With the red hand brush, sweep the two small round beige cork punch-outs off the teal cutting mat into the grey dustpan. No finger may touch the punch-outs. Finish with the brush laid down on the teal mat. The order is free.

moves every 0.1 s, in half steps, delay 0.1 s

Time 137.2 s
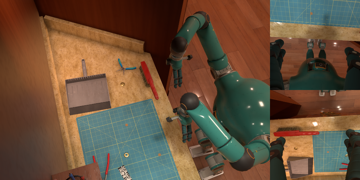C560 R551812452500600499530500404126t500425646i512574647m488574647e586781513 L554808379500600500471500596126t500575645i512426647m488426647e605776331

hold
R502492500e514484498 L502492500e494502497
R504476501500500502500e538454491 L504476501500500502500e484502496
R506458501e557428486 L506458501e482492497
R506446501500500502500e555420482 L506444501500500502500e485480504
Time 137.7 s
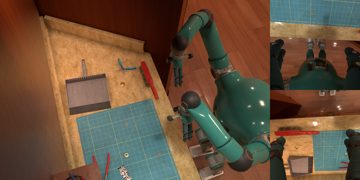C560 R552807452499600499530500404126t500425646i512574647m488574647e593772511 L555802380499600500471500596126t500575645i512426647m488426647e603775331

R504442503500500502500e534434489 L504440501500500502500e492474511
R502450502500500502500e515450496 L502450500e496472512
R500462502e506458501 L500462500e505470511
R498468500e500462500 L498468500e510466512
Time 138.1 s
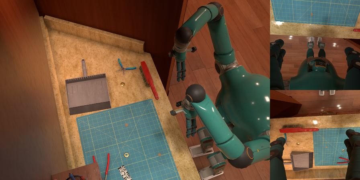C560 R553795453497600499530500405126t500425646i512574647m488574647e599759509 L556791380498600499471500596126t500575645i512426647m488426647e602769333

R494474497500500498500e494466499 L494476499e512468514
R490490497501500496500e490474497 L490494499500500498500e508478511
R488508498e488492496 L488510496501500496500
R492512499500500498500
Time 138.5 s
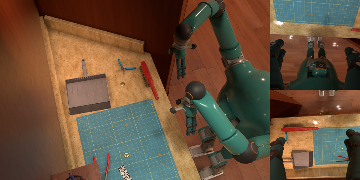C560 R551792452499600499530500405126t500425646i512574647m488574647e597754509 L555788379500600500471500596126t500575645i512426647m488426647e604764335

hold
R504490501 L504490503
hold
R504494501493500503500t500507500i500493500m500493500
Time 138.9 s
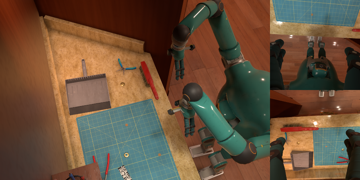C560 R551793452499600499530500405126t500425646i512574647m488574647e597754509 L554789379500600500471500596126t500575645i512426647m488426647e604765335

R502486498481498507500t500512500i500488500m500488500
R505474497466496513500t500511500i500489500m500489500
R510464497451494519500t500509499i500490499m500490499
R515456496440492522500t500507500i500489500m500489500
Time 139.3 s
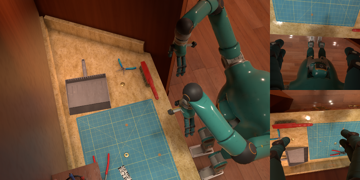C560 R552788451490596475533479408106t500438646i512561647m488561647e600760521 L554789379500600500471500596126t500575645i512426647m488426647e604765335

R515454496438492522500t500506500i500489500m500489500
R513452494436494521500t500506500i500488500m500488500
R515448494437494519500t500507500i500489500m500489500
R518446499437492519500t500507500i500489500m500489500
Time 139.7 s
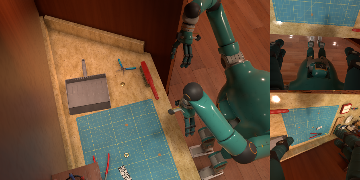C560 R555776449479571433544445429084t500446646i512547647m488547647e602777539 L554789379500600500471500596126t500575645i512426647m488426647e604765335

R522444499437492519500t500508500i500488500m500488500
R524440499435492517500t500508500i500489500m500489500
R524436501435492515500t500509500i500495500m500495500
R524434503436492513500t500509500i500495500m500495500e505576525
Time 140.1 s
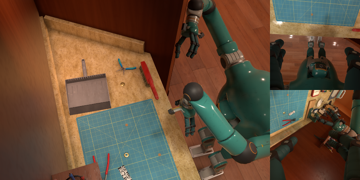C560 R560762448477527407556425464063t500455646i512535647m488535647e602797549 L554789379500600500471500596126t500575645i512426647m488426647e604765335

R526428504436490513500t500509500
R524420503434490511500t500502499
R522412503434490507500t500513498i500489498m500489498
R516406500439490501500t500502500i500499500m500499500
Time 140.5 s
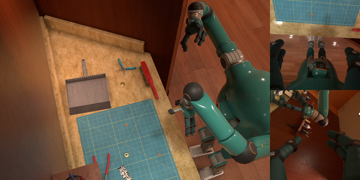C560 R566743449484478404563423507051t500463645i512531647m488531647e602809552 L554789379500600500471500596126t500575645i512426647m488426647e604765335

R509408491448492499500t500514498i500492498m500492498
R506414485460494498500t500499501i500505501m500505501
R503426480472498498500
R501438480480500497500t500495501
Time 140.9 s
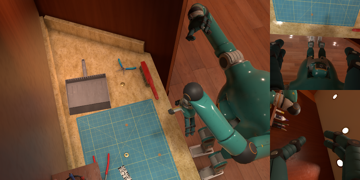C560 R568724447488449415561428534044t500469645i512530647m488530647e595804548 L554789379500600500471501596126t500575645i512426647m488426647e604765335

R499450480486500496500
R499458482490500497500
R498464484492502497500
R496470483495502495500
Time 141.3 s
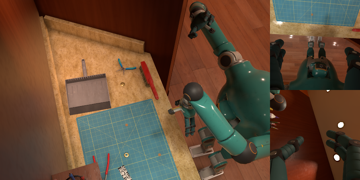C560 R567714443486443419559430539048t500467646i512532647m488532647e592796545 L554789379500600500471501596126t500575645i512426647m488426647e604765335

R496476483497500493500
R494482483499500494500
R490488482499500494500
R488492482499500494500
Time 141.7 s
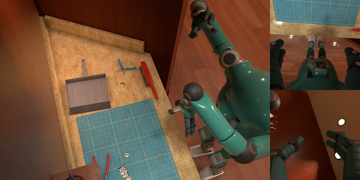C560 R566710439483442420556428541048t500467646i512532647m488532647e591790542 L554789379500600500471501596126t500575645i512426647m488426647e604765335

R487498480501500494500
R485502478503500492500
R481508475505502493500
R477512475505502493500
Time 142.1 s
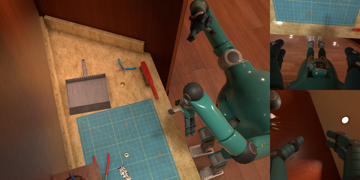C560 R562710434480445419552424539048t500467646i512532647m488532647e590786540 L554789379500600500471501596126t500575645i512426647m488426647e604765335

R474520472506502489500
R468528469508504487500
R466534469510506487500
R460546468512508486500
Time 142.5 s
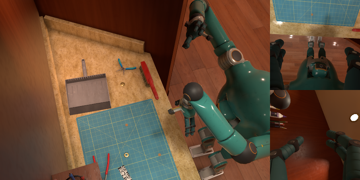C560 R555716427473451417546418533048t500467646i512532647m488532647e590782538 L554789379500600500471501596126t500575645i512426647m488426647e604765335

R452558469514508484500
R445572472515510480500
R439588473518514476500
R439600477520516473500e505480493
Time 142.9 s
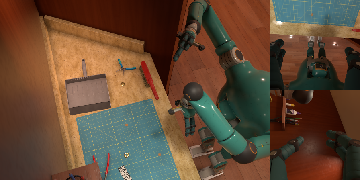C560 R543731421460466415535409520048t500466646i512532647m488532647e590778536 L554789379500600500471501596126t500575645i512426647m488426647e604765335

R442610482521516469500e507480493
R448616484521516467500
R450624485525516465500
R458620486527516465500
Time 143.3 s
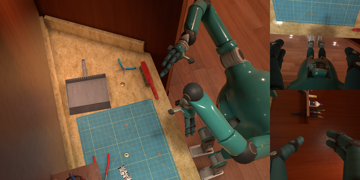C560 R531757417445492417513401501049t500466646i512532647m488532647e590775534 L554789379500600500471501596126t500575645i512426647m488426647e603765335

R464622487529518466500
R467624487533518466500
R469624490537520467500
R475626494541522465500
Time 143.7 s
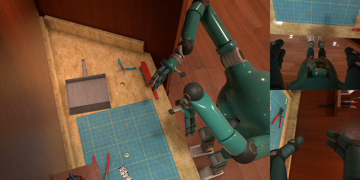C560 R523785415436526428486404477049t500466646i512532647m488532647e585770527 L554789379500600500471501596126t500575645i512426647m488426647e604765335

R480626499547522466500
R486622510549524469500
R491620521551526469500e470466427
R497616536551528467500e472470425
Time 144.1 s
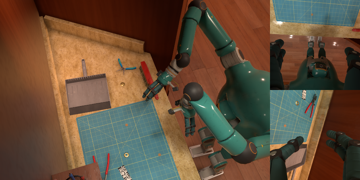C560 R519814417437564457457425450049t500466646i512532647m488532647e578763513 L554789379500600500471501596126t500575645i512426647m488426647e604765335

R503608553547530464500e475482436
R510598570544534464500e477492446
R516584585541538465500
R523570594541540465500e474516472
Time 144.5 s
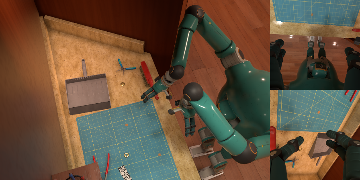C560 R522836433452588498427459445049t500466646i512532647m488532647e573760501 L554789379500600500471501596126t500575645i512426647m488426647e604764335

R529560597539542465500e474522484
R530548591534540471500e480516483
R527536579528534476500e485514490
R524524562521526481500e486520502
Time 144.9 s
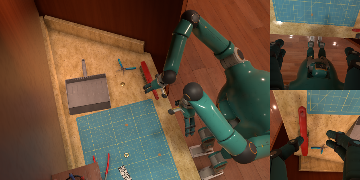C560 R528847454478592532408491463049t500466646i512532647m488532647e569764498 L554788379500600500471500596126t500575645i512426647m488426647e604764335

R516518541516518488500e486520502
R507506521509512493500e491514505
R503502507e496506501
hold
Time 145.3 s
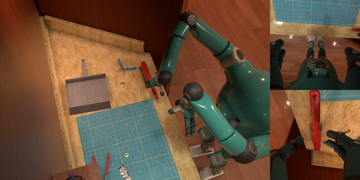C560 R531850460488591541404500472049t500466646i512532647m488532647e566768499 L554789379500600500471501596126t500575645i512426647m488426647e604765335

R498498500
hold
R496512501
R492532503
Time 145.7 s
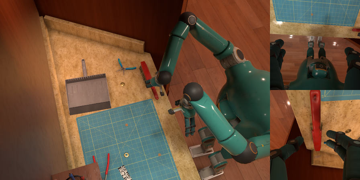C560 R531851460487591540404500471049t500466646i512532647m488532647e566768499 L554789379500600500471500596126t500575645i512426647m488426647e604764335

R491548507
R493552509500498500500
R495550507
R497544506
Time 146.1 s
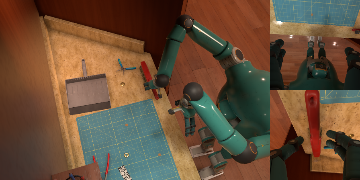C560 R529862462487591540404500471049t500466646i512532647m488532647e563773498 L554789379500600500471500596126t500575645i512426647m488426647e604764335

R497530504500500500500
R500514502
R500502502
hold
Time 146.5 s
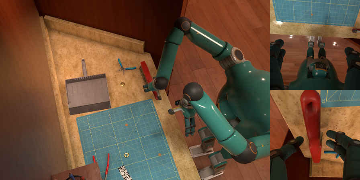C560 R529866462487591541404500471049t500466646i512532647m488532647e561775498 L554789379500600500471500596126t500575645i512426647m488426647e604764335

R500500500
Rt500505500i500494500m500494500
hold
Rt500505500
Rt500505500i500494500m500494500
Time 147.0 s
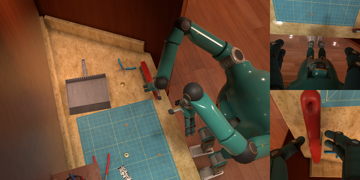C560 R529866462487591540404500471039t500471646i512527647m488527647e561775498 L554789379500600500471500596126t500575645i512426647m488426647e604764335

Rt500505500i500494500m500494500
Rt500505500i500494500m500494500
Rt500505500i500494500m500494500
Rt500505500i500494500m500494500
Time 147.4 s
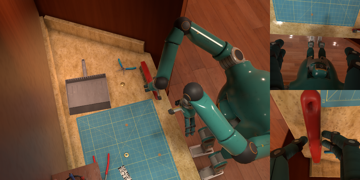C560 R529866462487591540404500471027t500477646i512521647m488521647e561775498 L554789379500600500471500596126t500575645i512426647m488426647e604764335

Rt500505500i500494500m500494500
Rt500505500i500494500m500494500
Rt500503500i500494500m500494500
Rt500511495i500491496m500491496
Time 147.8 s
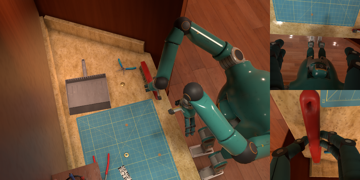C560 R529866462487591540404500471019t500480646i512516648m488516648e561775498 L554789379500600500471500596126t500575645i512426647m488426647e604764335

Rt500524488i500482491m500482491
Rt500534480i500474486m500474486
R500488500i500475487m500475487e505490497 L504500486
R500464500e514480504 L512500461e525488467
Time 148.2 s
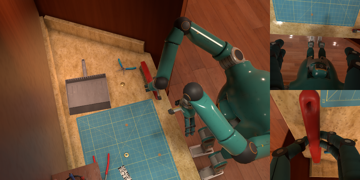C560 R528865463487591540404500471015t500482645i512515646m488515646e562774498 L554789378500600499471501596126t500575645i512426647m488426647e604765334

R500442498t500532482m500474487e519476511 L521500436e545476450
R501428494e521470511 L527496421e560472444
R501428480500494500500e517472496 L529500411e566474447
R501440454502484500500e508474475 L527502409e565478453
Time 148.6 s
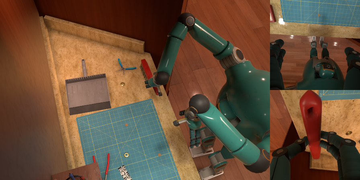C560 R529851461487591539405500469015t500482644i512515646m488515647e566768500 L560788362500600500471500596126t500575645i512426647m488426647e617759323

R502458428502476500500e499480453 L525502409e553494453
R503478409502470502500e491486438 L527500409e545506452
R504494402500466502500e488492430 L526500417
R504504400500466502500e488496426 L522500432
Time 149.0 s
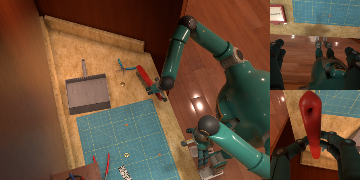C560 R529845442478591535414499449015t500482644i512515646m488515647e565765487 L565789342500600500471500596126t500575645i512426647m488426647e628760312

R502504401500466502500 L512500455e523502483
R502500401500466502500 L505500480
R504500402500466502500 L503498496
R504504402500466502500
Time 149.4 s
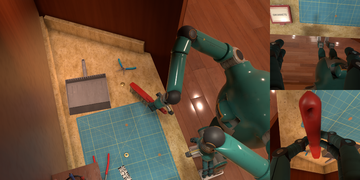C560 R530846420469591528430498429015t500482644i512515646m488515647e563766472 L567789336500600500471500596126t500575645i512426647m488426647e631760310

R501500409497470504500
R502500430498476502500
R502500456500484502500
R501498480500492502500e505498482
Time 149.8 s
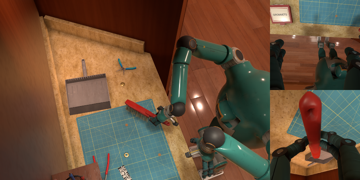C560 R530846404464591521444497417015t500482644i512515646m488515647e562769462 L567789336500600500471500596126t500575645i512426647m488426647e631760310

Re505494495
hold
hold
R500498500502500502500
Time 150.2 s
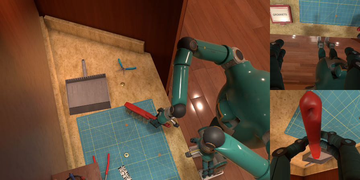C560 R530846403463591520445496416015t500482644i512515646m488515647e563768461 L567789336500600500471500596126t500575645i512426647m488426647e631760310

R500502500
R497522493
R493546489502498502500
R492560485
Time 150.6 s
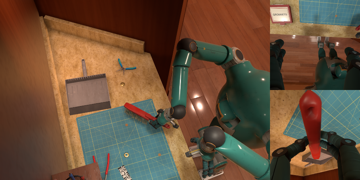C560 R529852402463590521446497416015t500482644i512515646m488515647e561771459 L567789336500600500471500596126t500575645i512426647m488426647e631760310

R490562482500498502500
R489556480e492530473
R487544480500498502500e496526471
R480524467e499526465
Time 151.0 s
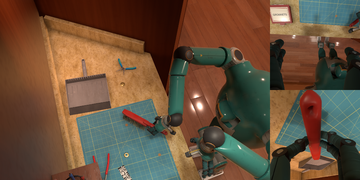C560 R526864398462590520447496415015t500482644i512515646m488515647e559779453 L567789336500600500471500596126t500575645i512426647m488426647e631760310

R472508454500498500500e502528458
R464502440500494500500e503534452
R457498435500492502500e507536449
R460500438500490500500t500531483i500474488m500473486e510540447
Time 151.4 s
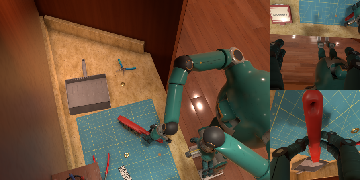C560 R519865386461590519450497414015t500483644i512515646m488515647e560786442 L567789336501600500471500596126t500575645i512426647m488426647e631760310

R465494445500490500500e513534453
R478474467e510510473
R493448489498496502500e507478497
R504426501498494502500
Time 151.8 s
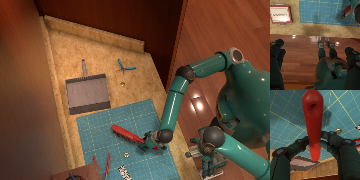C560 R514860378461591517454497411015t500483644i512515646m488515647e562789436 L567789336501600500471500596126t500575645i512426647m488426647e630760310

R509420505500490502500
R521446509502480502500
R528472514502470500500
R532488517500464500500
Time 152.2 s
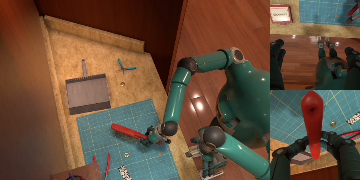C560 R518848380459590511468497405015t500483644i512515646m488515647e562779444 L567789336500600500471500596126t500575645i512426647m488426647e631760310

R534496517500464500500e495470550
R534498517500466500500e498474544
R534498517500464500500e496480546
R534498517500464500500e496484546
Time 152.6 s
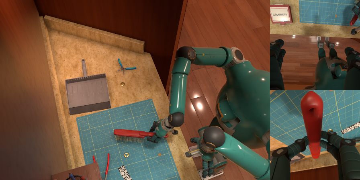C560 R525847383457590499495496400015t500483644i512515646m488515647e561774455 L567789336500600500471500596126t500575645i512426647m488426647e631760310

R534500517502464500500e496488544
R532496515500464502500e498488542
R532498515500466502500e500488542
R532498517500466500500
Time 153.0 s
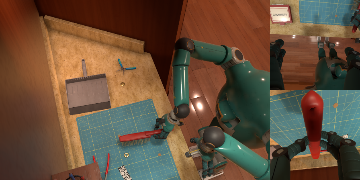C560 R533847386459590487522497403015t500483644i512515646m488515647e560771465 L567789336500600500471500596126t500575645i512426647m488426647e631760310

R532498517500466500500
R532500517502464500500
R532498517500464500500
R532498517500466500500
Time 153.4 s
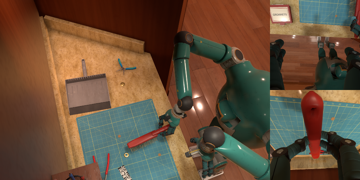C560 R540847390464590477548497412015t500483644i512515646m488515647e560771474 L567789336500600500471500596126t500575645i512426647m488426647e631760310

R532498517500466500500m500472485
R532498517500464500500
R530498516500464502500e503502537
R532498515500464502500e503502535
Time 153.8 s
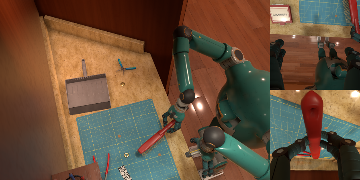C560 R547847393471591469570497428015t500483644i512515646m488515647e560772483 L567789336500600500471500596126t500575645i512426647m488426647e631760310

R532498515500466500500e503502533
R532500517498466500500
R530498514498464500500
R530498514500464500500
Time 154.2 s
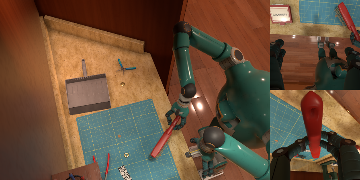C560 R554847397481591462586497450015t500483644i512515646m488515647e560774490 L567789336500600500471500596126t500575645i512426647m488426647e631760310

R530498514500466500500
R528498514498468500500
R526498514498470500500
R515498508500482500500
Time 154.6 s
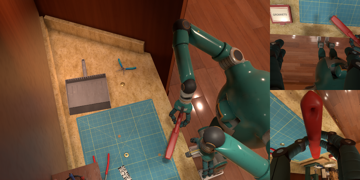C560 R561847400491591459596497473015t500483644i512515646m488515647e560776496 L567789336500600500471500596126t500575645i512426647m488426647e631760310

hold
R500500500498500500500
hold
R500502502
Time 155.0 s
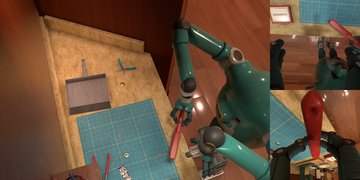C560 R562847400492591458597497475015t500483644i512515646m488515647e560777497 L567789336500600500471500596126t500575645i512426647m488426647e631760310

R493520503
R487544504e492516499
R485560504e489520494
R483562506
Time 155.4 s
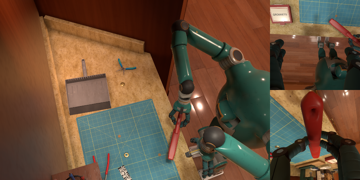C560 R559855401492591458597497475015t500483644i512515646m488515647e558780496 L567789336500600500471500596126t500575645i512426647m488426647e631760310

R481554507
R477540507
R462524511
R445508516
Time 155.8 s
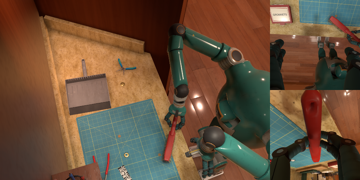C560 R553865402492590458597497475015t500483644i512515646m488515646e556786497 L567789336500600500471500596126t500575645i512426647m488426647e631760310

R430500524500504500500
R421500529500508500500
R417500533500510500500
R419500533500510500500t500530484i500475488m500472485e504508517
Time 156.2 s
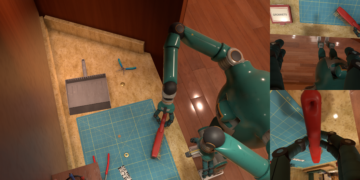C560 R536865408491590458596496471015t500483644i512515646m488515646e557790502 L567789336500600500471500596126t500575645i512426647m488426647e631760310

R421500531502508500500
R419500531502510502500
R419500531500512502500
R419500533500512500500
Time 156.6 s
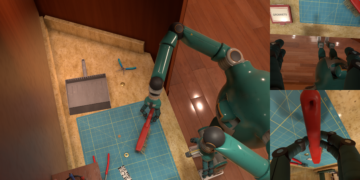C560 R519865415488590459593497464015t500482644i512515646m488515646e556792504 L567789336500600500471500596126t500575645i512426647m488426647e631760310

R419500533502512500500e495512495
R419500531502514502500e493510489
R419500531500518502500e492512487
R421500531500520500500e490512482
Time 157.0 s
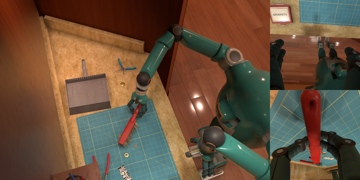C560 R500865422483590460589497455015t500482644i512515646m488515646e555796503 L567788336500600500471500596126t500575645i512426647m488426647e631760310

R421502533502524500500e489512480
R423500531502530502500e489510478
R434500527500534502500e491506479
R444500522500536502500e493500477
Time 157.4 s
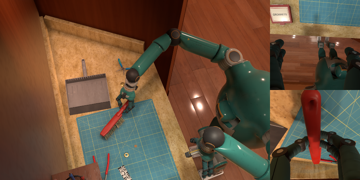C560 R484865429476590465577496437015t500482644i512515646m488515646e553798498 L567789336500600500471500596126t500575645i512426647m488426647e631760310

R455500518502536500500e493498477
R464500513502536500500e495494479
R470500510500536502500e497492481
R474500512500536502500e499490482
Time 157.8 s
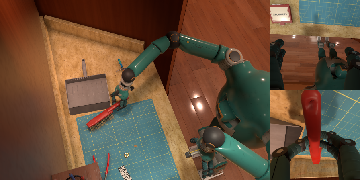C560 R475865432467590473557496418015t500482644i512515646m488515646e552797494 L567789336500600500471500596126t500575645i512426647m488426647e631760310

R477498517500536502500
R479502523502536500500
R480498529500534500500
R481496538498534500500
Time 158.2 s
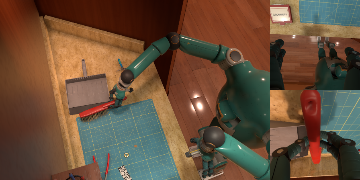C560 R470865438461590483534496406015t500482644i512515646m488515646e551796491 L567789336500600500471500596126t500575645i512426647m488426647e631760310

R481496550494534499500
R484498556492532499500
R489500551494526499500e504496517
R493498537498518500500e501490506
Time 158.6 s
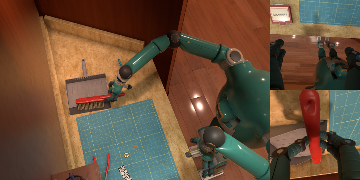C560 R466865449458590487511491401015t500482645i512515646m488515646e552795495 L567789336500600500471500596126t500575645i512426647m488426647e631760310

R495476520502510500500
R499448504506504499500
R501424490506500501500
R505418477506498501500
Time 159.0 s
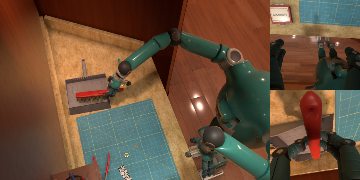C560 R466855451458590492506494400015t500482645i512515646m488515646e554791494 L567789336500600500471500596126t500575645i512426647m488426647e631760310

R510438445506494501500
R516466415504490501500e497480449
R518484400502490502500e496486443
R518488400500490502500e496492443
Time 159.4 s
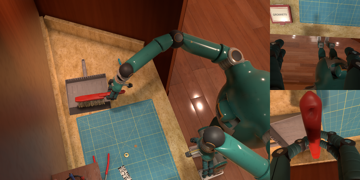C560 R469846434459591492512497401015t500482645i512515646m488515646e553786484 L567789336500600500471500596126t500575645i512426647m488426647e631760310

R518492416500492502500e497498451
R514494431500492502500e498500459
R506492460e501498476
hold
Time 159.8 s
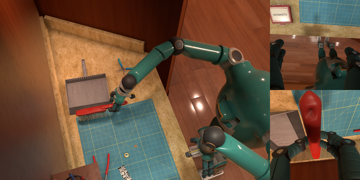C560 R472845420459591490518497402015t500482645i512515646m488515646e552786474 L567789336500600500471500596126t500575645i512426647m488426647e631760310

R500498500498500502500
hold
R502500500500498502500
R516498500498488502500
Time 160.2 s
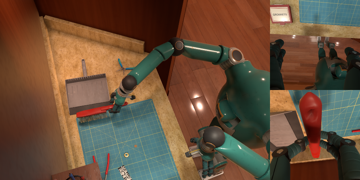C560 R472845420459591489518496402015t500482645i512515646m488515646e553786475 L567789336500600500471500596126t500575645i512426647m488426647e631760310

R536500501494476499500
R548500503492468499500
R550500503492464499500
R550502501494464497500
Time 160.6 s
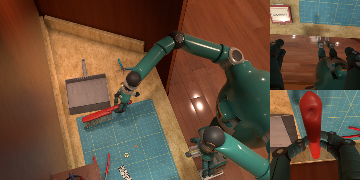C560 R482845420464590476539492408015t500482645i512515646m488515646e554785487 L567789336500600500471500596126t500575645i512426647m488426647e631760310

R551500499494464497500e509500548
R551500499492466497500e510500544
R549500499492466497500
R548502501493464495500
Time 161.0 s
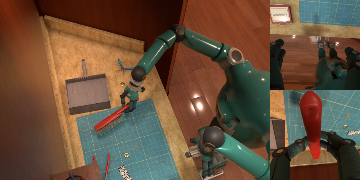C560 R493845419474590464562487423015t500482645i512515646m488515646e556786497 L567789336500600500471500596126t500575645i512426647m488426647e631760310

R549502499493464495500
R547502497495464495500
R547500497495464495500
R547502497495464493500
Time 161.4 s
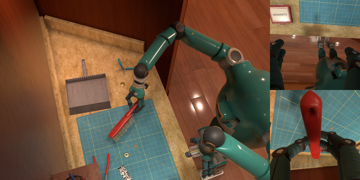C560 R504846419489589455580481443015t500482645i512515646m488515646e557789503 L567789336500600500471500596126t500575645i512426647m488426647e631760310

R545502494495466493500e497512506
R545502494495466493500e499508506
R547502495497464493500e498510502
R546508492497464493500e494514497
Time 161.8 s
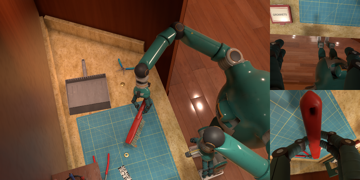C560 R515847417506588453591475467015t500482644i512515646m488515646e557792504 L567789336500600500471500596126t500575645i512426647m488426647e631760310

R542518492497466493500e491518493
R523548495497476493500m500471484e487530490
R502566498498486498500e487536490
R488568502498494500500e488536488
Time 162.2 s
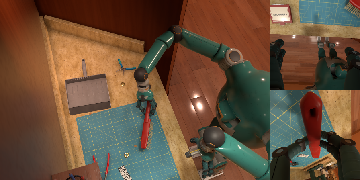C560 R520856416519587454595472485015t500482645i512515646m488515646e554797502 L567788336500600500471500596126t500575645i512426647m488426647e631760310

R481556505e488532488
R485530504498500500500
R496512501
hold
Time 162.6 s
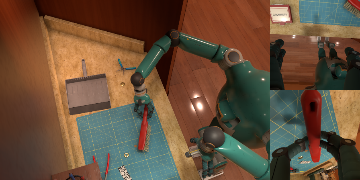C560 R517864417520586454595471486015t500482645i512515646m488515646e553802501 L567789336500600500471500596126t500575645i512426647m488426647e631760310

hold
R486500502
R469500506502502498500
R464500509502506498500
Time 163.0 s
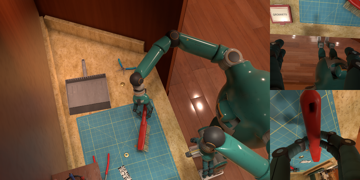C560 R514864417520587454594470486015t500482645i512515646m488515646e552803499 L567789336500600500471500596126t500575645i512426647m488426647e631760310

R468500514500510500500
R469500518500514502500
R465500517500518502500
R459500516500520500500
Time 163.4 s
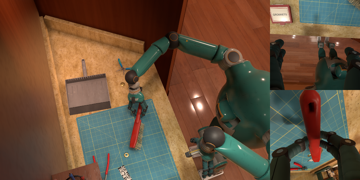C560 R507864420515587452593471476015t500482645i512515646m488515646e552804499 L567789336500600500471500596126t500575645i512426647m488426647e631760310

R453500516500522500500e499498494
R452500513500524502500e497496492
R449498515502528502500e497498492
R452500513502532500500e497500493
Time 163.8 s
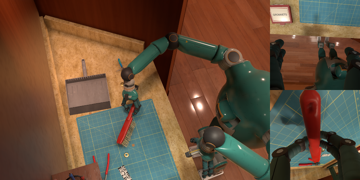C560 R496864424506587451587471460015t500482645i512515646m488515646e551804497 L567789336500600500471500596126t500575645i512426647m488426647e631760310

R452500511500534502500e499496496
R456502508500534502500
R463496505500536502500
R471500502500536500500
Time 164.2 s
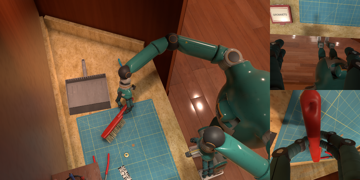C560 R486864425493587451573471438015t500482645i512515646m488515646e551803496 L567789336500600500471500596126t500575645i512426647m488426647e631760310

R476500501500534500500
R478500497500534500500
R482500497502534502500
R484498498502534502500e503476494
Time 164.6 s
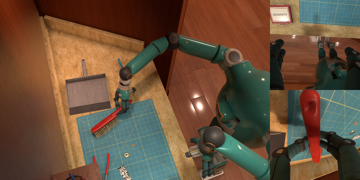C560 R481865425480587454555471422015t500482645i512515646m488515646e552801496 L567789336500600500471500596126t500575645i512426647m488426647e631760310

R484500500500536500500e501476490
R481500503500534500500e501480490
R480500509500534500500
R482498516500530500500
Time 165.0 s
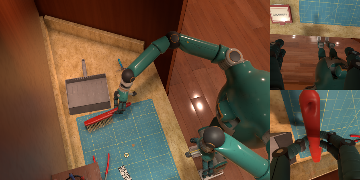C560 R477865426469587461533471410015t500482645i512515646m488515646e552797494 L567789336500600500471500596126t500575645i512426647m488426647e630760310

R483498520500524500500
R490500513500514500500
hold
hold
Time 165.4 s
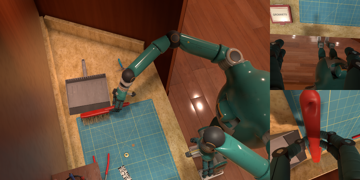C560 R474865429465587464522471407015t500482645i512515646m488515646e552796494 L567789336500600500471500596126t500575645i512426647m488426647e631760310

R507498493514504502500
R512498486523508505500
R517498480527510506500
R521500483528510504500e504464446
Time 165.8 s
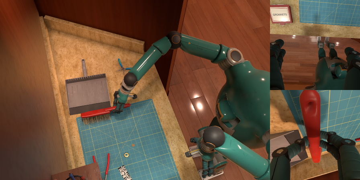C560 R476865427461590478518484403015t500482645i512515646m488514646e552791487 L567789336500600500471500596126t500575645i512426647m488426647e631760310

R520500487522508503500e504468454
R517500494516506502500
R507500521
R492498545
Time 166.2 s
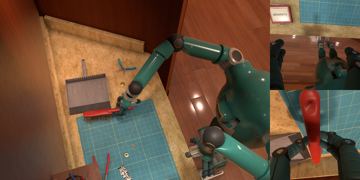C560 R479865427459591491514497401015t500482645i512515646m488515646e553786482 L567789336500600500471500596126t500575645i512426647m488426647e630760310

R474500555
R460500551
R460498555498500500500e499518524
R469496560496500499500e503512533
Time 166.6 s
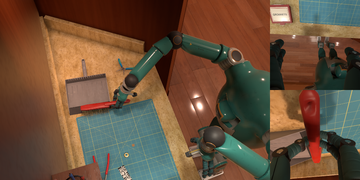C560 R472865439459591490514496401015t500482645i512515646m488515646e553789488 L567789336500600500471500596126t500575645i512426647m488426647e631760310

R477494561494504499500e505508535
R483500560494508499500e503510533
R486502553496508499500e504508529
R488496543500506500500e507502521
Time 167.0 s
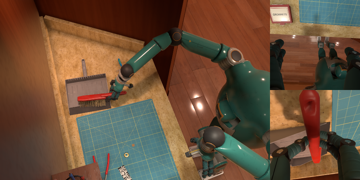C560 R468864451459590488510492401015t500482645i512515646m488514646e554791495 L567789336500600500471500596126t500575645i512426647m488426647e631760310

R495472523502504500500e505488507
R499442506504502501500e507474497
R501424490508500501500e508466487
R504420474508500501500e505466477
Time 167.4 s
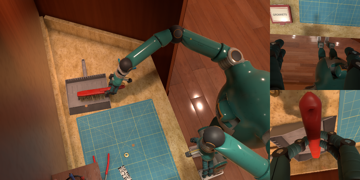C560 R467854454459591492509495401015t500482645i512514646m488514646e555787495 L567789336500600500471500596126t500575645i512426647m488426647e631760310

R510442443504498501500e501472462
R514466413502498502500e497480449
R518486400502498502500e494490441
R518494400500496502500e493494438
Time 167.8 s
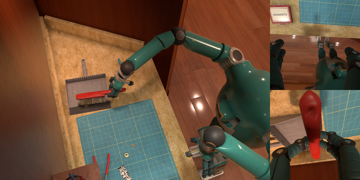C560 R471846438459591493510497401015t500482645i512514646m488515646e555783485 L567789336501600500471500596126t500575645i512426647m488426647e631760310

R514488415e495494447
R513494437500498502500e498498459
R507496465e499498476
R502498488
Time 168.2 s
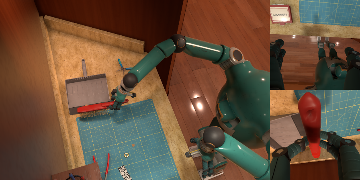C560 R473844423459591492512497401015t500482645i512514646m488515646e554782475 L567789336500600500471500596126t500575645i512426647m488426647e631760310

hold
hold
R527500496500488502500
R554500489500476502500
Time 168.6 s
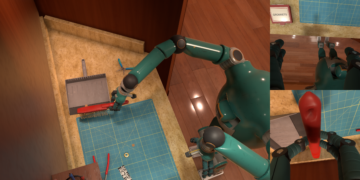C560 R475845422459591491516497401015t500482645i512514646m488515646e555781477 L567789336500600500471500596126t500575645i512426647m488426647e631760310

R573498486500468502500
R579500483500464500500e518474547
R584502480498464500500e518476543
R581502481498464500500e516484543
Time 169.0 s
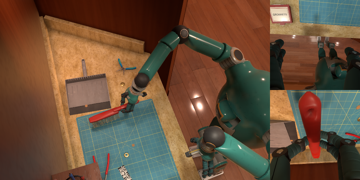C560 R492845418462590480540497408015t500482645i512514646m488515646e559775488 L567789336500600500471500596126t500575645i512426647m488426647e631760310

R583502482500462500500e514490540
R583502482500462500500e513492534
R583500482498464500500e512494530
R581502481498464500500e510496526
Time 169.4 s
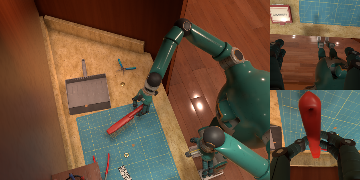C560 R511846414469591471564497423015t500482645i512514646m488515646e562773496 L567789336500600500471500596126t500575645i512426647m488426647e631760310

R581502481500462500500e509496520
R579502481500464500500e510494518
R577518485498466500500e504504517
R564536489498468500500e497512510
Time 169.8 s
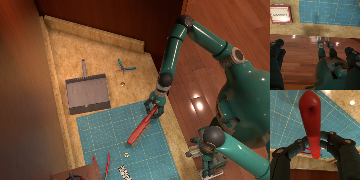C560 R529848410478591464583497444015t500482645i512514646m488515646e563773499 L567789336500600500471500596126t500575645i512426647m488426647e631760310

R531554496498480500500
R499568506500492500500
R482564512
R476548515
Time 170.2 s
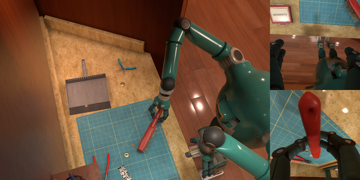C560 R531861411482591462588497452015t500482645i512514646m488514646e560779499 L567789336500600500471500596126t500575645i512426647m488426647e631760310

R471526518
R467508520
R461500517
R460500512500502500500e498508502
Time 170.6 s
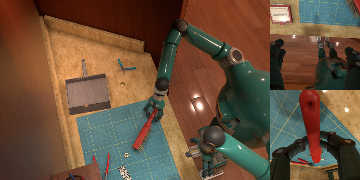C560 R524865414482590461588497452015t500482645i512514646m488514646e559783501 L567789336500600500471500596126t500575645i512426647m488426647e631760310

R458500512500504500500e496506497
R456498510500504500500e496506497
R456502512500506500500
R452496511500506500500
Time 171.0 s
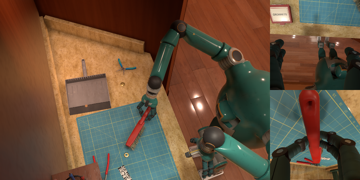C560 R514864417481590461586497450015t500482645i512514646m488514646e558784501 L567789336500600500471500596126t500575645i512426647m488426647e631760310

R452500513502506500500
R450498513500506500500
R450500513500508500500
R448500513500510502500
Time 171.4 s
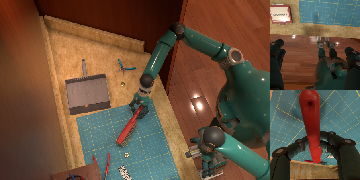C560 R503865420480590462584496446015t500482645i512515646m488514646e556788500 L567789336500600500471500596126t500575645i512426647m488426647e631760310

R448500513502512502500e492508483
R448498513502514500500e493506481
R448498513500516500500e491508480
R450504513500520500500e491510480
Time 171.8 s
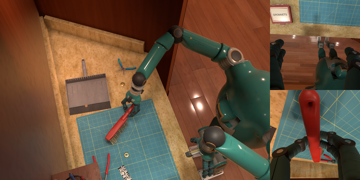C560 R492865422476591465578496438015t500482645i512514646m488514646e554791496 L567789336500600500471500596126t500575645i512426647m488426647e630760310

R448498511500526502500e491504475
R450496509500532502500e494500471
R459500504502536500500e495498467
R468500499502536500500e495494465
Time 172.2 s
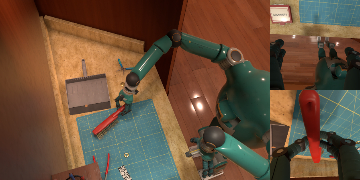C560 R481864424469591471562496422015t500482645i512514646m488514646e552791490 L567788336500600500471500596126t500575645i512426647m488426647e631760310

R472502496500536502500e495492465
R475496494500538502500e497490463
R480498495502538500500e497494461
R480498497500536500500e499494462
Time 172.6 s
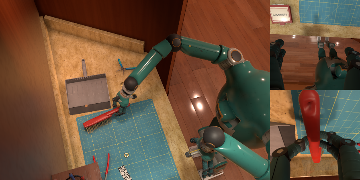C560 R475865424462591481538497408015t500482645i512514646m488514646e551790482 L567789336500600500471500596126t500575645i512426647m488426647e630760310

R478500511500534500500
R476500527500530502500
R480504544502520500500
R484500554504510501500
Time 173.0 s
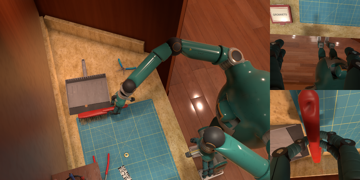C560 R470865429459590490518497402015t500482645i512514646m488514646e551790479 L567789336500600500471500596126t500575645i512426647m488426647e631760310

R488498559504506501500
R490496555504502501500
R491496551498500500500e505498533
R493496551492500499500e506500541
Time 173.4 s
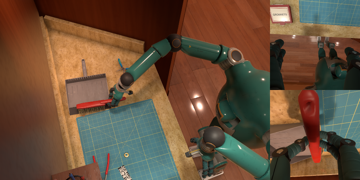C560 R468864441458590491516498401015t500482645i512514646m488514646e552790486 L567789336500600500471500596126t500575645i512426647m488426647e631760310

R493498551492500499500e506502541
R493502550494500497500
R494502544
R493494535500502500500
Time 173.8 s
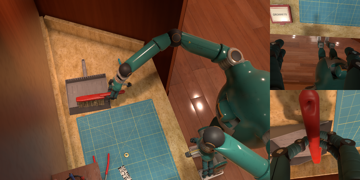C560 R466864452459590487516493401015t500482645i512514646m488514646e553791494 L567789336500600500471500596126t500575645i512426647m488426647e631760310

R497472520
R499448506504500501500
R501426492
R503420478504500501500e509462481
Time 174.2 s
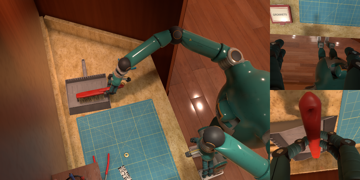C560 R466854454459591489516495401015t500482645i512514646m488514646e555788495 L567789336500600500471500596126t500575645i512426647m488426647e631760310

R510440447504500503500e503466464
R516466415502498502500e499476451
R519482398500496502500e494486443
R517490397500496502500e494494441
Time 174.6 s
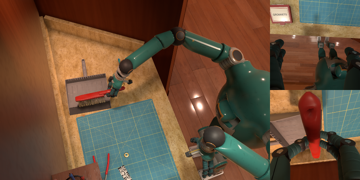C560 R469845438459591490517496402015t500482645i512514646m488514646e555783485 L567789336500600500471500596126t500575645i512426647m488426647e631760310

R516492413e495496447
R514492433500498502500e498496455
R507494465
R502498488
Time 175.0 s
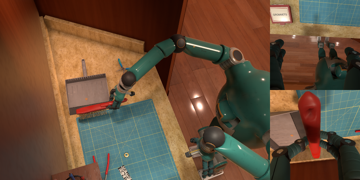C560 R472844423459591489519497402015t500482645i512514646m488514646e554782475 L567788336500600500471500596126t500575645i512426647m488426647e631760310

hold
hold
hold
hold
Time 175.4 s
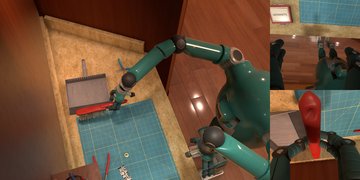C560 R472844423459591489519497402015t500482645i512514646m488514646e554782475 L567789336500600500471500596126t500575645i512426647m488426647e631760310

R503526492500502502500
R504554484500504502500
R505570480500504502500
R505566482500504502500
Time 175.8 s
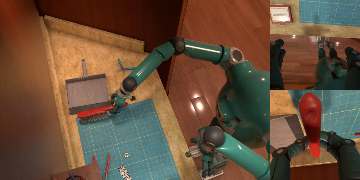C560 R472854420459590490516497401015t500482645i512514646m488514646e553786473 L567789336500600500471500596126t500575645i512426647m488426647e631760310

R503558496e493518491
R498548512500502502500e494514499
R494526527e496508514
R492508539e498502528
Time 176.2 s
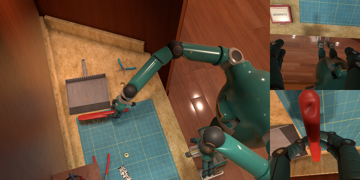C560 R472865422458590491515497401015t500482645i512514646m488514646e551790474 L567789336500600500471500596126t500575645i512426647m488426647e631760310

R494500544e498500530
R494504546e500498528
R492498543504500501500
R492500543506500499500
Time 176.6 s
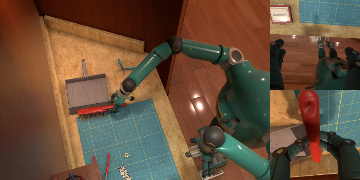C560 R470865432458590491515498401015t500482645i512514646m488514646e552789480 L567789336500600500471500596126t500575645i512426647m488426647e631760310

R492496543506500499500
R492496545502502500500
R492496545496502499500
R492496545490500499500
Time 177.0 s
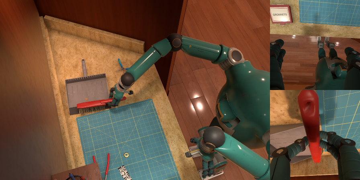C560 R468864441458590492515498401015t500482645i512514646m488514646e552790486 L567789336500600500471500596126t500575645i512426647m488426647e631760310

R492498545490500499500
R494500546
R492500543498502498500e507502523
R493496537e506500517
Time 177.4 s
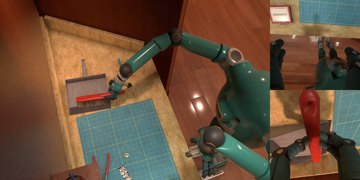C560 R467864451459590488514493401015t500482645i512514646m488514646e553791494 L567789336500600500471500596126t500575645i512426647m488426647e631760310

R495476523502500500500e507490511
R499452508e508478503
R500434498504500501500e509470495
R502424488e510466489
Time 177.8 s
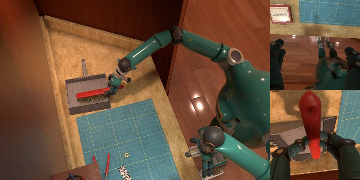C560 R466855454459591489514495401015t500482645i512514646m488514646e555787495 L567789336500600500471500596126t500575645i512426647m488426647e631760310

R508440459504500503500
R512454429
R517478411502498500500
R517486409
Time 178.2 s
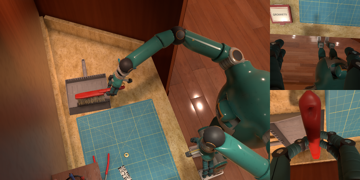C560 R469845441459591491515497401015t500482645i512514646m488514646e555783487 L567789336500600500471500596126t500575645i512426647m488426647e631760310

R513490421500498502500e497492451
R510492441e500490460
R507494467
hold
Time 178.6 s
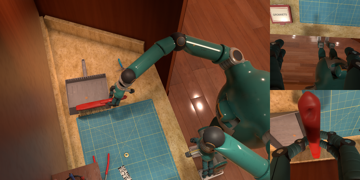C560 R471844428459591491516497401015t500482645i512514646m488514646e554782478 L567789336500600500471500596126t500575645i512426647m488426647e631760310

hold
hold
R502516500486498500500
R506536501474496498500
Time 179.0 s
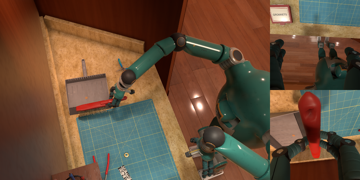C560 R471845427459590487517493402015t500482645i512514646m488514646e554782480 L567789336500600500471500596126t500575645i512426647m488426647e631760310

R505548505470494498500i500476490
R506548503468494496500
R506550503468496496500
R504550503472496496500e495542538
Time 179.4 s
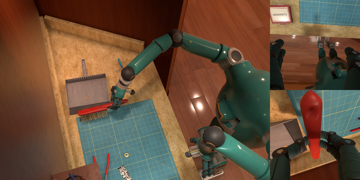C560 R473856428463586465519470407015t500482645i512515646m488514646e553791492 L567789336500600500471500596126t500575645i512426647m488426647e631760310

R501548508482496497500
R498540512
R499524508498500502500
hold
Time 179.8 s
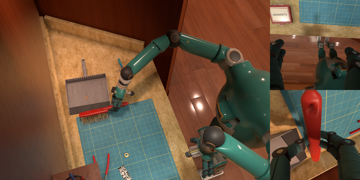C560 R472865429465583457520462410015t500482645i512515647m488514646e552797496 L567789336500600500471500596126t500575645i512426647m488426647e631760310

hold
hold
R498500512500500498500
R495500522
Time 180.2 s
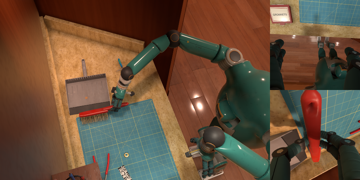C560 R472865430465584457520462410015t500482645i512515647m488514646e552797496 L567789336500600500471500596126t500575645i512426647m488426647e631760310

R494500527502500498500
R496500530
R496498526
R497500522
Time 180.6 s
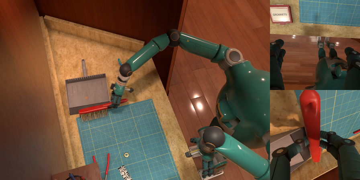C560 R471865436466584458520463409015t500482645i512515647m488514646e553798499 L567789336500600500471500596126t500575645i512426647m488426647e631760310

R495498518504500501500
R498498512510500501500
R500498498520502505500e498472473
R504498488531502506500
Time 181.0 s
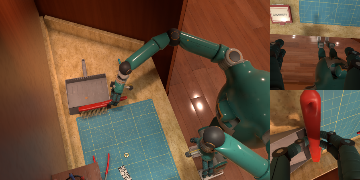C560 R471865438465587465520470407015t500482645i512515647m488514646e553796497 L567789336500600500471500596126t500575645i512426647m488426647e631760310

R503496482535502507500
R500500486533504507500
R497500495527506506500i500475488m500472485
R495498505522508505500
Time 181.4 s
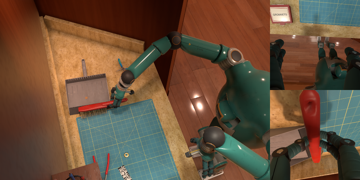C560 R471865436460591487519494402015t500482645i512514647m488514646e552790486 L567789336500600500471500596126t500575645i512426647m488426647e631760310

R492498517514508504500
R490496529504506501500
R490496543492504497500e504502529
R489498551486502498500e506504545
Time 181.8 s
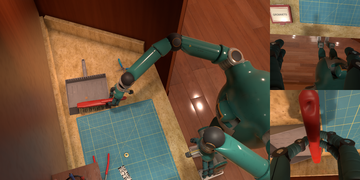C560 R469864442459591492515498401015t500482645i512514647m488514646e552790487 L567789336500600500471500596126t500575645i512426647m488426647e631760310

R489500551490500499500e506508541
R492504545e504508529
R493500533
R496496528
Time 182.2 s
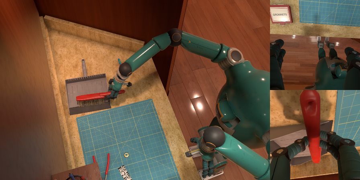C560 R467865452459591488515493401015t500482645i512514647m488514646e553791494 L567789336500600500471500596126t500575645i512426647m488426647e630760310

R497472518502502500500
R499450506
R499430496504500501500
R502426484
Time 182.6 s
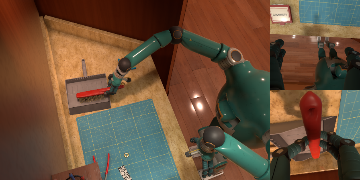C560 R466855454459591490514495401015t500482645i512514646m488514646e555788495 L567789336500600500471500596126t500575645i512426647m488426647e631760310

R509438451504498503500e504466468
R513462421e499474449
R518480404502498500500e496484441
R518490400500498502500e494492443
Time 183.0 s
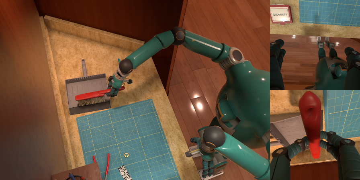C560 R469846439459591491515497401015t500482645i512514646m488514646e555783485 L567789336500600500471500596126t500575645i512426647m488426647e631760310

R518496400500498502500e495496437
R517490406500496502500e497498437
R516490417e500500443
R513496439e500502458
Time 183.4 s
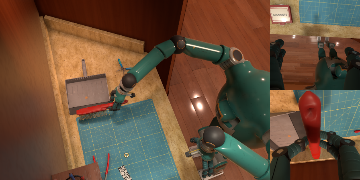C560 R473844419460591490518497402015t500482645i512514646m488514646e554783472 L567789336500600500471500596126t500575645i512426647m488426647e631760310

R507498465e501500476
hold
hold
hold
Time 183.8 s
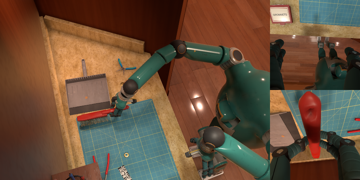C560 R474844414460591490518497402015t500482645i512514646m488514646e554783468 L567789336500600500471500596126t500575645i512426647m488426647e631760310

R507496525497512504500
R515492549495524503500
R521486564496532501500
R525486568496534501500e518462545
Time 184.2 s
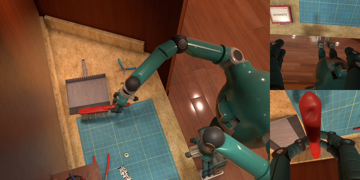C560 R477843423458590494502495400015t500482645i512514646m488514646e556778476 L567789336500600500471500596126t500575645i512426647m488426647e631760310

R524488572496536501500e522462546
R524488572496536501500e518474547
R520486570496536501500e513486548
R518492569496536501500e512492546
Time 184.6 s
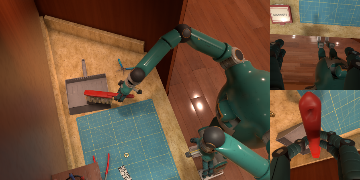C560 R482840439457590503475491404015t500482645i512514646m488514646e561772487 L567788336500600500471500596126t500575645i512426647m488426647e631760310

R515498567498536502500e508500542
R509490564497536504500e509500538
R507492564495538503500
R505502563498538502500
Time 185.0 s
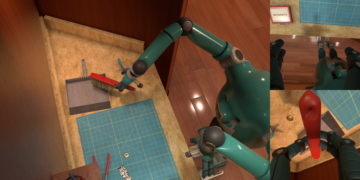C560 R484839454458590512449488415015t500482645i512514646m488514646e563771496 L567788336500600500471500596126t500575645i512426647m488426647e631759310

R499504563500536502500e500514526
R496502560497536504500e502514529
R499506561497536504500e505506521
R500506555499534506500
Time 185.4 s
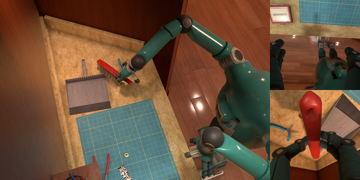C560 R484841468462590521428485432015t500482645i512514646m488514646e564774502 L567789336500600500471500596126t500575645i512426647m488426647e631760310

R498536540501526504500
R495566522502514500500e483538508
R493564505500506500500e481538505
R494554497e484526496
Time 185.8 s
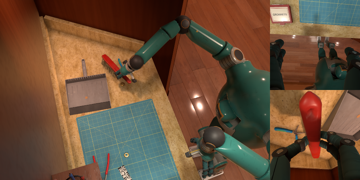C560 R483852474464590526419485443015t500482645i512514646m488514646e561780503 L567789336501600500471500596126t500575645i512426647m488426647e630760310

R490534486e486514482
R483520479
R479512477
R479504479
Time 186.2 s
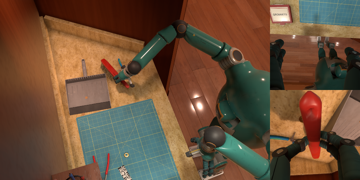C560 R480858470464590526419484443015t500482645i512514646m488514646e557783498 L567789336500600500471500596126t500575645i512426647m488426647e630760310

R478498481
R482498481
R492498489
R497496495502498502500
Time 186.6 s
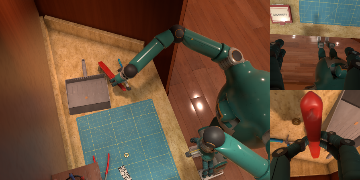C560 R476858467464590526419484443015t500482645i512514646m488514646e555785493 L567789336500600500471500596126t500575645i512426647m488426647e630760310

hold
R500498500
hold
R500498498
R493498491
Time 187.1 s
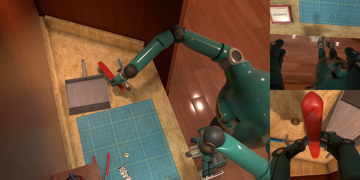C560 R476858467464589526420484443015t500482645i512514646m488514646e555785494 L567789336500600500471500596126t500575645i512426647m488426647e630760310

R488496484
R484498484
R486498486
R491498491
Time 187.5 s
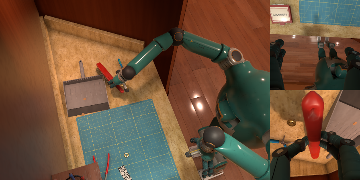C560 R473858463464590526420484443015t500482645i512514646m488514646e554787489 L567789336500600500471500596126t500575645i512426647m488426647e630760310

hold
hold
hold
hold
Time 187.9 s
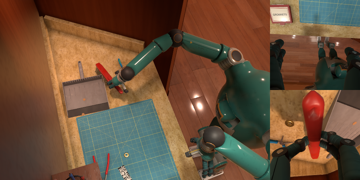C560 R473858463464589526420484443015t500482645i512515646m488514646e553787489 L567789336500600500471500596126t500575645i512426647m488426647e630760310

R497498495
R495496493
R506488503
R518478517
R520458519
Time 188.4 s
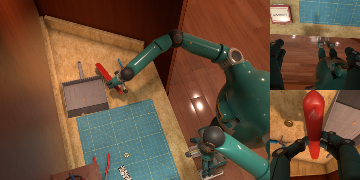C560 R473856463464589526420484442015t500482645i512515646m488514646e554786491 L567789336500600500471500596126t500575645i512426647m488426647e630760310

R512444512e516468512
R506434499502496500500e514468500
R504432488502490498500e512472498
R502454470502480498500e505484493
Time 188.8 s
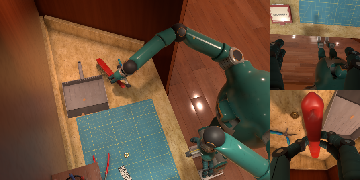C560 R476844465463589525421484440015t500482645i512514646m488514646e558779493 L567788336500600500471500596126t500575645i512426647m488426647e631760310

R498476455504470499500e500494488
R497488449504466499500e498496484
R497498447504466499500e495502481
R497498447504468499500e495504481
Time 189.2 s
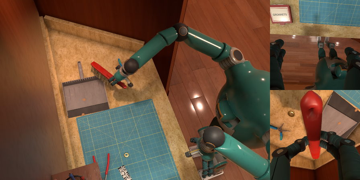C560 R475839455460590518436487424015t500482645i512515646m488514646e557778489 L567789336500600500471500596126t500575645i512426647m488426647e631760310

R497504449504468499500e493506481
R497502447504466499500e495504481
R497498447504466501500e495504481
R499498447502466500500e494506483
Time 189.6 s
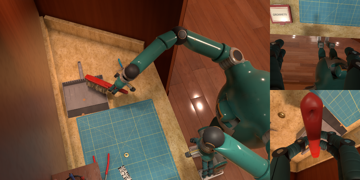C560 R475839443458590510457490410015t500482645i512514646m488514646e556780485 L567789336501600500471500596126t500575645i512426647m488426647e631760310

R499502449504466501500e493508479
R497508447504468501500e493510477
R497510447504468501500e493512477
R499514447504466501500e491514477
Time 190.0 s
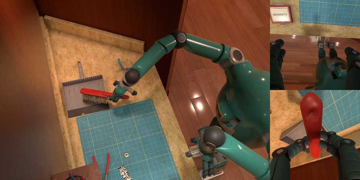C560 R474841431457590502481493402015t500482645i512514646m488514646e554783480 L567789336500600500471500596126t500575645i512426647m488426647e631760310

R499512447502466500500e493514477
R499522447502466500500e491520477
R499520449502466502500
R498518455504470503500
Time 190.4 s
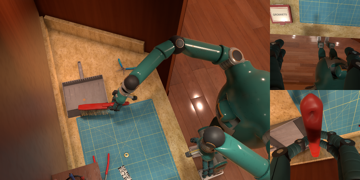C560 R474845420458591492507495400015t500482645i512514646m488515646e552787475 L567789336500600500471500596126t500575645i512426647m488426647e631760310

R499512462502476502500
R501506478500488502500
R501502494500496502500
hold
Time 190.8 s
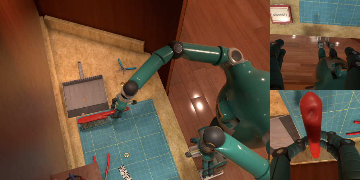C560 R474848413459591488522496402015t500482645i512514646m488515646e552789472 L567789336500600500471500596126t500575645i512426647m488426647e631760310

hold
R499520506
R496542512
R496548516500502500500
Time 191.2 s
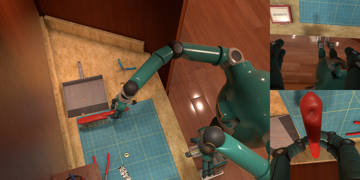C560 R474851414459590488522497402015t500482645i512514646m488515646e551791473 L567789336500600500471500596126t500575645i512426647m488426647e631760310

R496542514
R498538512e497510508
R498536514500502502500
R495530518
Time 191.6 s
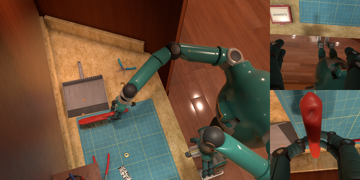C560 R473860417459591488521496402015t500482645i512514646m488515646e550795475 L567789336500600500471500596126t500575645i512426647m488426647e631760310

R494526525
R491514537
R490504545
R489500549
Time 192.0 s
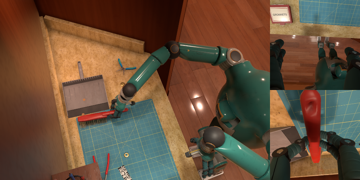C560 R471865423459590488520496402015t500482645i512514646m488514646e550797480 L567789336500600500471500596126t500575645i512426647m488426647e631760310

R487500549
R487500549504500499500
R487498549506500499500e504494515
R487496549
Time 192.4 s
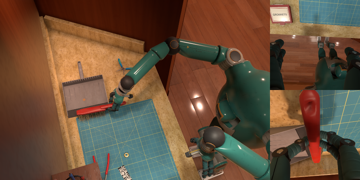C560 R468865434459591489521498402015t500482645i512514646m488514646e550797486 L567789336500600500471500596126t500575645i512426647m488426647e631760310

R489494549496502499500
R489498551492502497500
R489498551492500497500
R489502551
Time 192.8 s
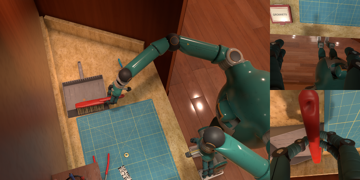C560 R466864445460590486521495402015t500482645i512514646m488514646e551798493 L567789336500600500471500596126t500575645i512426647m488426647e631760310

R487498547498502500500
R492474527500502500500
R497448508504500501500
R501430494504500501500e506464489
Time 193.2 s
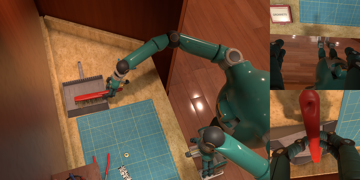C560 R464861453460590486520493402015t500482645i512514646m488514646e552797496 L567789336500600500471500596126t500575645i512426647m488426647e631760310

R504426484504500501500e506460485
R511442453e504468474
R519468422502500502500e497478461
R521486406e497484453
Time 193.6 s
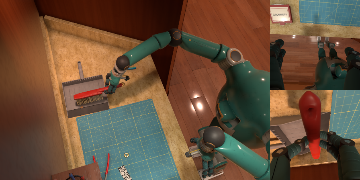C560 R466848446460591488521496402015t500482645i512514646m488514646e553790490 L567789336500600500471500596126t500575645i512426647m488426647e631760310

R524496402e495490447
R526498403e496494445
R523496406e496496443
R520500418e497498447
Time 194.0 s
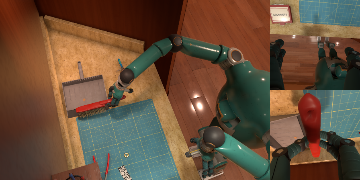C560 R471847424460591488521496402015t500482645i512514646m488514646e552789477 L567789336500600500471500596126t500575645i512426647m488426647e631760310

R515500437500500502500e500500458
R509496463e501498476
hold
hold
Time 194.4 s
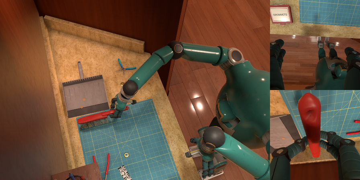C560 R474846413459591488520497402015t500482645i512514646m488514646e552789471 L567788336500600500471500596126t500575645i512426647m488426647e631760310

hold
hold
hold
R497514520
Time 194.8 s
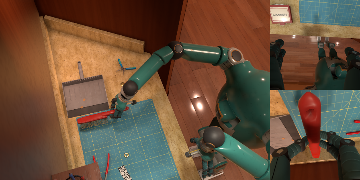C560 R474847413460591488521496402015t500482645i512514646m488514646e552789471 L567789336500600500471500596126t500575645i512426647m488426647e631760310

R490532539
R487540547500500502500
R488536543
R490536539
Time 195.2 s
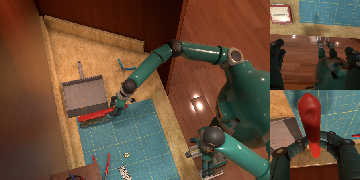C560 R472854421459591488521497402015t500482645i512514646m488514646e551792478 L567789336500600500471500596126t500575645i512426647m488426647e631760310

R493538533
R492538529
R492536529e498512514
R491522535e501506520
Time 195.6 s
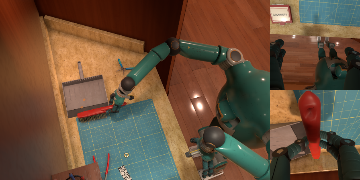C560 R470862428459590488521496402015t500482645i512514646m488514646e550796483 L567789336500600500471500596126t500575645i512426647m488426647e631760310

R492508545498500500500e502504531
R489502551494500499500e503506537
R486496553492500499500e505506539
R486496553492502497500e505508535
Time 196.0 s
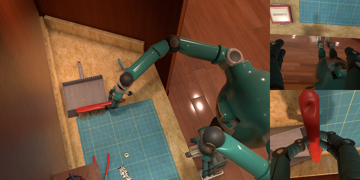C560 R467864438459590485521493402015t500482645i512514646m488514646e551797490 L567789336500600500471500596126t500575645i512426647m488426647e631760310

R488498553492502497500e505510533
R487498551e506508529
R487500551e505506523
R490500545e504504517
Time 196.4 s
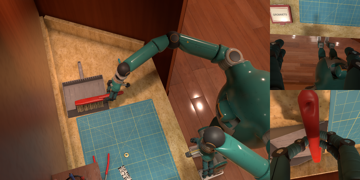C560 R465864449460590481520489403015t500482645i512514646m488514646e552799497 L567789336500600500471500596126t500575645i512426647m488426647e630760310

R490484539502500500500
R495462522504500501500
R499444504508502501500
R503428482510500503500
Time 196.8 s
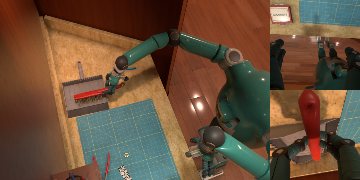C560 R463859456460590483520491403015t500482645i512514646m488514646e553797498 L567789336500600500471500596126t500575645i512426647m488426647e631760310

R507426465510500503500
R515452437e499468464
R522482414e496478457
R524496402e495486451
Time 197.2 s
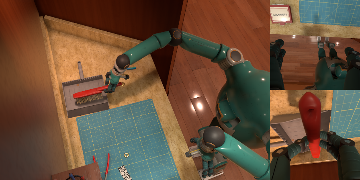C560 R465847446459591488520496402015t500482645i512514646m488514646e553790490 L567789336500600500471500596126t500575645i512426647m488426647e631760310

R524496402e493490447
R524496402e496492443
R523500406e496496441
R519498420
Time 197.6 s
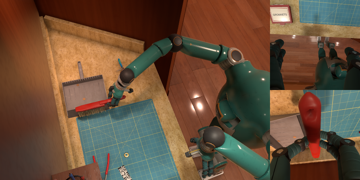C560 R471846424459591488520496402015t500482645i512514646m488514646e552789477 L567789336500600500471500596126t500575645i512426647m488426647e631760310

R517498440
R509496467
hold
R500500500
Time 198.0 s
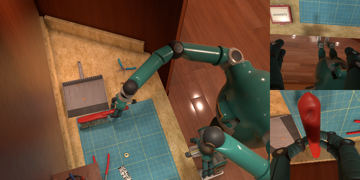C560 R474846413459591488520496402015t500482645i512514646m488514646e552789472 L567789336500600500471500596126t500575645i512426647m488426647e631760310

hold
R503498496500498502500
R519496480499496504500
R536494459499492504500
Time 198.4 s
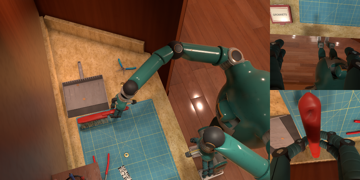C560 R474847413459591488521496402015t500482645i512514646m488514646e552788472 L567789336500600500471500596126t500575645i512426647m488426647e631760310

R548502444500490502500
R551514441500488500500e505488482
R536538457
R519558478500496502500
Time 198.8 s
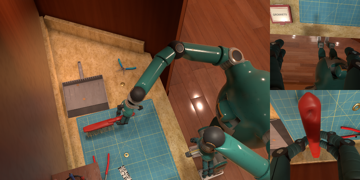C560 R484849401460590485529496404015t500482645i512514646m488514646e552787469 L567789336500600500471500596126t500575645i512426647m488426647e630760310

R507562493
R502550498
R500542500
R500534500
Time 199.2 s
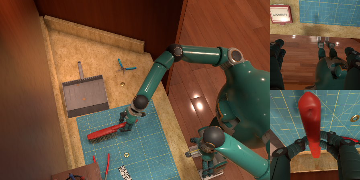C560 R486861399460590484529497404015t500482645i512514646m488514646e551793468 L567789336500600500471500596126t500575645i512426647m488426647e631760310

R500522502
Ri500475487m500473486
R500500500500500498500
hold
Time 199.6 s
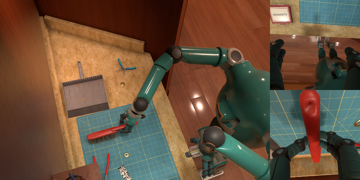C560 R486865399459590484530497405015t500482645i512514646m488514646e550794468 L567789336500600500471500596126t500575645i512426647m488426647e631760310

hold
Rt500524489i500480491m500479490
R502496500t500509497i500493497m500493497e503492496
R502494500t500499500i500501500m500501500
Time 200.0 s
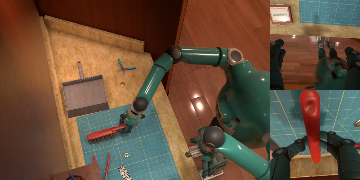C560 R486865399460590484529497404016t500481645i512515646m488515646e551794468 L567789336500600500471500596126t500575645i512426647m488426647e631760310

R502490500t500498500i500502500m500502500
R506480503t500497500i500503500m500503500
R508462503t500497500i500504500m500503500
R512440504t500488500i500514500m500513500
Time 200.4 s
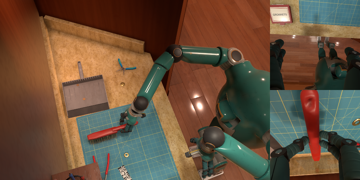C560 R487860399460590484530496405023t500478645i512518647m488518646e551791469 L567789336500600500471500596126t500575645i512426647m488426647e631760310

R515424506t500480500i500521500m500521500
R517416506t500475500i500526500m500527500e516452514 L500500500
R517416508t500473500i500528500m500528500e518452513
R515422506t500472500i500528500m500529500
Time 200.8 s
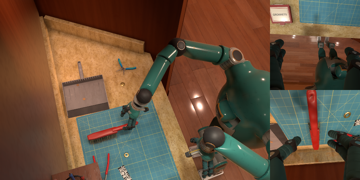C560 R491842401460590484530497405074t500453646i512544647m488544647e555781472 L567789336500600500471500596126t500575645i512426647m488426647e631760310

R514434504t500475500i500526499m500526500
R508464503t500484500i500521499m500521499
hold
Rt500495500
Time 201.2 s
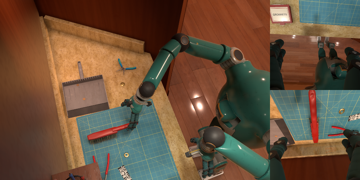C560 R493834402460590484530497405126t500428646i512573647m488572646e556777474 L567789336500600500471500596126t500575645i512426647m488426647e631760310

R500498500t500497499m500502500
hold
hold
Rt500499500
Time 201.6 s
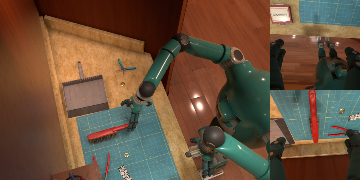C560 R493833402460590484530497405126t500425645i512574647m488574646e556777474 L567789336500600500471500596126t500575645i512426647m488426647e631760310

hold
hold
hold
hold
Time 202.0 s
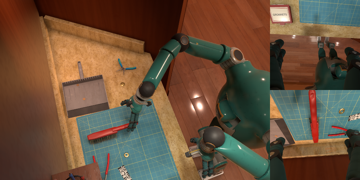C560 R493833402460590484530497405126t500425645i512574647m488574646e556777474 L567789336500600500471500596126t500575645i512426647m488426647e631760310

hold
hold
hold
hold
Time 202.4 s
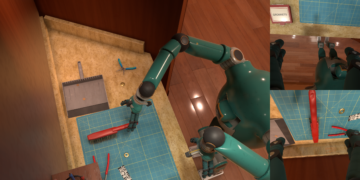C560 R493833402460590484530497405126t500425646i512574647m488574646e556777474 L567789336500600500471500596126t500575645i512426647m488426647e631760310

done
